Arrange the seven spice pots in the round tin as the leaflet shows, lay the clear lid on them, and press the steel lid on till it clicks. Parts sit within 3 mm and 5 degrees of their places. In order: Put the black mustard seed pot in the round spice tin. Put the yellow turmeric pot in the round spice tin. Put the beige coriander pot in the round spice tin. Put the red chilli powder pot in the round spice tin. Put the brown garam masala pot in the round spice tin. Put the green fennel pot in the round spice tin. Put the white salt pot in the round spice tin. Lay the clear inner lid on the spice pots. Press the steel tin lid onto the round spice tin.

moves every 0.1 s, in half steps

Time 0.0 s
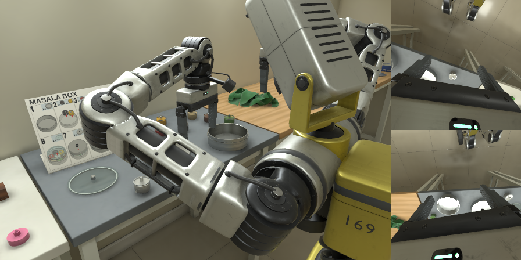C524 R561566477500600500437500423110e630531469 L500581422500600500437500422110e461545364

hold
R500494500 L500494500
R500482500e500482500 L500482500e500482500
R500466500e500464500 L500466500e500464500
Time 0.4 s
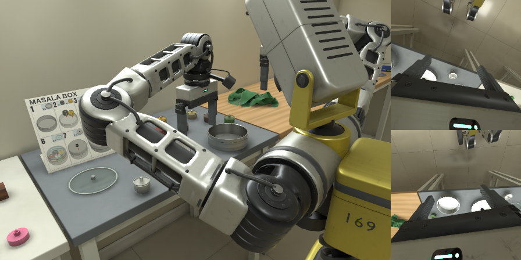C524 R561563477500600500437500423110e630529469 L500578422500600500437500423110e461544364

R500454500e500456500 L500454500e500456500
R500450500e498454498 L500450500e502454500
R500454500e498456498 L500454500e502456500
R500458500e500460500 L500458500e500460500
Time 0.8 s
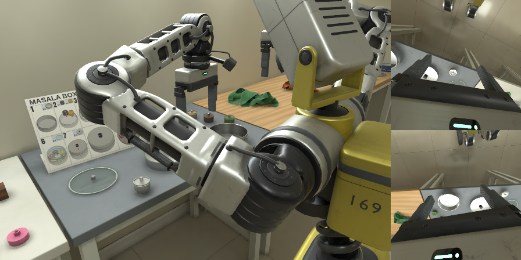C524 R561552477500600500437500422110e629519469 L500567422500600500437500423110e461533364

R500462500e500462500 L500462500e500462500
R500466500e500464502 L500466500e500464500
R500476500e503468504 L500476500e496468499
R500490500 L500490500
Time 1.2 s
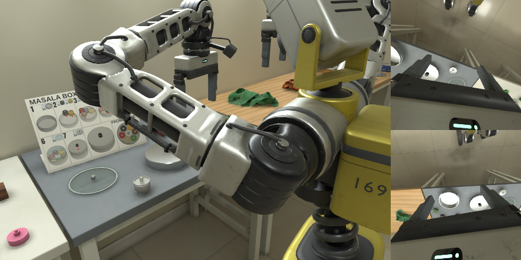C524 R561546477500600500437500423110e630511469 L500561422500600500437500422110e461526364

hold
hold
hold
hold
B500500499
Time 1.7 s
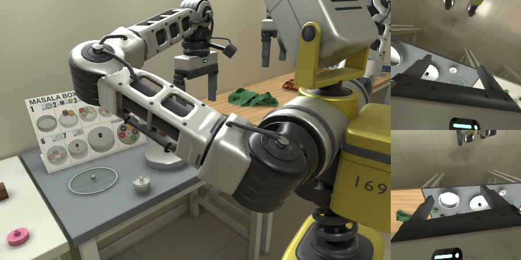C524 R561546476500600500437500423110e630511469 L500561422500600500437500422110e461525364

B500500493
B500500482
B499500471
R502500500 B499500461
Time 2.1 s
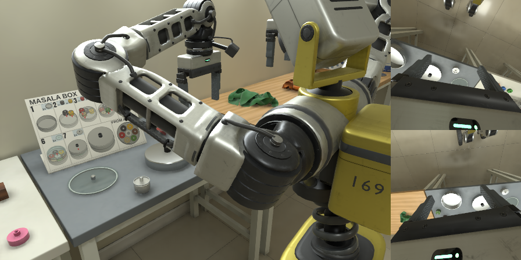C524 R566546477500600500433500426110e635511466 L503561425500600500433500426110e461525369

B499500451
R502500500 L502500502 B499500442
B499500436
B499500430
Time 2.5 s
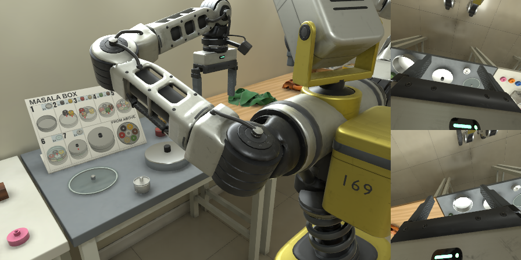C524 R585546475500600500421500438110e651511453 L514561435500600500421500438110e463525387

B498500426
B498500423
R502500498 B499500422
B499500423
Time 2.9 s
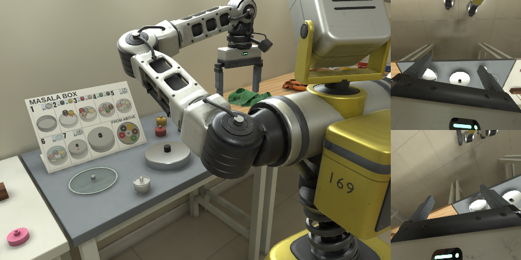C524 R609546468500600500409500458110e668511431 L531561446500600500409500458110e470525411

B498500425
B498500429
B499500434
B499501441
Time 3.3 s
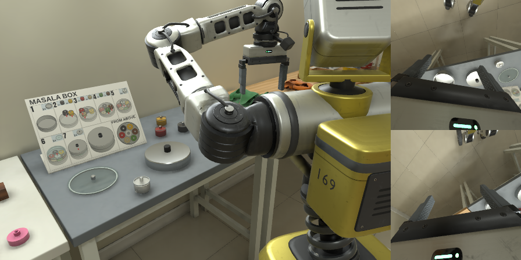C524 R630546456500600500402500479110e680512407 L549561451500600500402500479110e482525431

B499501449
R498498500 B499500458
B500499468
R500500502 L498500500 B500500479
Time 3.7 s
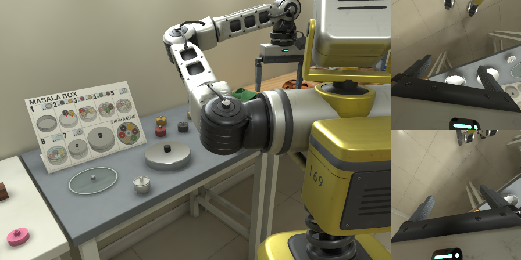C524 R641546446500600500400500492110e684511392 L560561453500600500400500492110e491525441

B500500490
R496500501 B503500498
B511500503
B522500505
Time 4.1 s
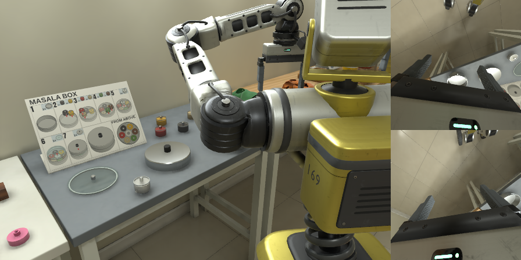C524 R642546447500600500400500494110e684511392 L561561454500600500400500494110e492525444

L499502506 B533500506
B542500508
B550501510
R500500502 B557501511
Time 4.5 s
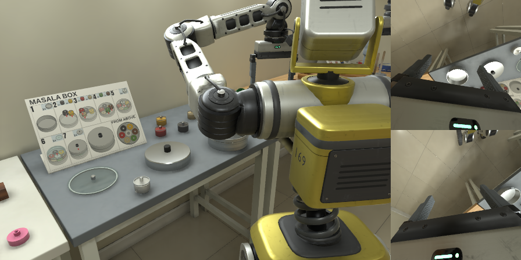C524 R639546466500600500400500491110e682511412 L557561472500600500400500491110e489525460

B562501512
B565501513
B566501513
B566500513
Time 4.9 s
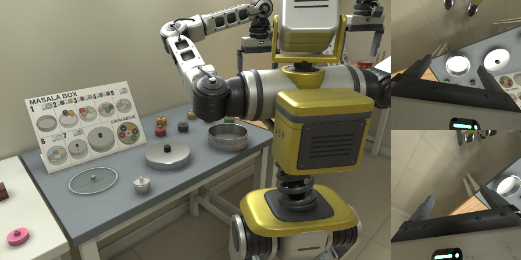C524 R633546498500600500401500487110e678511445 L551561500500600500401500487110e483525485

B564500513
B561501513
B556501512
B550501510
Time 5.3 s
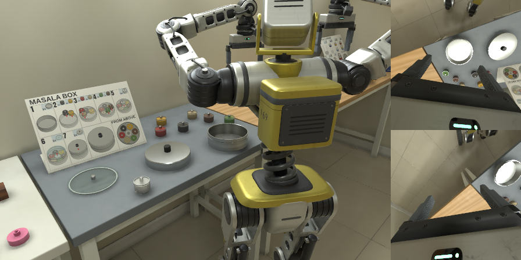C524 R625546527500600500401500484110e673511476 L544561526500600500401500484110e476525509

B542500508
B533500506
B523500505
B512500503
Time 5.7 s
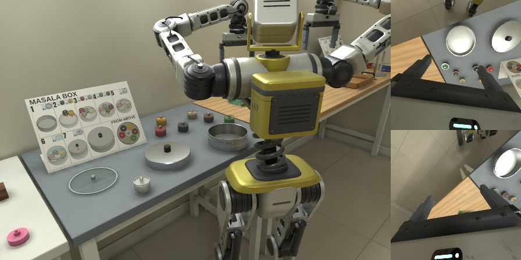C524 R621546544500600500402500482110e669511494 L539561541500600500402500482110e472525522

hold
hold
hold
hold
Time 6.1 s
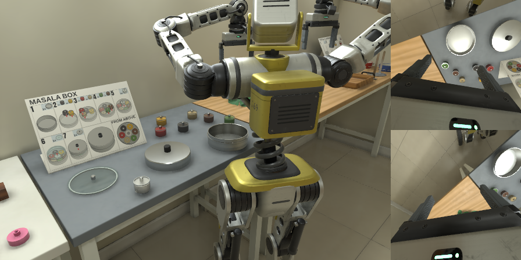C524 R621546544500600500402500481110e669511494 L539561541500600500402500481110e472525522

hold
hold
hold
L483518508498484500460e483492488
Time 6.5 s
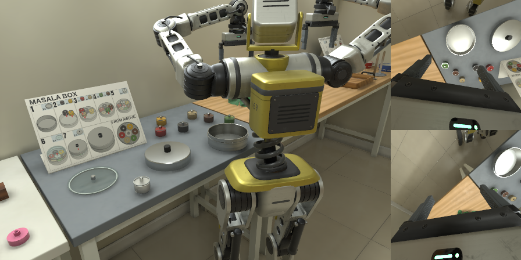C524 R621546544500600500402500481110e669511495 L539562542500600500402500480110e472525523

L465536518496466499460e466496481
L450548526494452497460e456514484
L442558529493442495460
L440562530493438495462
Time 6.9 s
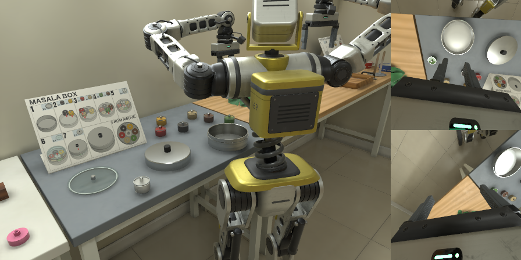C524 R621546544500600500402500481110e669511495 L528573547503600495417500444031e463528519

L439562532495440495500
L441562533495440495500
L441562533495440493500
L441562533497440494500
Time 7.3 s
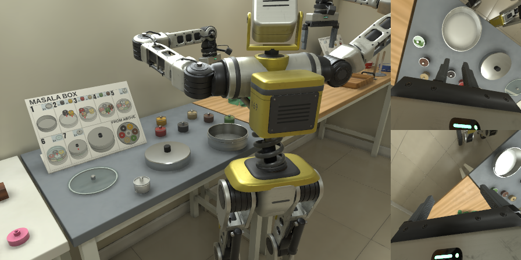C524 R621546544500600500402500481110e669511495 L514587554510599494451500413031e453536514

L439562532497440494500
L439560534497440494500
L441560535499440492500
L441562535501440492500
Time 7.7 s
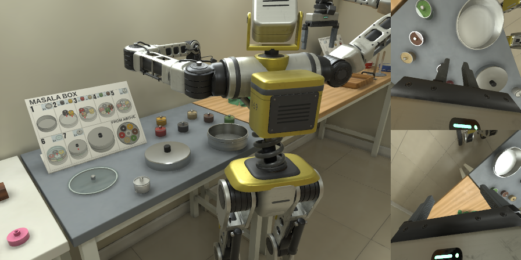C524 R621546544500600500402500481110e669511495 L501600562518598499495500400031e445544509

L441562535501440492500
L439562536501440492500
L439564536503440492500
L441566537503440492500
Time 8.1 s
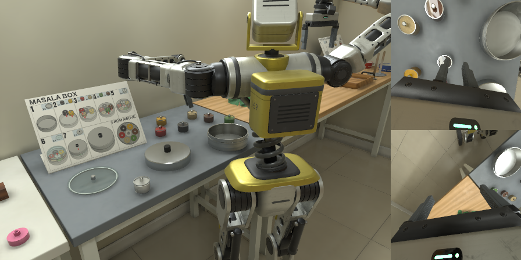C524 R621546544500600500402500481110e669511495 L490613569522597508535500406031e440552503

L443566533503442494500
L459560523504456497500
L478548513504472499500
L491528507
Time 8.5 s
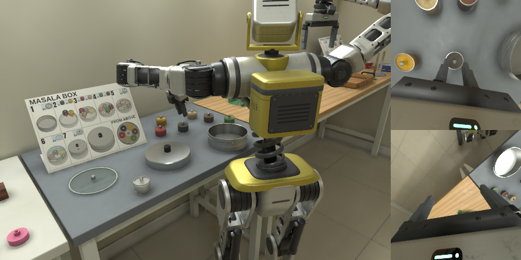C524 R621546544500600500402500481110e669511495 L480626574521596518565500424031e438557501

hold
L500500500500500500500
hold
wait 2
L500520500
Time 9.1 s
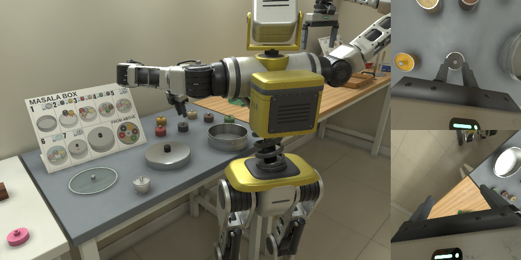C524 R621546544500600500402500481110e669511495 L480627574521596518565500424031e439558501

L500540498
L500548498
L502540498
L502524498
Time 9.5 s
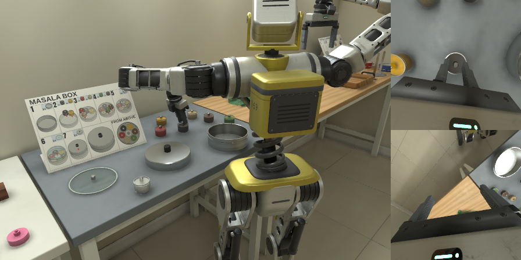C524 R621546544500600500402500481110e669511495 L480636574521596517565500424031e439562502

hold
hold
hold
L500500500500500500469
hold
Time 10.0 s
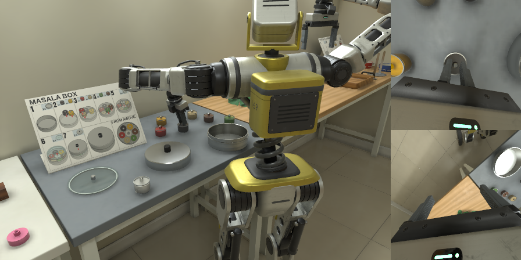C524 R621546544500600500402500481110e669511495 L480637574521596518565500424012e440562502

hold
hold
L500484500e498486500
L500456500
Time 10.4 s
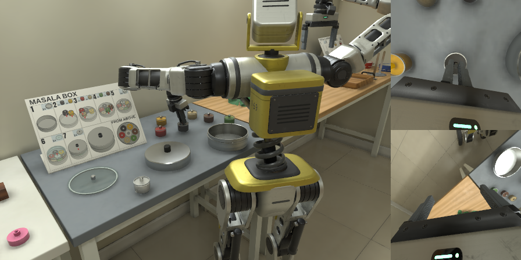C524 R621546545500600500402500481110e669511495 L480634574521596518565500424012e439561502

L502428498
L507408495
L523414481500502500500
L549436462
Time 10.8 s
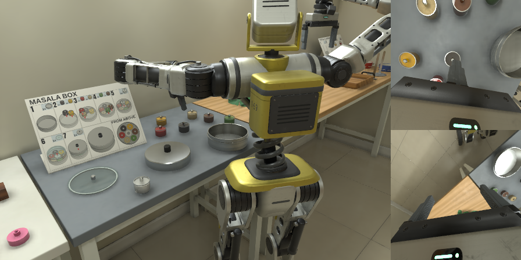C524 R621546544500600500402500481110e669511495 L484616571521596518564501423000e437554499

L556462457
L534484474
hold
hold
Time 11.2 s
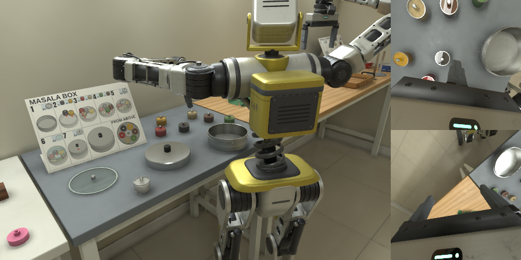C524 R621546544500600500402500481110e669511495 L490613566521596518564501423000e437552498

hold
L498502502500500500531
L489514507
L480530516
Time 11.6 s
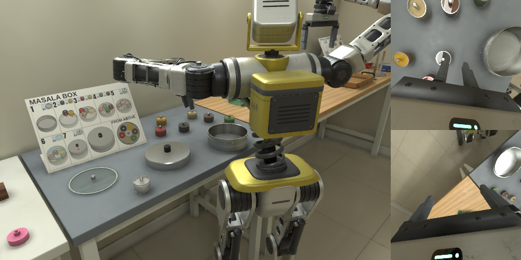C524 R621546544500600500402500481110e669511495 L489615567521596518564500423031e437552498

L471546522
L466552526
L469544522
L478532515
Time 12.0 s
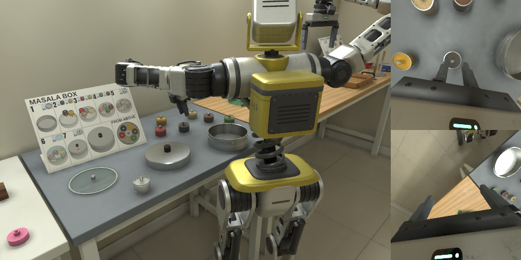C524 R621546545500600500402500481110e669511495 L483624572521596518564500423031e438557500

L489516509
hold
hold
hold
L500522500
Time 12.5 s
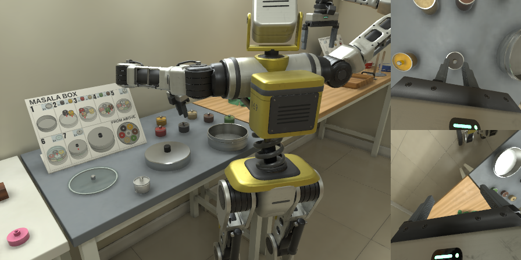C524 R621546544500600500402500481110e669511495 L481626573521596518564500423031e438558500

L500542500
L500550500
L500542500
L500526498
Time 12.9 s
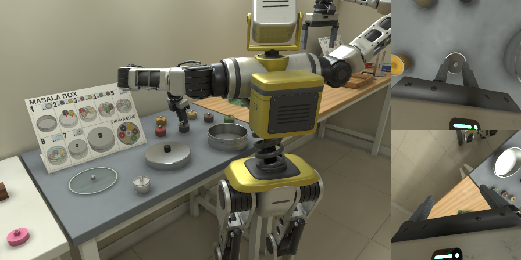C524 R621546544500600500402500481110e669511495 L481636573521596518564500423031e439562501

hold
hold
hold
L500500500500500498469
hold
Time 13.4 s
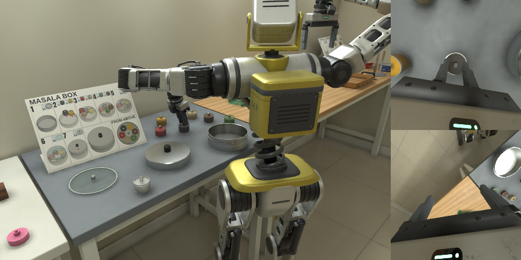C524 R621546544500600500402500481110e669511495 L481637573521596518564500423024e439562501

hold
hold
L500484500
L500458500
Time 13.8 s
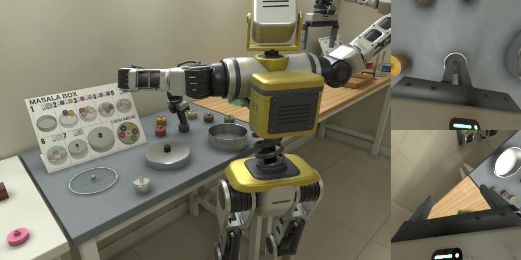C524 R621546545500600500402500481110e669511495 L481636573522596518564500423012e439562501

L502430498500500500500
L507410495e491458491
L522412483
L547432464498502500500
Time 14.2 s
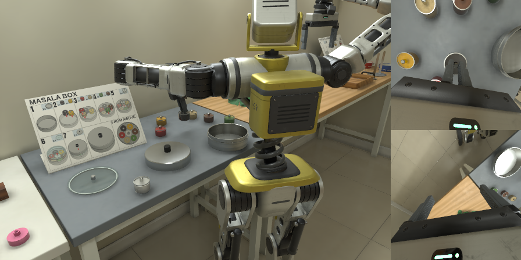C524 R621546544500600500402500481110e669511495 L484618571521596518564500423012e437554499

L567460450
L576482441500502500500
L581496438500502500500
L583502438
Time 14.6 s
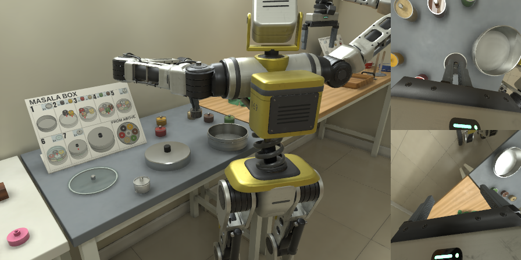C524 R621546544500600500402500481110e669511495 L500613559521596518563500422012e437552499

L583504438
L581508438500502500500e520492529
L565518450
L538530471
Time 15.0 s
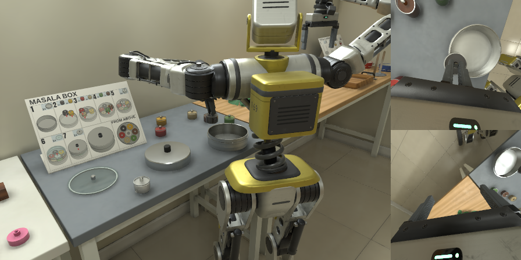C524 R621546544500600500402500481110e669512495 L516615546521596518562501422012e441551505

L518530486498502498500
hold
hold
hold
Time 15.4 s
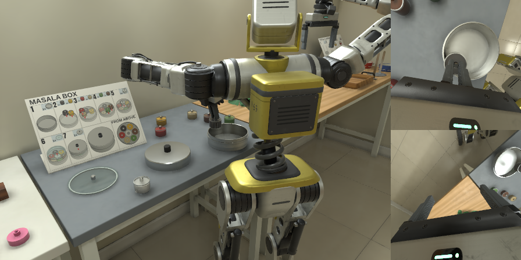C524 R621546544500600500402500481110e669511495 L519619544522596517562500421012e442553506

L500500500
L500504500
L500524500
L500544502
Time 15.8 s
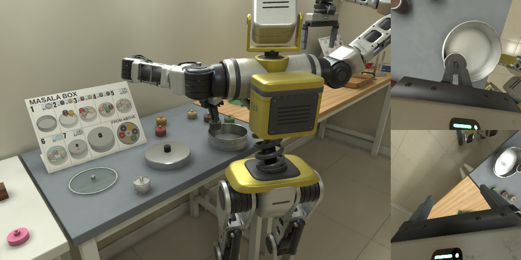C524 R621546544500600500402500481110e669512495 L519623545522596517562500421012e442554506

L500556500
L500558500502498500500
L500550500
L500536500
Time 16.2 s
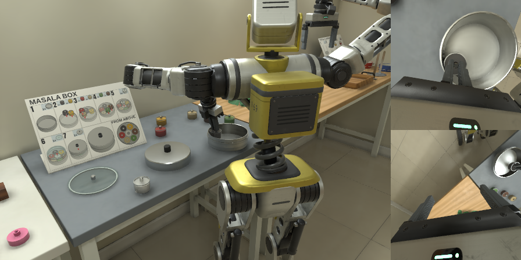C524 R621546544500600500402500481110e669512495 L519634545522596518562500422012e443561507

L500518500
hold
hold
L500500500500500502519
hold
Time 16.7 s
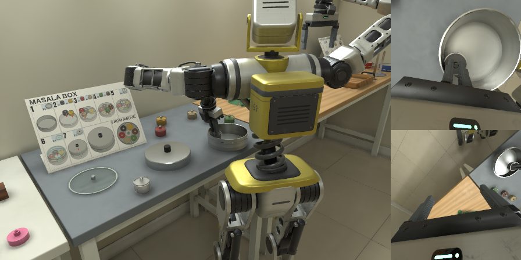C524 R621546544500600500402500481110e669512495 L519636545521596518562501422020e444562507

hold
hold
L500496500
L498474502500500498500
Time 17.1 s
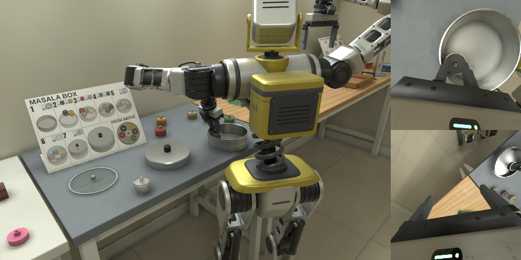C524 R621546544500600500402500481110e669512495 L519635545521596518562501422031e444562508

L491452507500498498500e491472491
L466456526500490500500e482468482
L437472546500484500500
L422488558500482500500
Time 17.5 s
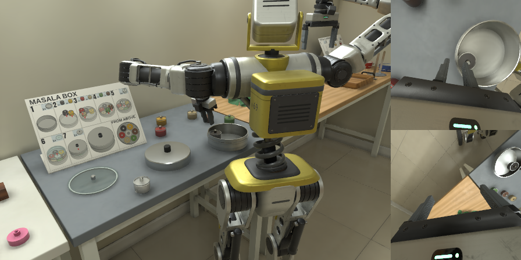C524 R621546544500600500402500481110e669511495 L509627552520596520569500427031e440557503

L417496562500482500500
L417498562500482500500
L419500562500480500500
L419500562500480500500
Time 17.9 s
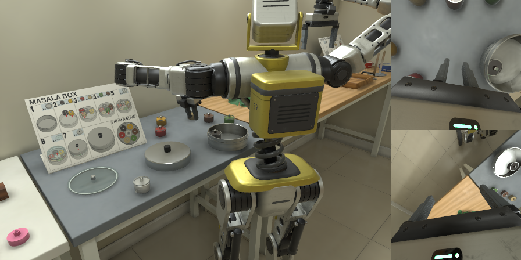C524 R621546544500600500402500481110e669511495 L491626566517596522579500438031e437557499

L417500562500480500500
L417500562500480502500
L417500562500480502500e508498513
L417498562500480500500e512498518
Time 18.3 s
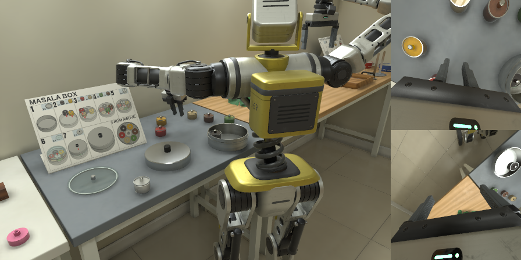C524 R621546544500600500402500481110e669511495 L472626579514596524587500451031e438557500

L417498562502482500500
L418500560502482502500
L422504558500480502500
L435520550500484500500
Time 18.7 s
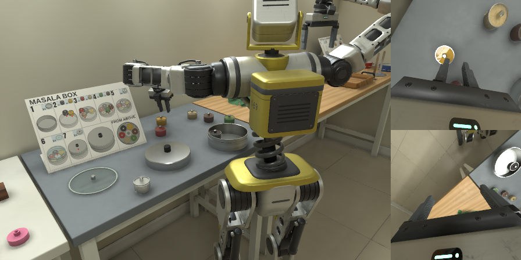C524 R621546544500600500402500481110e669511495 L455627592510596525593500463031e443559507

L451538538502488500500
L471546520
L491544507
L500528500500500502500
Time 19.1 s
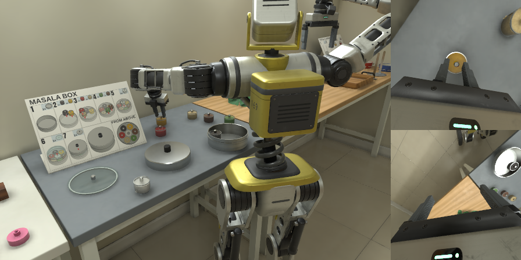C524 R621546544500600500402500481110e669511495 L450636596509596526594500467031e448564511

L500510500
hold
hold
L500500500500500500469
L500500500
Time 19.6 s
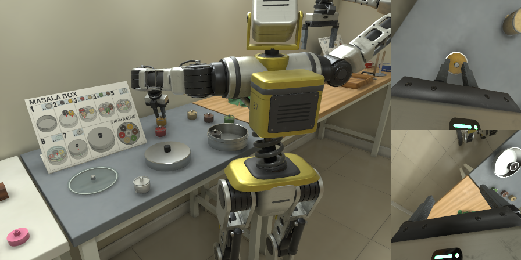C524 R621546544500600500402500481110e669511495 L450637596509596526594500467014e448565512

hold
hold
L500484500
L500454500
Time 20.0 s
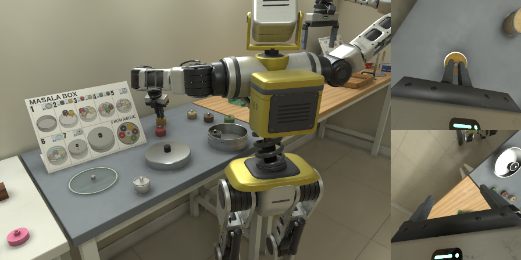C524 R621546545500600500402500481110e669511495 L450636596509596526594500467012e448564512

L502422500
L506402497
L526406485500498500500
L554428471
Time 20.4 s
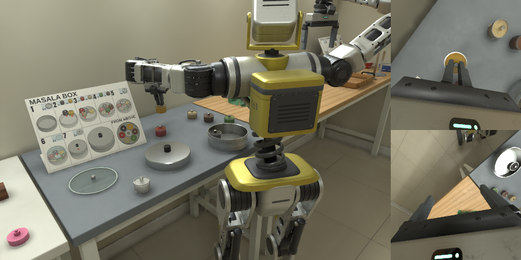C524 R621546545500600500402500481110e669511495 L452617594509596526595500468012e444555508

L578458458
L591488451e483480476
L595506450498498498500e490488485
L597512450e495492491
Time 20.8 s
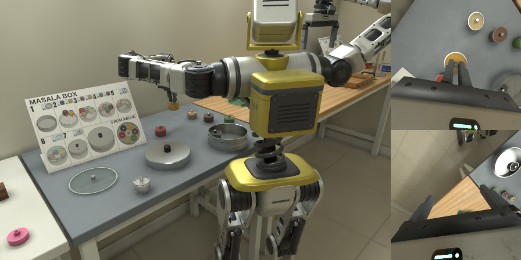C524 R621546544500600500402500481110e669511495 L471612585508596527595501469012e440551503

L598512448
L598510448
L596512448500498500500
L596512448
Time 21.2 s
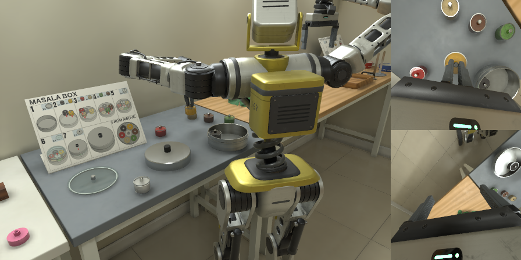C524 R621546544500600500402500481110e669511495 L492615573508596527595501470012e441550505

L596512448
L597512450
L597512450500498498500e539496541
L595510450
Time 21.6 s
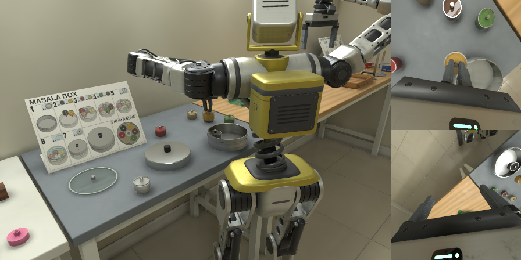C524 R621546544500600500402500481110e669511495 L514617562508596527596500470012e448550513

L585508455
L569508463498498500500
L546506476
hold
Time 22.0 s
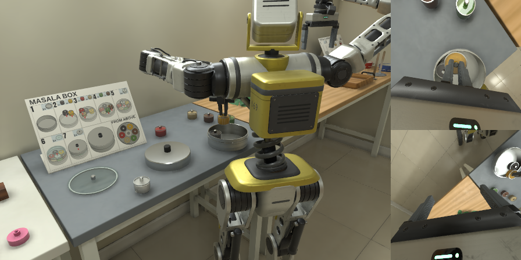C524 R621546544500600500402500481110e669511495 L529619554508596527596500472012e457551520

L502500498
hold
hold
L500522500
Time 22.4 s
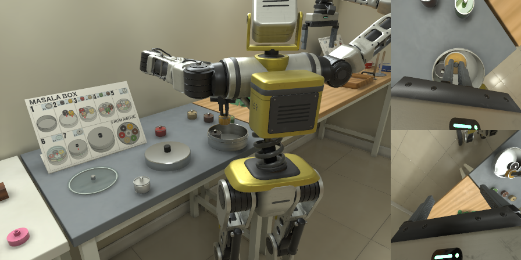C524 R621546544500600500402500481110e669511495 L529619554508596526596500472012e457551520

L500546498
L500558498
L500556500
L498548500e506522503
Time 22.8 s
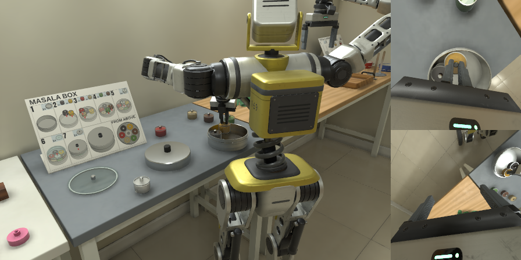C524 R621546544500600500402500481110e669511495 L529631554508596526596500472012e458558521

L500534500e504512503
L500518500
hold
hold
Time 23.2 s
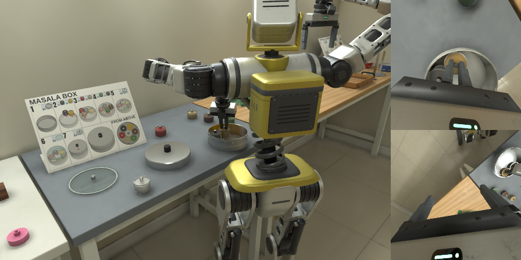C524 R621546544500600500402500481110e669511495 L529635554508596526596500471012e459560522

hold
L500500500500500500519
hold
hold
hold
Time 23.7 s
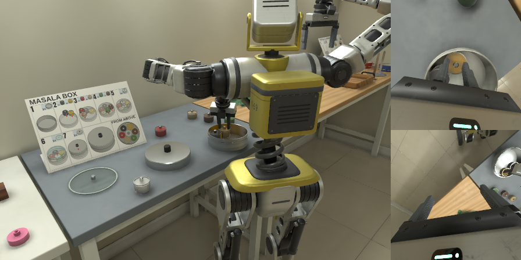C524 R621546544500600500402500481110e669511495 L529635554508596526596500471031e459560522

L500486500
L500460502
L487452522502498500500
L467464554504492501500
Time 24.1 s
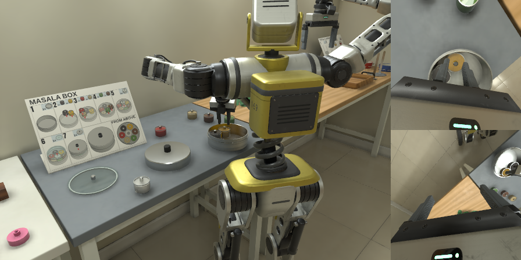C524 R621546544500600500402500481110e669511495 L528629556508596527596500472031e457556521

L453482579504486499500
L448494586504486499500
L446498586506486499500e494496497
L446498588506486499500
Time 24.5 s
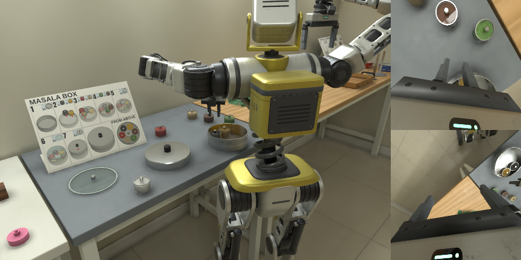C524 R621546544500600500402500481110e669511495 L519627571506595530598500481031e455555519

L446498588506486499500
L448500586506486499500
L448498588506486501500
L446498588506486501500
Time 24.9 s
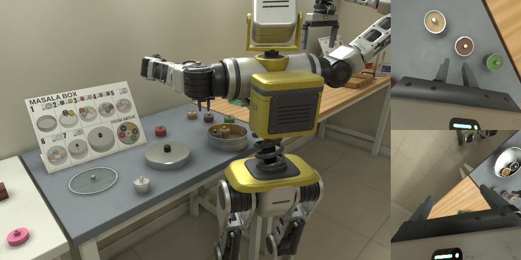C524 R621546544500600500402500481110e669511495 L505626593503594535600500493031e458557521

L446498586508486499500
L446500586508486499500
L454498577506486501500
L466498560504490501500
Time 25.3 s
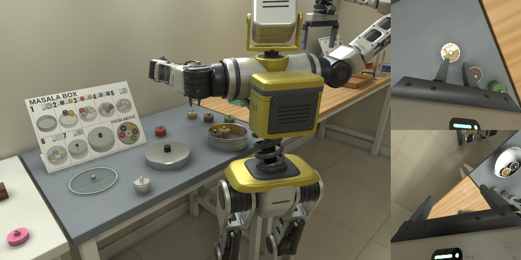C524 R621546544500600500402500481110e669511495 L494626611499592539600500504031e465560525

L477500539504494501500
hold
hold
hold
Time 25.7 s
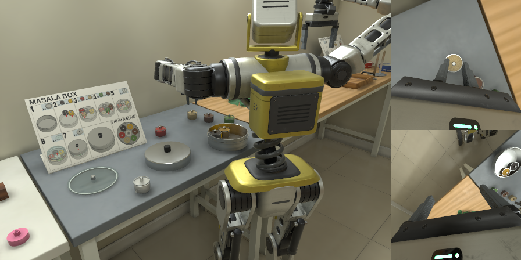C524 R621546544500600500402500481110e669511495 L491626616498591541600500506031e468561527

L498520502
L498542502500500502500
L498550502
L498542502
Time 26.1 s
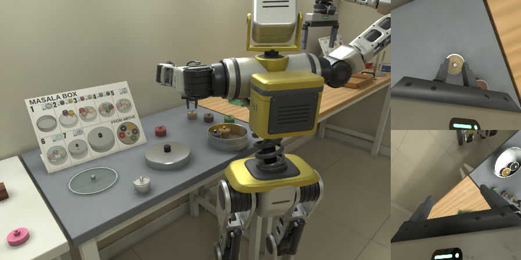C524 R621546545500600500402500481110e669511495 L490633616497591540600500506031e470565527

L498526500
hold
hold
hold
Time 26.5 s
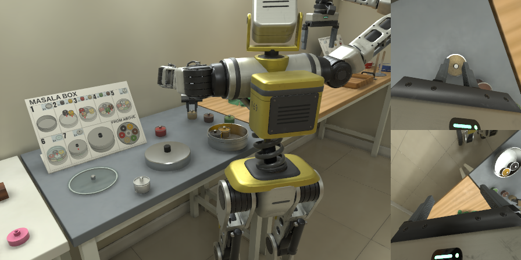C524 R621546544500600500402500481110e669511495 L490636616497591541600500506031e471567528

L500500500500500500469
hold
hold
hold
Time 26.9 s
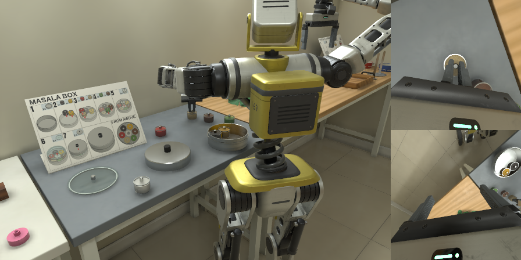C524 R621546544500600500402500481110e669511495 L490636616497591541600500506012e471567528

L500484500500498500500
L500454500
L500424498500496500500
L503402494500492500500
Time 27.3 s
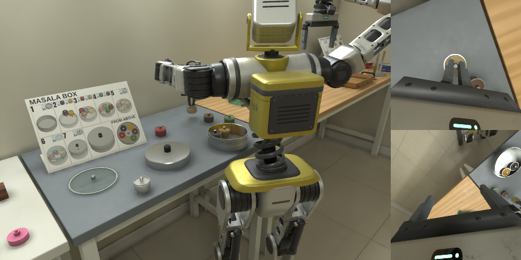C524 R621546544500600500402500481110e669511495 L490625616496591541600501509012e469562527

L513404478500490500500e471438490
L525424449500488500500e462438479
L536456424500486500500e459454474
L542486409498484500500
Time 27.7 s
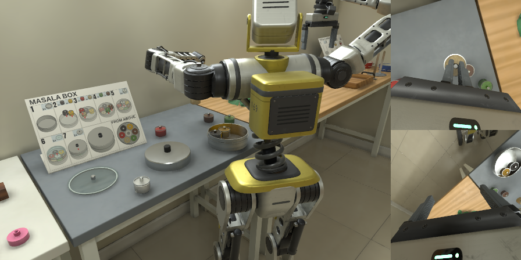C524 R621546544500600500402500481110e669512495 L496610604492591541598501518012e461550523

L547502403498486500500
L547512401500486500500
L547512401500486500500
L547514401498486500500
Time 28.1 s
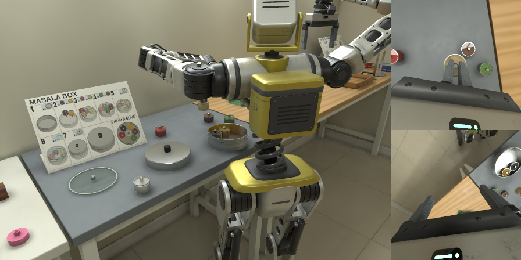C524 R621546544500600500402500481110e669511495 L507612582488591540596500529012e456547519

L549514402498486500500
L549514402498486500500
L549514402498486500500e520500515
L549512402500486498500e524498517
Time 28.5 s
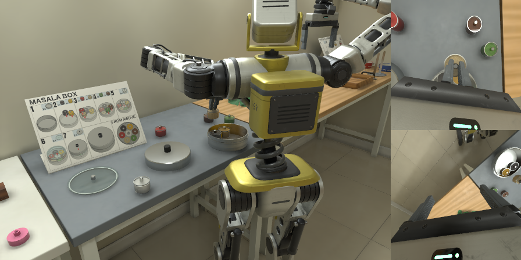C524 R621546544500600500402500481110e669511495 L517615561484591538592500539012e458547521

L549512404500486500500
L547514401498486500500
L549512402498486500500
L547512403498486500500
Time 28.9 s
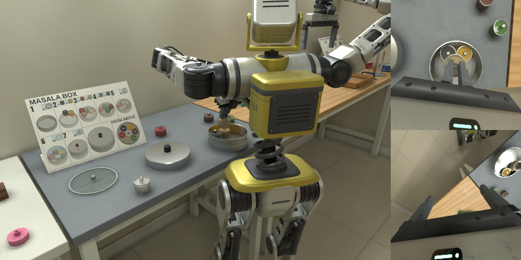C524 R621546544500600500402500481110e669511495 L528617539480591536588500548012e467550527

L544510413500488500500e567518531
L535508430500490500500e559516524
L522506454e543512514
L509504481498496500500
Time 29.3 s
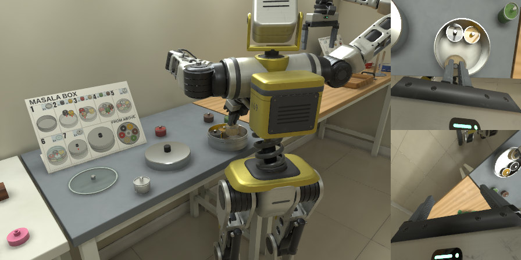C524 R621546544500600500402500481110e669511495 L534619526478591535585500553012e480554532

hold
hold
hold
L498522500
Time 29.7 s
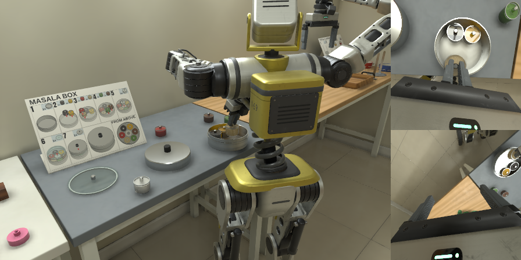C524 R621546544500600500402500481110e669511495 L534620526478591534584500554012e480554532

L496546499
L498556500
L500556500
L500546500
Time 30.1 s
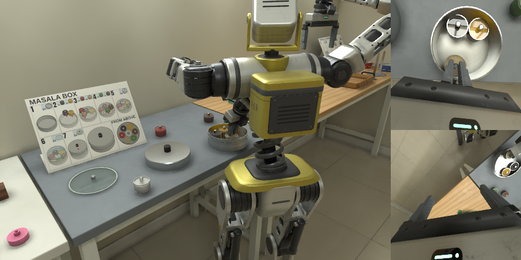C524 R621546544500600500402500481110e669511495 L534632526478591534584500554012e481561532

L500534500
L500518500
hold
hold
L500500500500500500519
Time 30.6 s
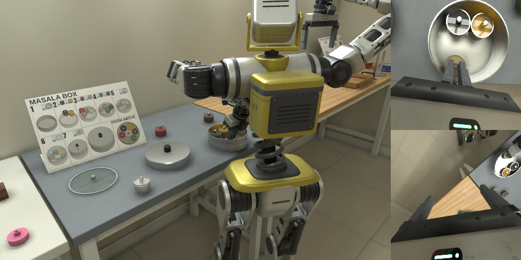C524 R621546544500600500402500481110e669511495 L534635526478591534584500554012e481564532

hold
hold
hold
L500494500
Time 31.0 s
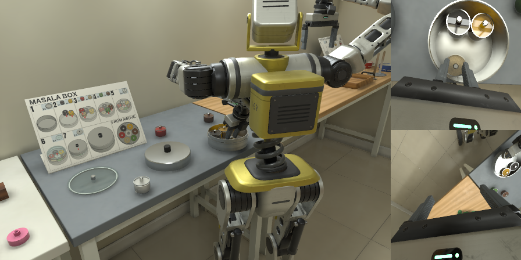C524 R621546544500600500402500481110e669511495 L534635526478591534584500554031e481564532

L498470502
L489450507500502500500e478460499
L457458521498504500500e440454484
L425476535496504497500e400458463
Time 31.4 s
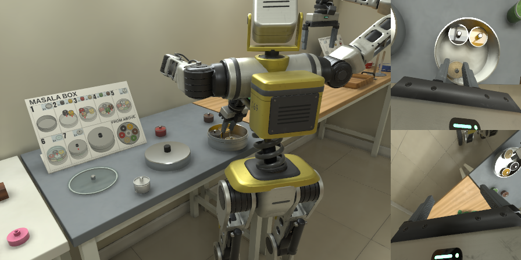C524 R621546544500600500402500481110e669511495 L530627528478591534585500553031e475557530

L406492542496504497500e386464445
L403498544496504497500
L405500544496504497500
L405500544496504497500
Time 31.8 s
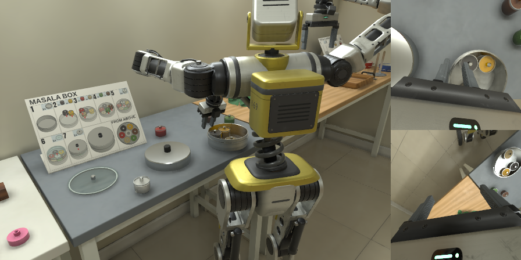C524 R621546544500600500402500481110e669511495 L506626539482593532587500550031e451551516

L405500544496504497500
L405498544496504499500
L403500544496506499500
L403500544496506497500e464494437
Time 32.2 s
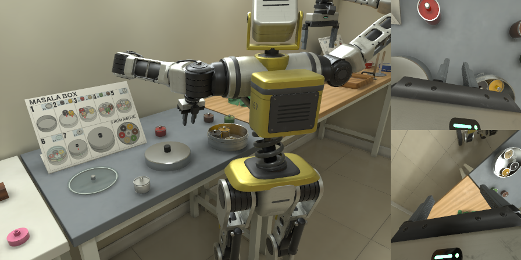C524 R621546544500600500402500481110e669511495 L485626549485594529588500547031e437549499

L405500544496504497500e473492448
L405498544496504499500e479496459
L405498544496506499500e486500468
L408504542496506497500e492502481
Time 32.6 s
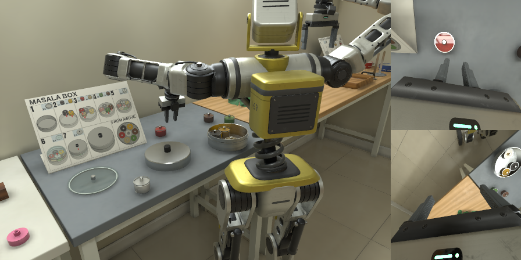C524 R621546544500600500402500481110e669511495 L464626558487596527590500543031e432548489

L420518538496504497500
L438534528
L466548516
L489546505
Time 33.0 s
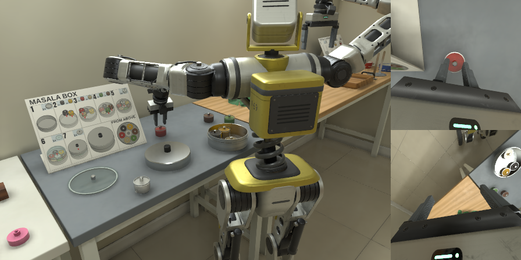C524 R621546544500600500402500481110e669511495 L453634563489596525591500542031e432551489

L498530500
hold
hold
hold
L502500500500502500469
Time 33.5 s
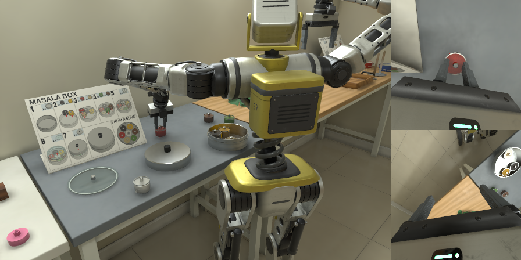C524 R621546544500600500402500481110e669511495 L453637563488596526591500542031e433552490

hold
L500500500
hold
L500484500
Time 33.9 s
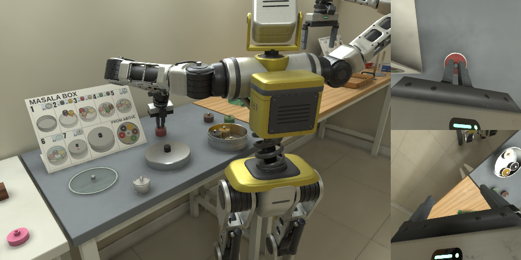C524 R621546544500600500402500481110e669511495 L453637563489596526591500541012e433552490

L500456500
L502426500
L506406497498500502500
L526410487e498466486
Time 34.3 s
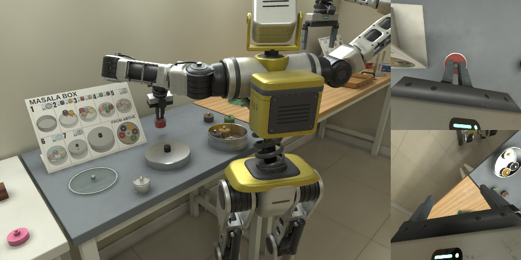C524 R621546544500600500402500481110e669511495 L453622563488596525591500542012e431548487

L556430473e499470490
L578460462500500500500e502478498
L588488457
L595506454
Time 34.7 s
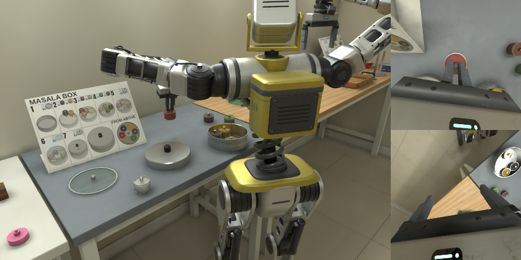C524 R621546544500600500402500481110e669511495 L469612556488596525591501542012e432543487

L595512454
L595514454
L595512452
L595512452500502500500e540492564
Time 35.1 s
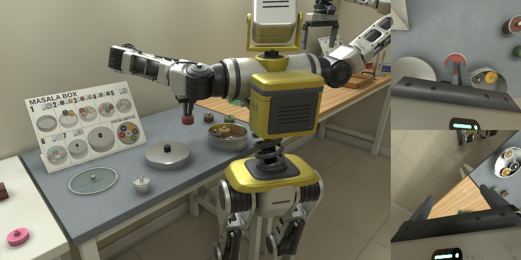C524 R621546544500600500402500481110e669511495 L490615545488596525591501541012e437543496

L595512454e549492571
L595512454498502498500e555498572
L595512454e567502575
L584510459
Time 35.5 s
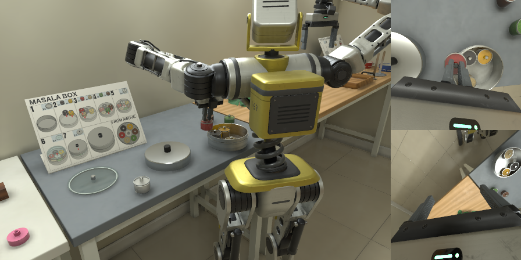C524 R621546544500600500402500481110e669511495 L511618535489596525592500540012e449542513

L567508466
L543506477
hold
L502500498
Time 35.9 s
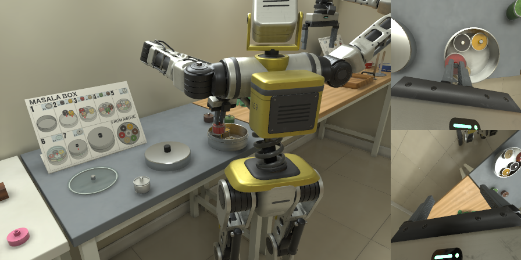C524 R621546544500600500402500481110e669511495 L521619530489596525592500540012e459543521

hold
hold
L500522502
L500546502
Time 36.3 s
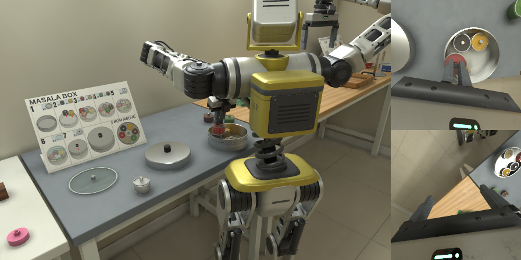C524 R621546544500600500402500481110e669511495 L521620530489596525592500540012e459545521

L500558502
L500558500e511534509
L500548500e511528508
L500536500e505520505
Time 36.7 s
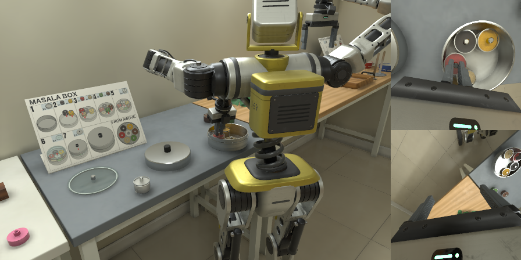C524 R621546544500600500402500481110e669511495 L521632531489596525592500540012e461552523

L500518500e502510502
L500504500
hold
hold
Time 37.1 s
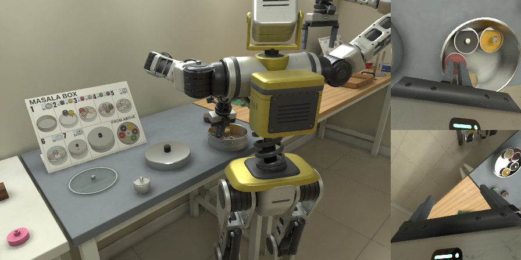C524 R621546544500600500402500481110e669511495 L521636531489596525592500540012e461554523

L500500500500500500519
hold
hold
hold
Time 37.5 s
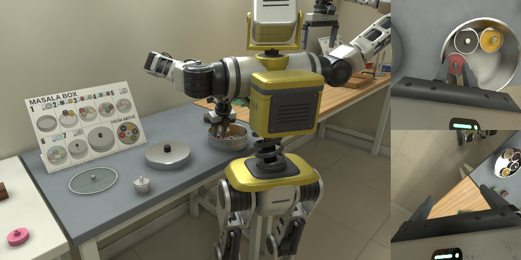C524 R621546544500600500402500481110e669511495 L521636531489596525592500540031e461554523

L500496500
L500474502
L499452510500502500500
L496456544500510500500
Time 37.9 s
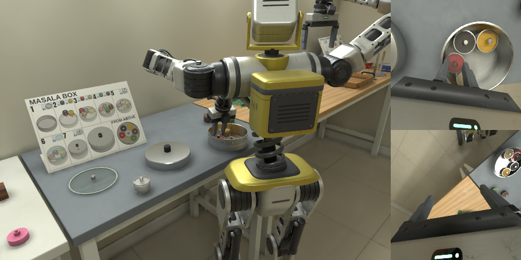C524 R621546544500600500402500481110e669511495 L521632531489596525592500540031e460550522

L492474578500516500500
L490488595500518500500e491482491
L489496599500520500500e502488498
L491498602500520500500e504496503
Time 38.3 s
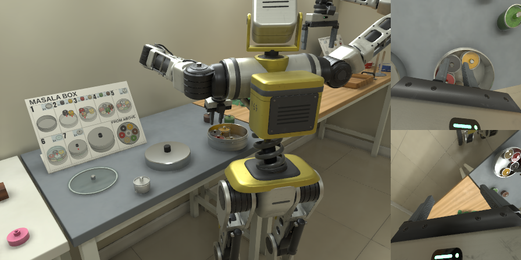C524 R621546544500600500402500481110e669511495 L519627548492596526596500529031e458546521

L491498602502520500500e511500508
L489500599502520500500
L489500599500520500500
L489500599500520500500
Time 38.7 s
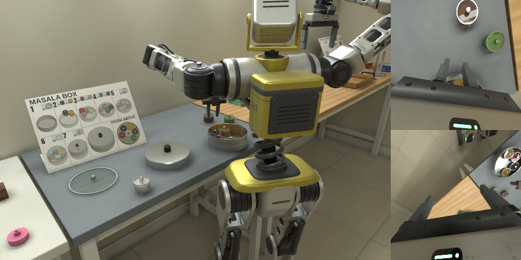C524 R621546544500600500402500481110e669511495 L516626573496596527599500513031e461547523

L491500600502520500500
L491500600502520500500
L491502596500520500500
L492520580500518500500
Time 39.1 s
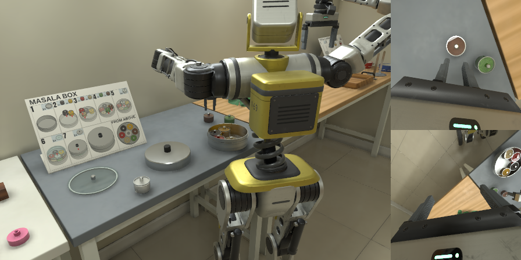C524 R621546544500600500402500481110e669511495 L514626592500596527600500499031e469552528

L494538560502514500500
L498548532
L501546508
L500530498
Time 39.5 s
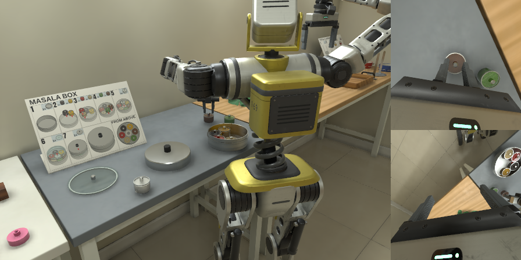C524 R621546545500600500402500481110e669511495 L513635603502596527600500491031e475560530

hold
hold
hold
L500500500500500500469
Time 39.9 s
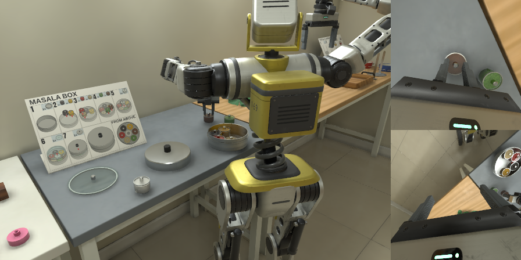C524 R621546544500600500402500481110e669511495 L513637603502596528600500491031e475561530

hold
hold
hold
L500496500
L500470500
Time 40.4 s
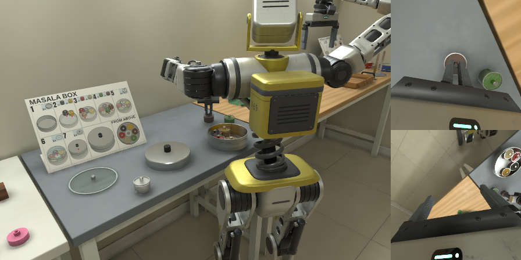C524 R621546544500600500402500481110e669511495 L513637603502596527600500491012e475561530

L502440500
L505414495500500498500
L508404485e481440491
L522418458
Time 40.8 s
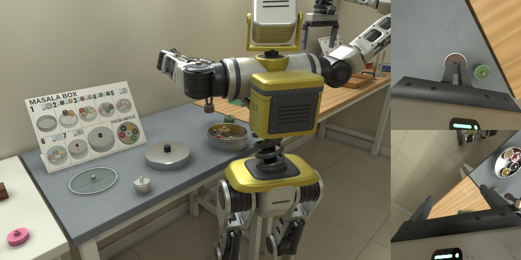C524 R621546545500600500402500481110e669511495 L514620601503596528600500491012e472551529

L537442432
L547472415
L550490408
L551500406
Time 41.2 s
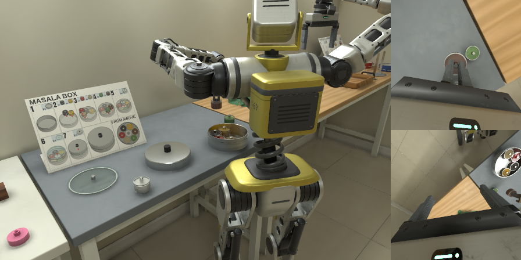C524 R621546544500600500402500481110e669511495 L522612587503596528600500491012e467542525

L553502406
L553504404e512482502
L553504404e518480504
L553508406498502500500e525488509
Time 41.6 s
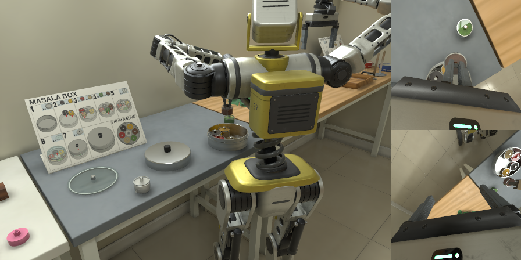C524 R621546544500600500402500481110e669511495 L534612566503596528600500492012e468538525

L550514414e531494512
L534528440e526510514
L516538470e519522513
L506528489e509516507
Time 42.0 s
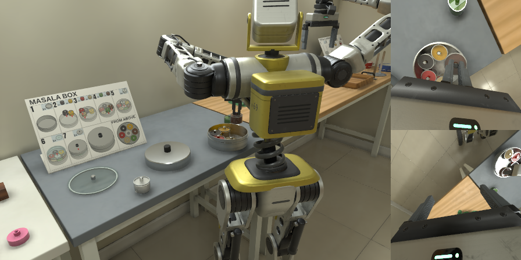C524 R621546544500600500402500481110e669511495 L543618550503596527600500491012e474540528

hold
hold
L500498500
L500504500
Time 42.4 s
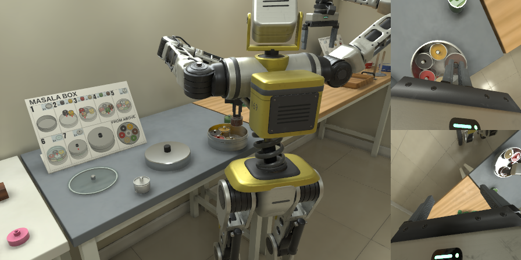C524 R621546544500600500402500481110e669511495 L543619549503596527600500491012e474541528

L500522500
L500544500502500500500
L500556500
L500556500
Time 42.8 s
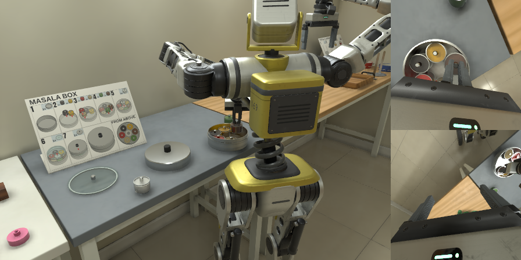C524 R621546544500600500402500481110e669511495 L543629549503596528600500491012e475546530

L498548500
L500536500
L500520500
hold
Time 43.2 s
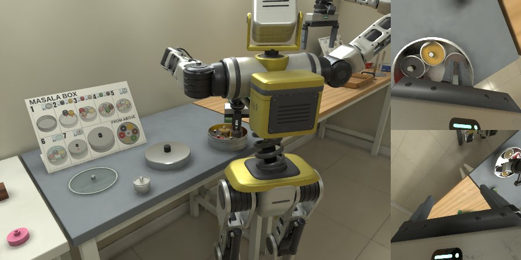C524 R621546544500600500402500481110e669511495 L543636550503596528600500491012e476551531

hold
hold
L500500500500500500519
hold
hold
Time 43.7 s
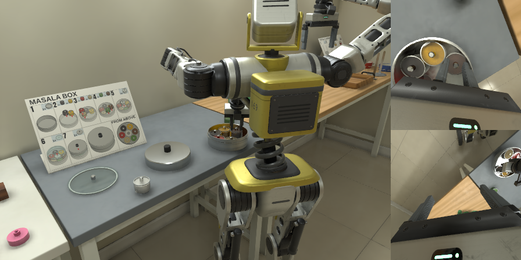C524 R621546544500600500402500481110e669511495 L543636550503596528600500491031e476551531

hold
L500486500e502482500
L500462500e499466496
L500448516500502500500e493464493
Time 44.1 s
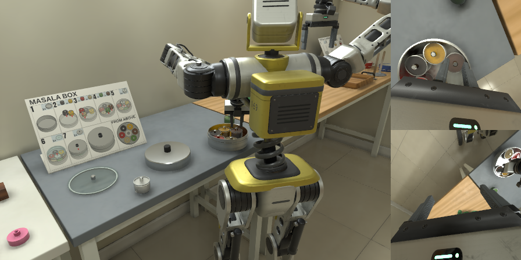C524 R621547544500600500402500481110e669511495 L543631550503596528600500490031e476548530

L497446542500506500500
L495460570500508500500
L495488586500510502500
L493502596500512500500
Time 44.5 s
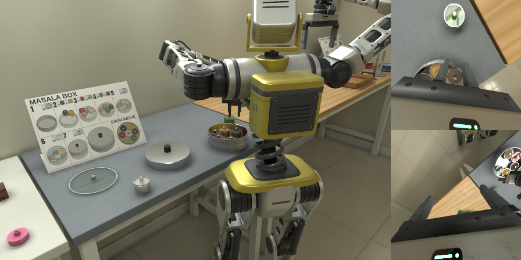C524 R621546544500600500402500481110e669511495 L542624566504596528599500484031e475544529

L493506596500512500500
L493508596500512500500
L495508596500512500500
L495518584502510500500
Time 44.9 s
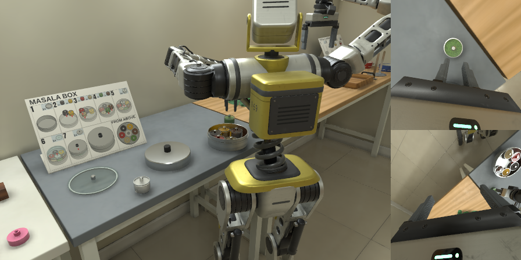C524 R621546544500600500402500481110e669511495 L540625585506596526597500476031e480550532

L496536564502508500500
L497548540502506500500
L500548516
L500536502
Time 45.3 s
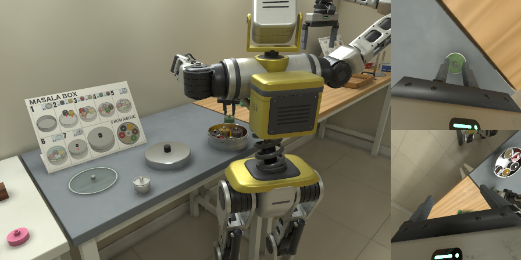C524 R621546545500600500402500481110e669511495 L540635594508596527596500472031e485558533

L500518500
L500504500500500500500
hold
hold
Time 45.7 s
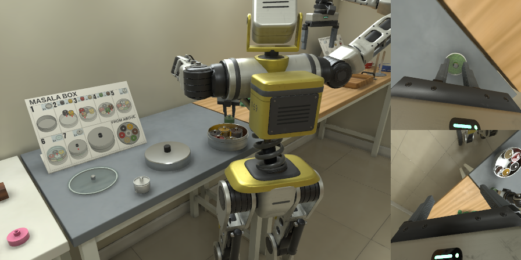C524 R621546544500600500402500481110e669511495 L540637594508596527596500472031e486559533

L500500500500500500469
hold
hold
hold
L500484500
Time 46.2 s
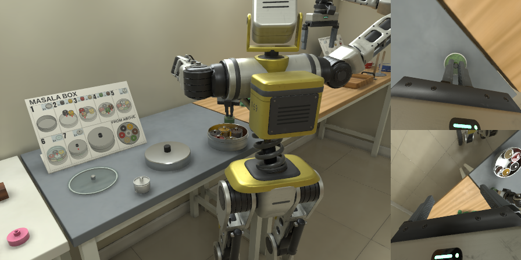C524 R621546544500600500402500481110e669511495 L540637594508596527596500472012e486559533

L500458500500502500500
L500428498500504500500e488452496
L501408492500506500500
L504410470500506500500
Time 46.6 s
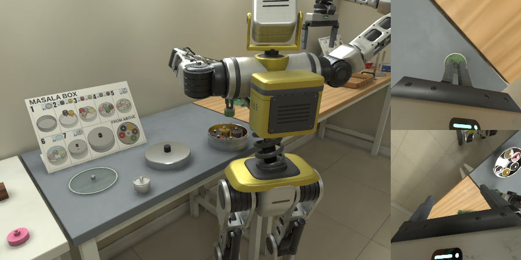C524 R621546544500600500402500481110e669511495 L540622593508596527595500469012e483550533

L506430440498508500500
L509456416498510500500
L511480403500510500500
L510496394500512500500
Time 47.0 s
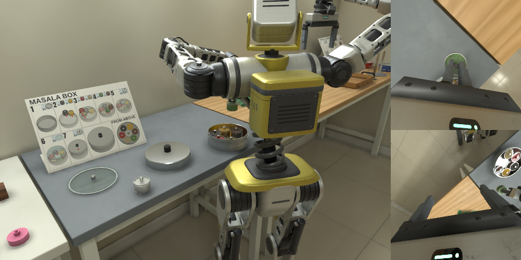C524 R621546544500600500402500481110e669511495 L542612577510596526593500463012e475541529

L510502392498512500500
L512502395498510500500e481482487
L512504395498510500500e489482491
L510506394498510500500e493488493
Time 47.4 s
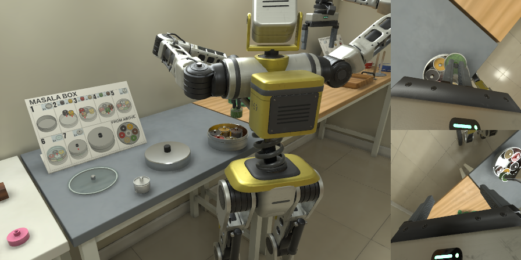C524 R621546544500600500402500481110e669511495 L544612554512596525589500455012e470537526

L510512394498510500500e500494498
L509522416498510500500
L506534450500508500500
L503534478
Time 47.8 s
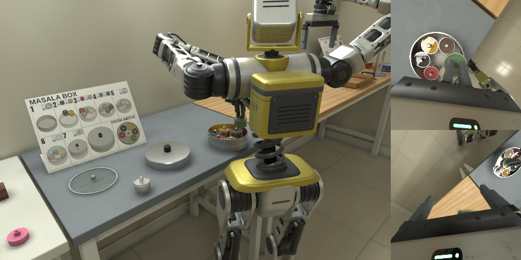C524 R621546544500600500402500481110e669511495 L546617536514596524586500449012e470538526

L501518492
hold
hold
hold
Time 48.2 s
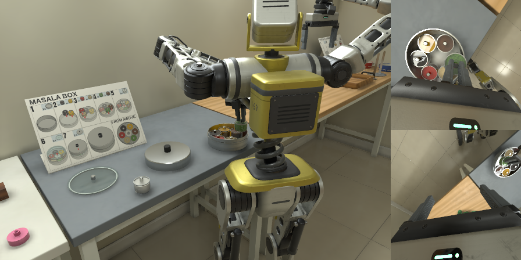C524 R621546544500600500402500481110e669511495 L546619535514596524586500449012e471540527

L500524502
L500548502
L500558502498500500500
L500556502e513534508
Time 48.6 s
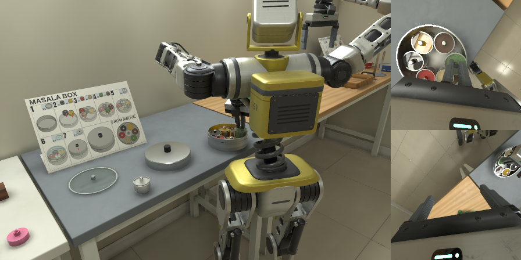C524 R621546544500600500402500481110e669511495 L546627535514596523586500449012e472546528

L500548500
L500536498
L500520498
L500506500
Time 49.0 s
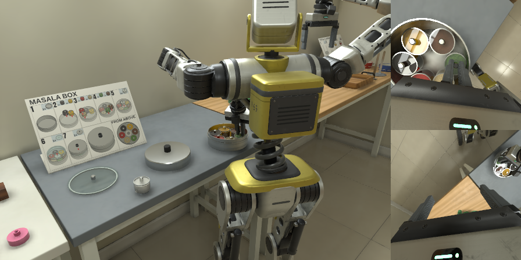C524 R621546544500600500402500481110e669511495 L546636535514596523586500449012e474551530

hold
hold
L500500500500500500519
hold
L500500500
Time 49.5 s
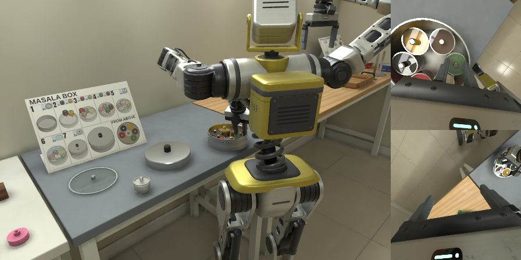C524 R621546544500600500402500481110e669512495 L546636535514596523586500449031e473551529

hold
L500484500
L500456500
L500440500
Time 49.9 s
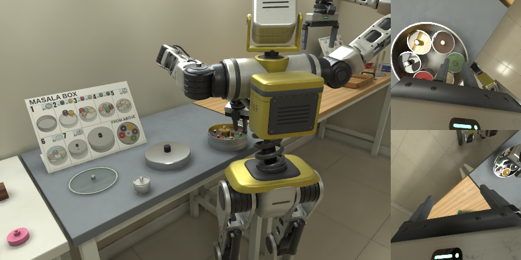C524 R621546544500600500402500481110e669512495 L546629535514596523586499449031e473548529

L500440500e497454492
L500454500
hold
L500496500
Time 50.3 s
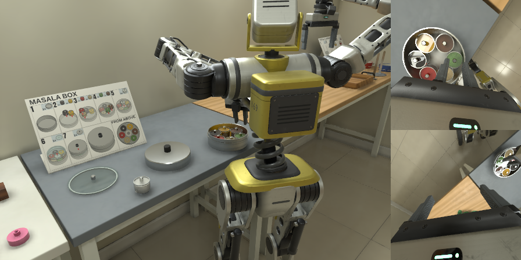C524 R621546544500600500402500481110e669511495 L546622535514596523586500449031e471541527

hold
hold
B500500503
B500500511
B500500523
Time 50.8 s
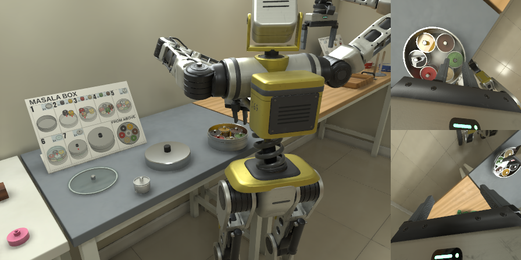C524 R620546545500600500402500480110e669511496 L545622535514596523587500450031e471541526

B500500535
R498500502 B500500546
L498502500 B500500556
B500500564
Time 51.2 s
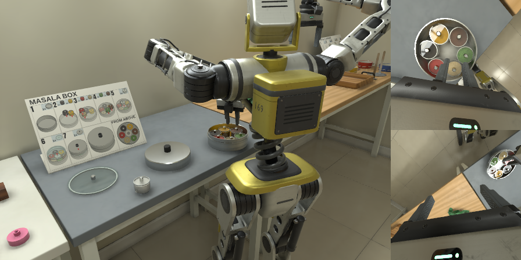C524 R607546553500600500406500467110e662511511 L535622533511596525593500462031e462541514

R498500500 L498500500 B500500569
B500500573
B500500576
B500500576
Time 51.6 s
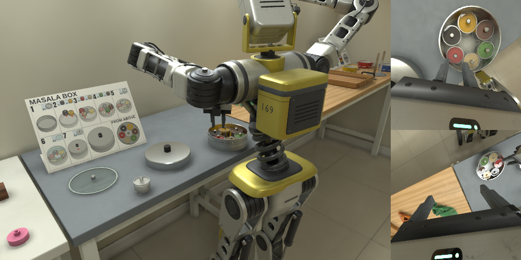C524 R585546562500600500415500447110e648511533 L519622526505596527599499483031e452541491

B500500573
B500500569
B500500564
B500500556
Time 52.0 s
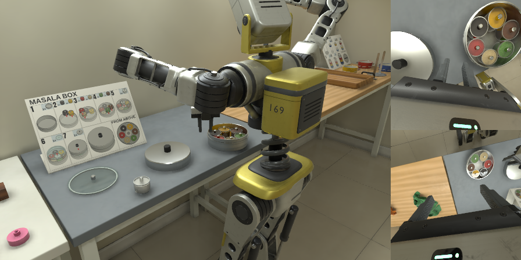C524 R565546565500600500427500432110e630511550 L506622517500596527600499503031e447541468

B500500547
B500500536
R502500500 L502500502 B500500524
B500500512
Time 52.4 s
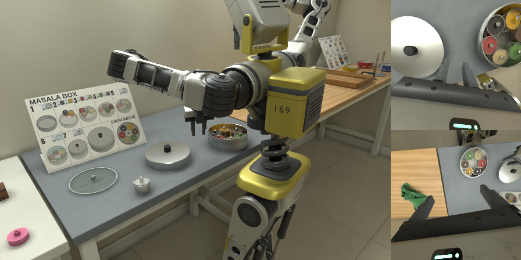C524 R550546565500600500437500422110e619511558 L499622509496596527599499516031e447541455

R504500501
hold
hold
hold
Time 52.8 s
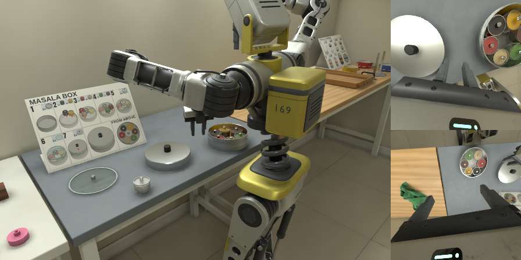C524 R550546565500600500437500422110e619511558 L499622509496596527599500517031e447541455

L496500497500498500500
L484502484502482500500
L470502468502464502500
L456504452502450502500
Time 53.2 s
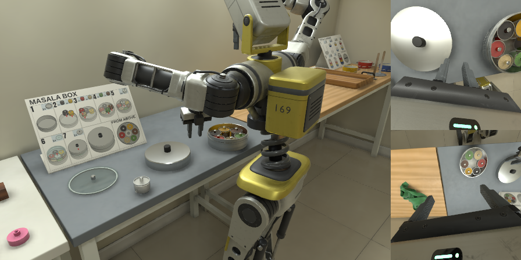C524 R550546565500600500437500422110e619511558 L494622505490596527594500535031e446542452

L447506445504442503500
L443506440504438503500e482506449
L446504438504436503500e484504450
L446504438503436504500e486508452
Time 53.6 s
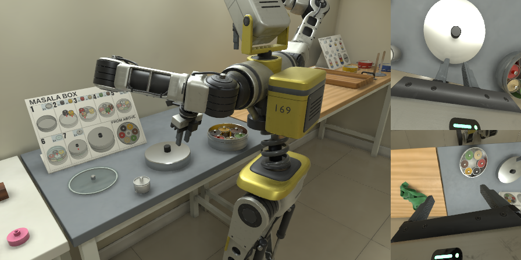C524 R550546565500600500437500422110e619511558 L482623491477595522567499574031e442543440

L446504438501438504500e488508450
L444506438501438504500e491512446
L446504438501436504500e493508447
L446504436499436504500
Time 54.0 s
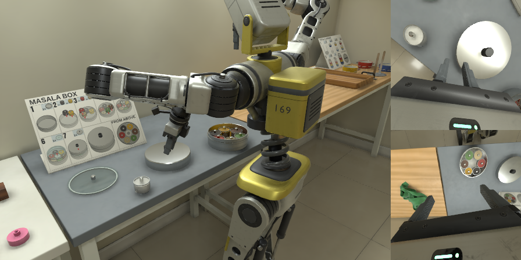C524 R550546565500600500437500422110e619511558 L470624477466594509525500597031e439546428

L446504436499438504500
L448506437499438506500
L450506437499438506500
L450504437499438504500e506502440
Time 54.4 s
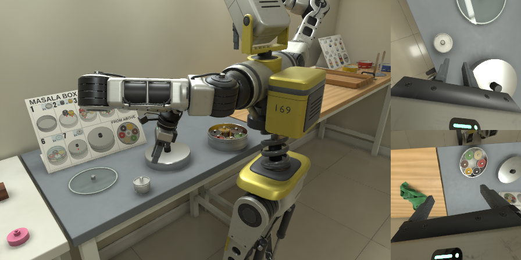C524 R550546565500600500437500422110e619511558 L458625463463593492478500598031e439548415

L450508437497438504500
L457522444497446504500
L466538455497456504500e506540467
L481548475498476502500
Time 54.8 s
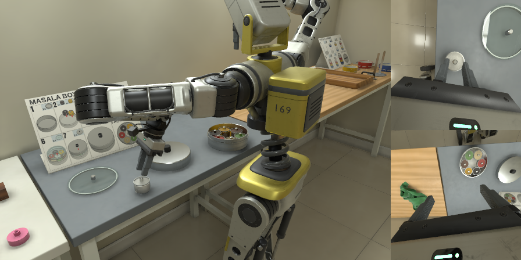C524 R550546565500600500437500422110e619511558 L450631452467591477444500583031e441552404

L493548491500492502500
L500528498e500520502
L502508500e500510498
Le500502498
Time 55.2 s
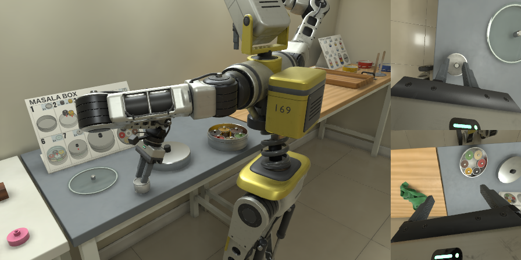C524 R550546565500600500437500422110e619511558 L450636452466591477442500582031e441557404

hold
hold
L500502500500500500469
hold
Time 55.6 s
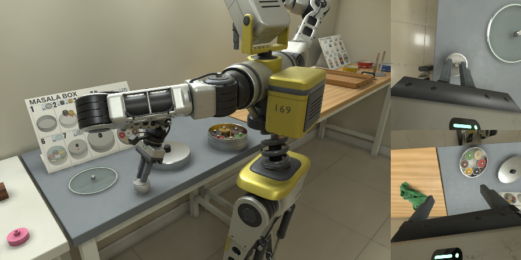C524 R550546565500600500437500422110e619511558 L450636452466591477443500582020e441557404

hold
hold
L500494502
L500470502500504498500
L500440502498510498500
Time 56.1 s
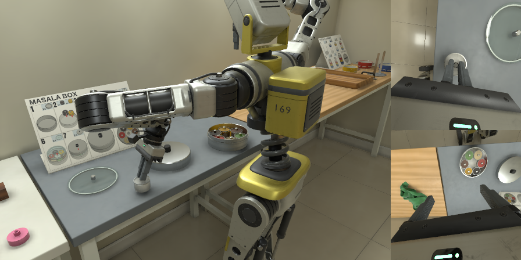C524 R550546565500600500437500422110e619511558 L450634452467592477444500583012e441556403

L509418511498518500500
L523414527500528500500
L544440552500540500500e490468549
L561470573500548500500e486476595
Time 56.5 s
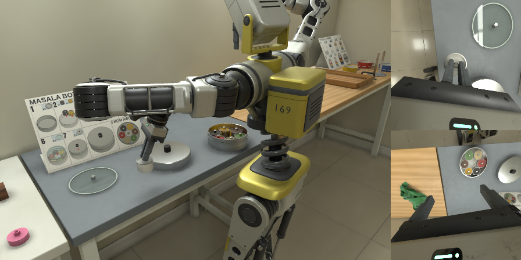C524 R550546565500600500437500422110e619511558 L455618458463592485462500593012e441549406

L570490582500550500500e487488613
L574498582500550500500e496494621
L576500583500552500500e506500620
L576500585502552498500e514500609
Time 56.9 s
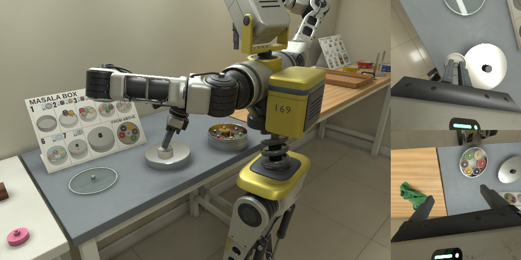C524 R550546565500600500437500422110e619511558 L471616476459591499500501600012e440547432

L576500583502550498500e525500604
L576500583500550500500e531502601
L576500583500550500500e534498591
L576500583502550498500e542498582
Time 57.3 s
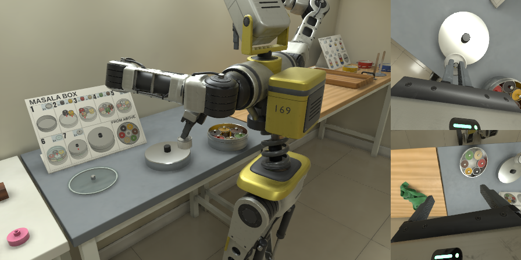C524 R550546565500600500437500422110e619511558 L487616495462591515538501593012e446547455

L578500581502550498500
L578500581500552498500
L578498583500552500500
L578498583502550500500
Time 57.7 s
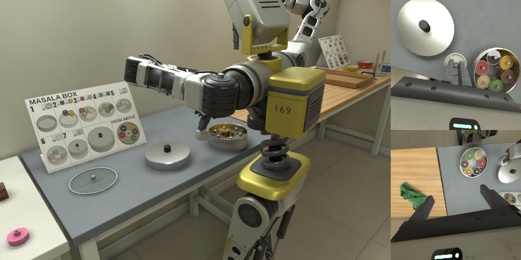C524 R550546565500600500437500422110e619511558 L505616513471592528570501571012e456548470

L578500581502550498500e550496551
L578500581500550498500e545502544
L576500581500550498500e545508540
L575504576502548500500e549508539
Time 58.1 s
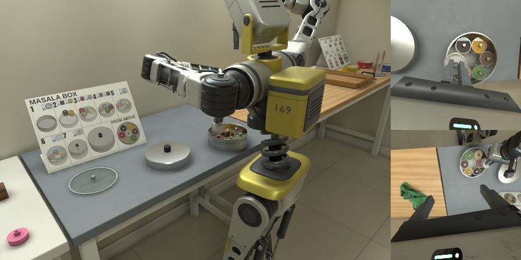C524 R550546565500600500437500422110e619511558 L520616528482592535590500544012e467549481

L559508560502540500500
L539512541502528498500
L517508522502514498500
L503504506
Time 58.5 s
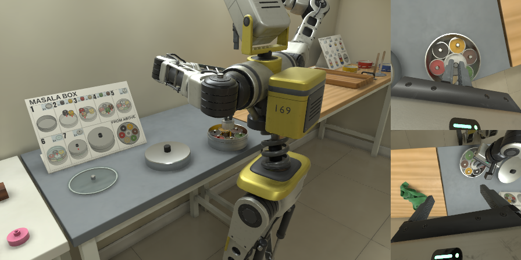C524 R550546565500600500437500422110e619511558 L532619540493591540598500519012e474551486

hold
hold
hold
hold
L498522500
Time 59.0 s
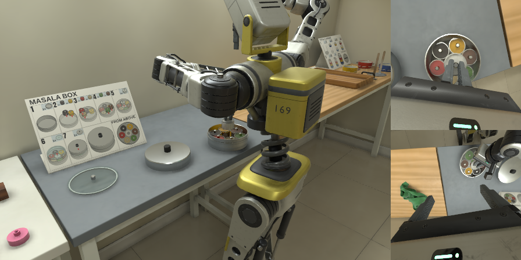C524 R550546565500600500437500422110e619511558 L532619540493591540598500519012e474551486

L498546500
L500556500
L500556500
L500548498
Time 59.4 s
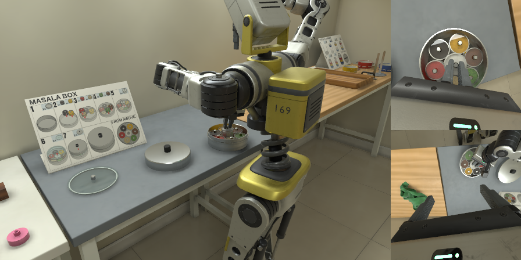C524 R550546565500600500437500422110e619511558 L531630540493591540598500519012e475557487

L500536498
L500518500
L500504500
hold
hold
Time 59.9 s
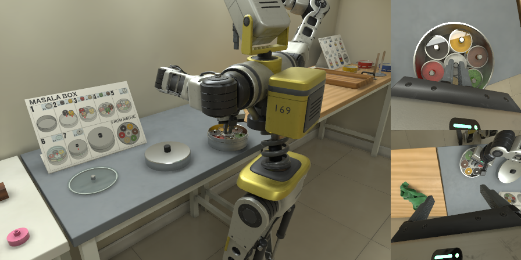C524 R550546565500600500437500422110e619511558 L532635540493591540598500519012e475560487

L500500500500500502523
hold
hold
hold
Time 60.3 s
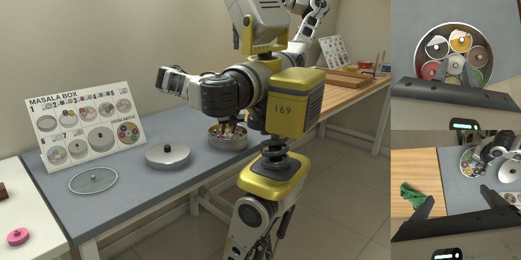C524 R550546565500600500437500422110e619511558 L532635540492591540598500519035e476560487

L500496500
L496470497
L485446492e479464489
Re500498500 L453456476e454462470
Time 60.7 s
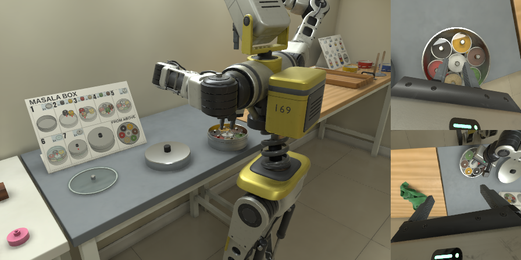C524 R550546565500600500437500422110e619511558 L529627539492591540598500518035e473556486

L423480458e430474448
L408494450e424480436
L404498447e421480423
L406500447e428484418
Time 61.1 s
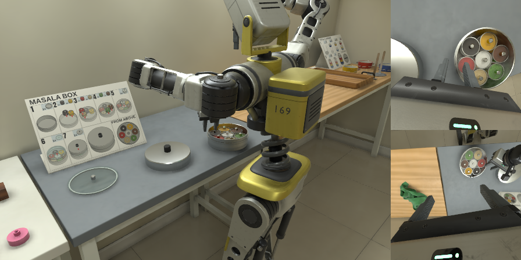C524 R550546565500600500437500422110e619512558 L511626529492591540598500519035e458551472

L406502447498502500500e437484413
L404500447e445482408
L404500447e450484401
L406500447e459484398
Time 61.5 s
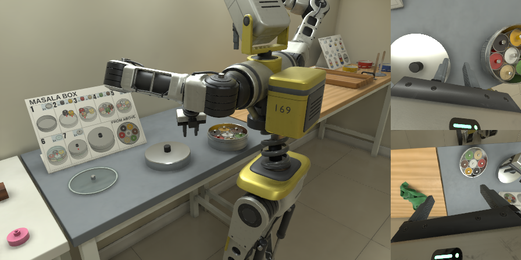C524 R550546565500600500437500422110e619511558 L488626516493591540598500518035e445547451

L406500447e469484397
L406500447500502500500e478486394
L406500447e486492393
L404500447e495490400
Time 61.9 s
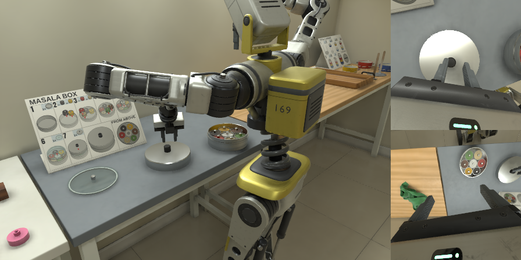C524 R550546565500600500437500422110e619511558 L467626504493591540599500517035e439545428

L404500447e501504399
L404500449e507514404
L406502447
L406500447500502502500e516514425
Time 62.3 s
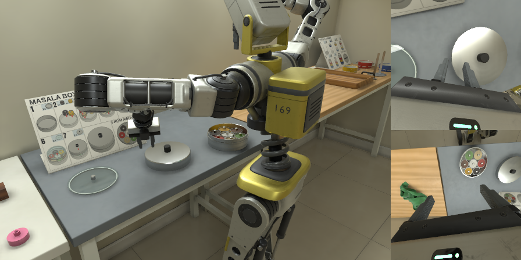C524 R550546565500600500437500422110e619511558 L446626492493591540599500517035e441546407

L404500447e517520430
L404500447500502500500
L406500447
L406502447
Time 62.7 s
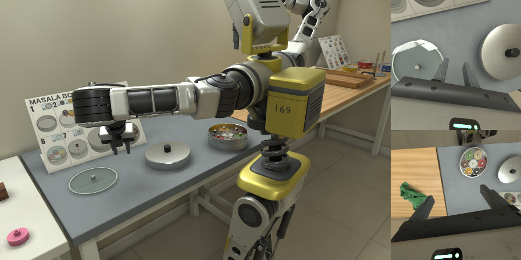C524 R550546565500600500437500422110e619511558 L426626480494591540599500516035e445550394

L406502447498502502500
L406504447
L412510450500502500500
L434524463
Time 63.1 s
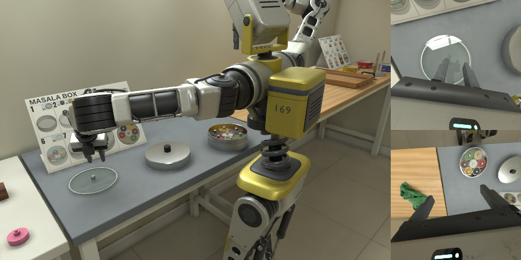C524 R550546565500600500437500422110e619511558 L406628469495591540599499515035e446552390

L462532479
L485522494
L496508499
hold
hold
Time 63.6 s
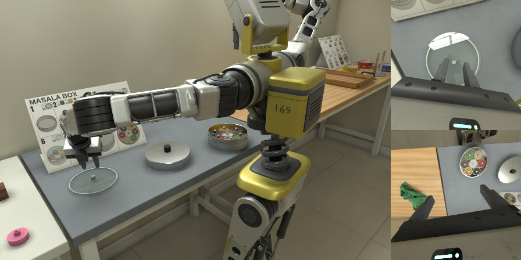C524 R550546565500600500437500422110e619511558 L403632468494591540599500514035e445554392

hold
hold
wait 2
L500524502
L497546504e492506517
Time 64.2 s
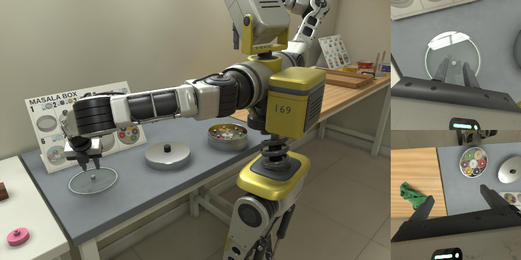C524 R550546565500600500437500422110e619511558 L403635468494591540599500514035e445555392

L497554504
L496546503
L498530500
hold
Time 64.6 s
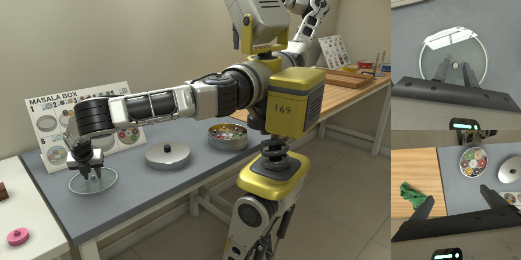C524 R550546565500600500437500422110e619511558 L402643468494591540599500514035e443558396

hold
hold
L500500500500500502465
hold
L500500500500500500500
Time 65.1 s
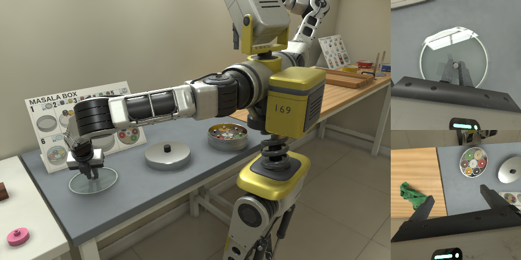C524 R550546565500600500437500422110e619511558 L402643468494591540599501514015e444557396

hold
L500482500
L500454500500502500500
L502424502500506500500
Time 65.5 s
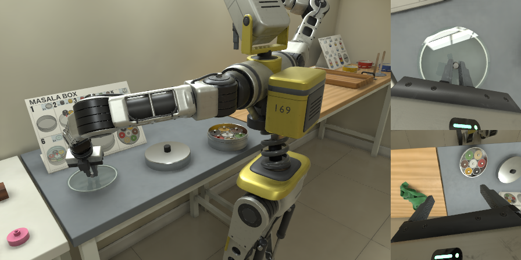C524 R550546565500600500437500422110e619511558 L402639468494591540599501514015e444556395

L507404505500506500500
L524404513500508500500
L551420527500512500500
L573446540500514498500
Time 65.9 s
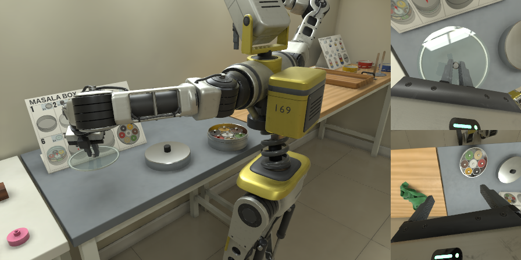C524 R550546565500600500437500422110e619511558 L408619471496591540600501507015e446550390

L588474550500514498500e497484510
L596492553500514500500e494484515
L596498553500512500500e491488523
L596500553500512498500e488490533
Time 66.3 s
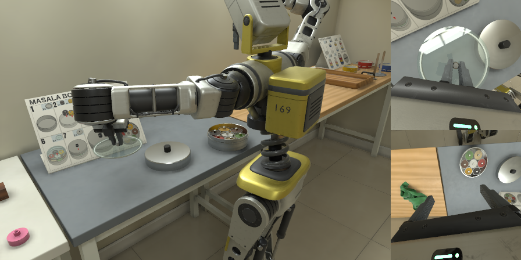C524 R550546565500600500437500422110e619511558 L428616483500592540600501497015e445547393

L596500553500512498500e485488540
L598500553500514500500e484490546
L598500553500514500500e484488558
L596500553500512500500e485486565
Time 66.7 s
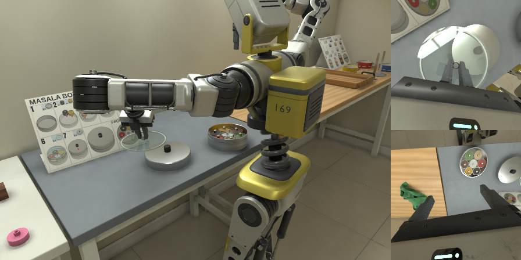C524 R550546565500600500437500422110e619511558 L449616494505592540599501487015e442545404

L596498553502512500500e488486573
L596498553502514498500e492488580
L596500553500514498500
L596500553500512500500
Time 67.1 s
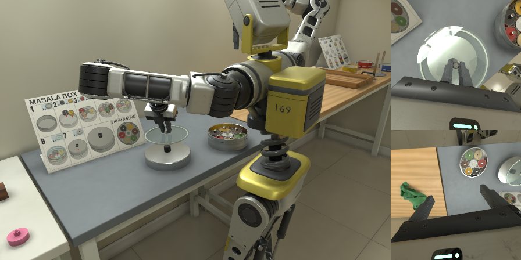C524 R550546565500600500437500422110e619511558 L470616506509592539597500478015e440542422

L598500551500512500500
L596498551500514500500e516492597
L596498553500514500500e523494600
L596500553502512498500e530504597
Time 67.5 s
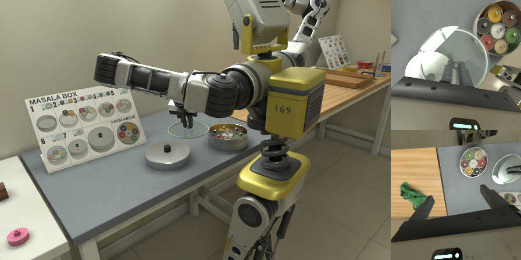C524 R550546565500600500437500422110e619511558 L492616518512592538595501468015e443541444

L596500553502512498500e536506593
L596500551500512500500e548504595
L596500551500512500500e553506590
L596500553502514500500e556510582
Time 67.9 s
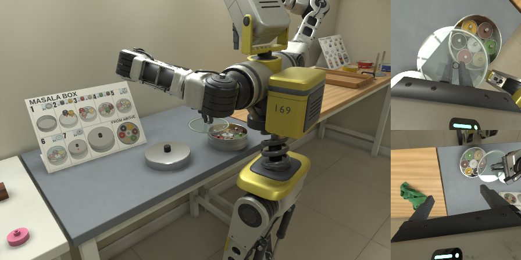C524 R550546565500600500437500422110e619511558 L511616528515592537592500461015e453542465

L594502553502514500500e564512579
L581506545500510498500
L560514532500508498500
L534514519
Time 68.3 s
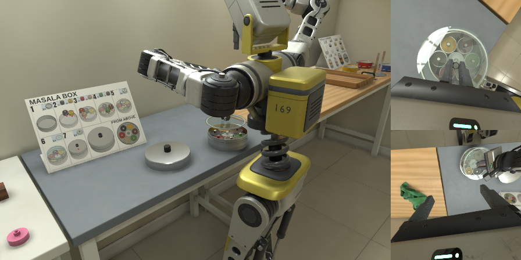C524 R550546565500600500437500422110e619511558 L531618539519592535588500452015e465546479

L511506508502502500500
L502502500
hold
hold
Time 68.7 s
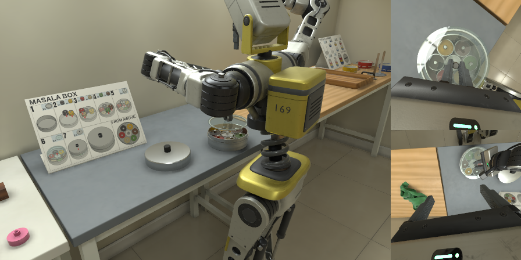C524 R550546565500600500437500422110e619511558 L533619540519591536587500451015e466547480

hold
hold
L498500500
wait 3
L498518498
L498536498
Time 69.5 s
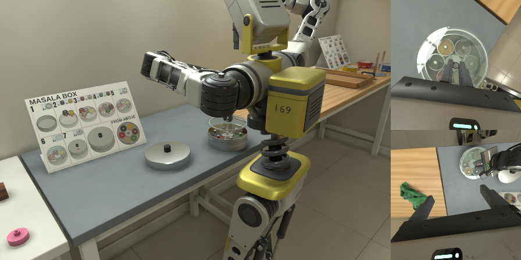C524 R550546565500600500437500422110e619511558 L532621540519591536587500451015e466547480

L500542500
L500536500
L500528500
L500520500
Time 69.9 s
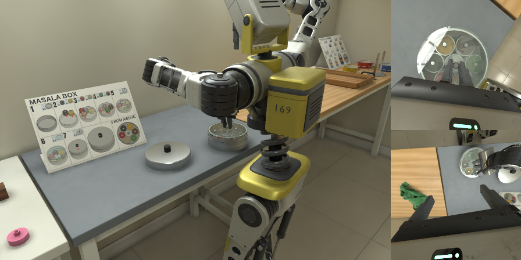C524 R550546565500600500437500422110e619511558 L532629540520591536587500451015e467552481

L500510500
hold
hold
L500500500498500500532
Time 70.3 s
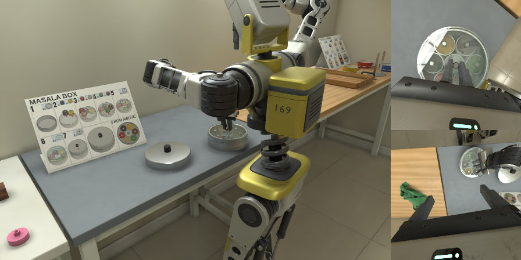C524 R550546565500600500437500422110e619511558 L532630540519591536587500451015e467553481

hold
hold
hold
L498494500
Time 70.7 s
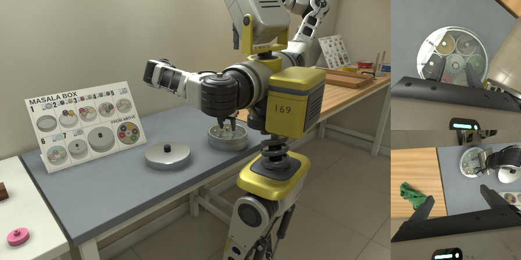C524 R550546565500600500437500422110e619511558 L532630540520592535587500451047e467553481

L498472500
L494448497
L472444484e471458472
L444456468e452462451
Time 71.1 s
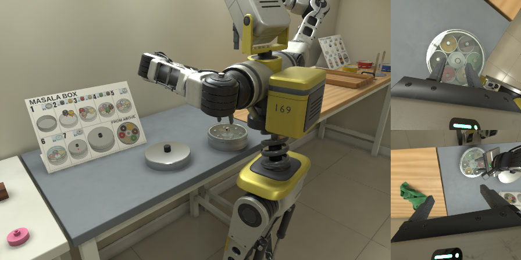C524 R550546565500600500437500422110e619511558 L528620538519592535587500451047e464547478

L423482460500502498500e440480436
L413504454
L411514452
L411514452
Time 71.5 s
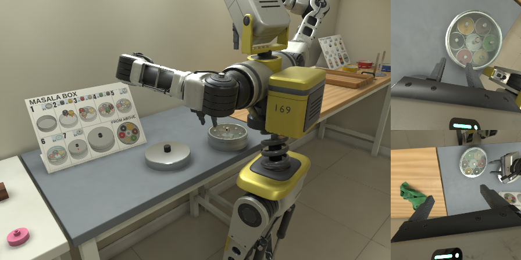C524 R550546565500600500437500422110e619511558 L511620529521591535587500451047e451545463

L409514452
L409514452500502502500e463500416
L409514452e470498417
L409512452e475502414
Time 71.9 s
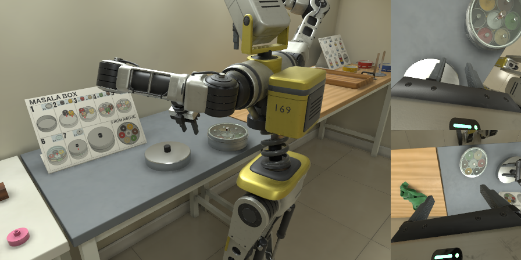C524 R550546565500600500437500422110e619511558 L489623517520591535586500450047e442546444

L409514452e481506415
L413516452
L423526460498502500500
L438540466
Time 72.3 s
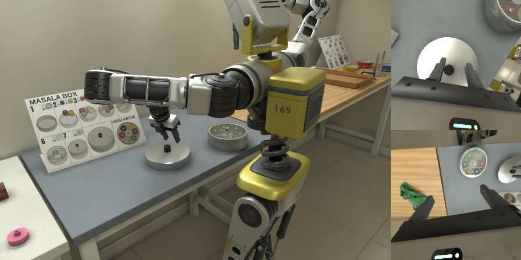C524 R550546565500600500437500422110e619511558 L471628507521591535586500449047e439548426

L464548481
L487548494
L498530500
hold
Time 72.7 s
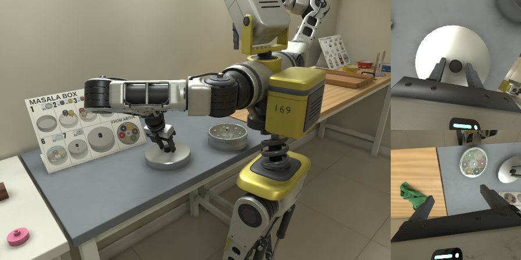C524 R550546565500600500437500422110e619511558 L468636505521592534586499449047e439553424

hold
hold
L500500500502500500460
L500500500502500500460
L500500500500500500460
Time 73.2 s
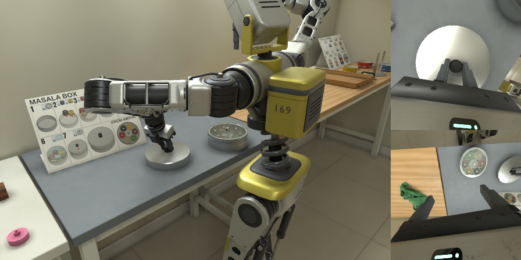C524 R550546565500600500437500422110e619511558 L468636505521591535586500449028e439553424

L500500500500500500490
L500484502500500500490
L500458502500500500490
L501428504e502460486
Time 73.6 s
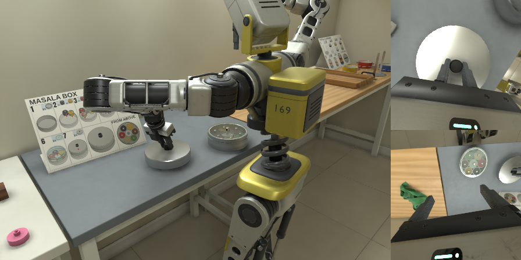C524 R550546565500600500437500422110e619511558 L468634505521591535586500449028e439552423

L505408507500498500500e505450493
L519412523
L538436547
L553464570
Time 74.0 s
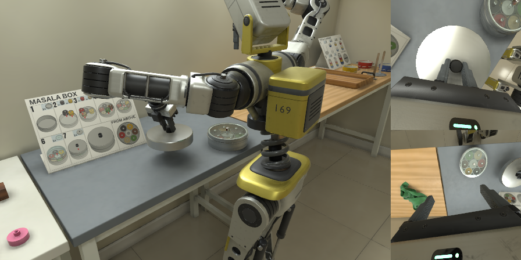C524 R550546565500600500437500422110e619511558 L472615511520591535587500450028e440542426

L560484579
L564496581502498500500
L564498581e530492597
L562498581e536494593
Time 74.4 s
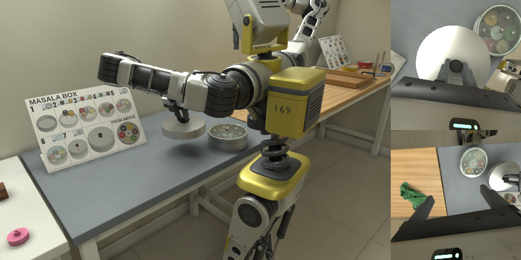C524 R550546565500600500437500422110e619511558 L486613528520591535587500451028e444541448

L562498581
L562498581
L562498581502498500500
L555498572
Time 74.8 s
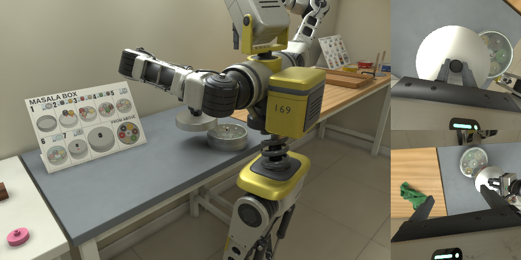C524 R550546565500600500437500422110e619511558 L499613546520591536587500451028e454542467

L543500554
L526498536
L510498515
hold
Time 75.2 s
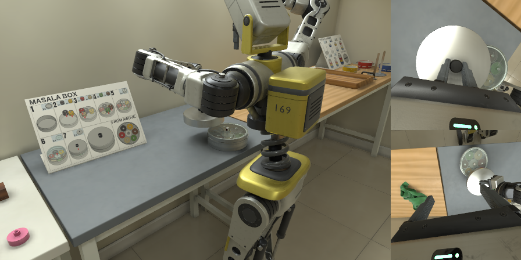C524 R550546565500600500437500422110e619511558 L506613555520591536587501451028e461544475

hold
L522500485
L550500472498500498500
L565502464
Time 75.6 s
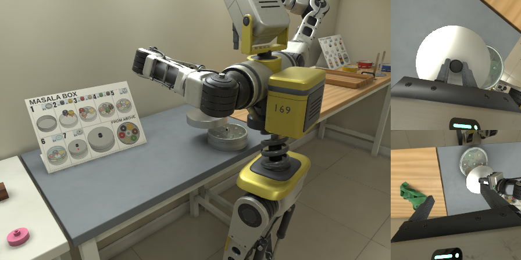C524 R550546565500600500437500422110e619511558 L510614553520591536587500451028e461543475

L570502461e521474513
L572502457e526470516
L570504459
L557516467
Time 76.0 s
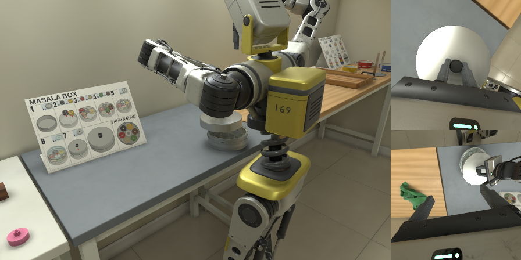C524 R550546565500600500437500422110e619511558 L527615543520591536587500451028e466537478

L539530477
L520536488
L506534497
L500528500
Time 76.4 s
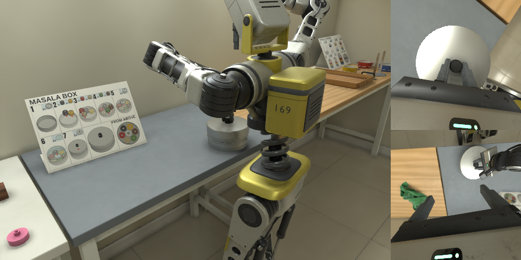C524 R550546565500600500437500422110e619511558 L532622540520591535587499451028e469540481

L500522500
L500512500
hold
hold
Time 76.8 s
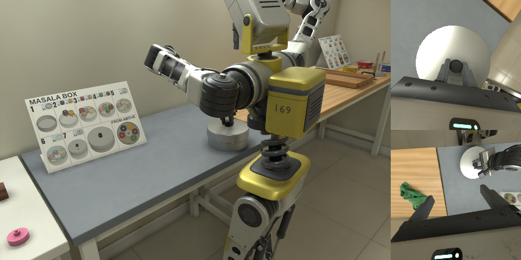C524 R550546565500600500437500422110e619511558 L532625540520591536587500451028e470542482

L500510500
L500520500
L498528500
L498536498
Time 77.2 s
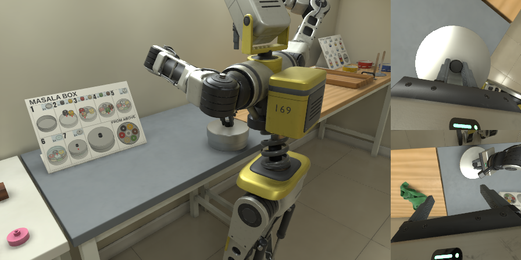C524 R550546564500600500437500422110e619511558 L532626540521591537587500451028e470543482

hold
L498532498
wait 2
L498520498
L498506498
L498500498
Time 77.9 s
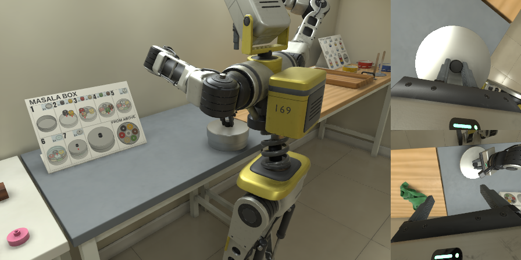C524 R550546565500600500437500422110e619511558 L532626540521591537587500451028e469543482

L498494500
hold
hold
L500494500
hold
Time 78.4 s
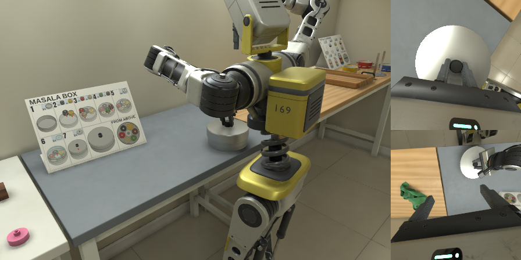C524 R550546565500600500437500422110e619511558 L532626540520591536587500451028e470543482

L500494500500498500529
hold
hold
hold
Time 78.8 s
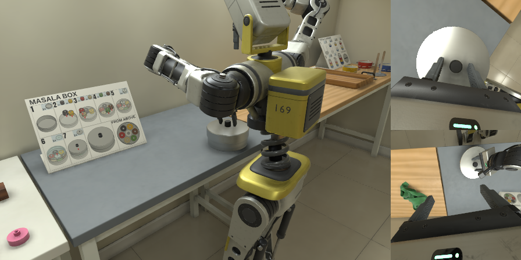C524 R550546565500600500437500422110e619511558 L532625540520591536588500452057e470542482

L498498498
L500478498e501480496
L500452500
L500426502
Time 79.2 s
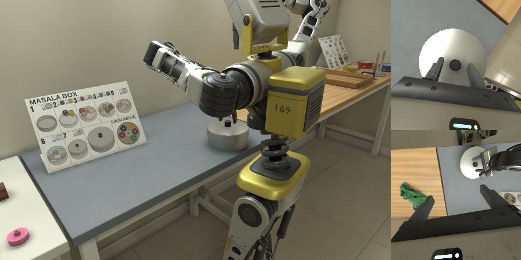C524 R550546565500600500437500422110e619511558 L532619540520591536588500452057e469538481

L498408500
L498400500
L500404500
L502422500
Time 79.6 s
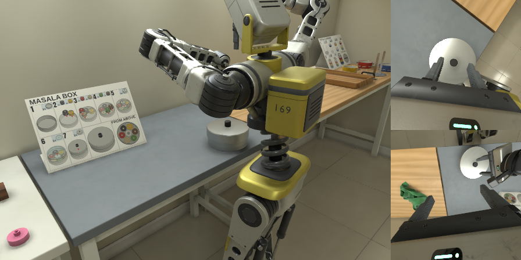C524 R550546565500600500437500422110e619511558 L532601540520591536588500452057e468529476

L500442500
L500470500
hold
hold
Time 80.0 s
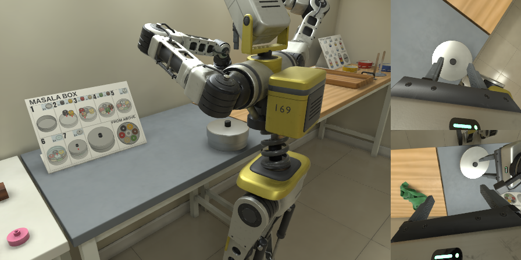C524 R550546565500600500437500422110e619511558 L532591540520591536588500452057e468526474

hold
L500500500
hold
hold
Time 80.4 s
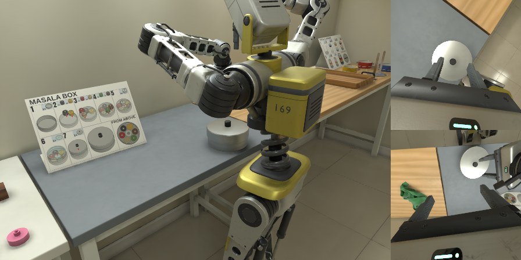C524 R550546565500600500437500422110e619511558 L532591540520591536588500452057e468526474

hold
hold
hold
hold
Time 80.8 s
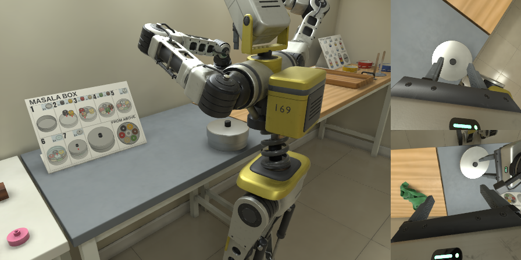C524 R550546565500600500437500422110e619511558 L532591540520591536588500452057e468526474

done
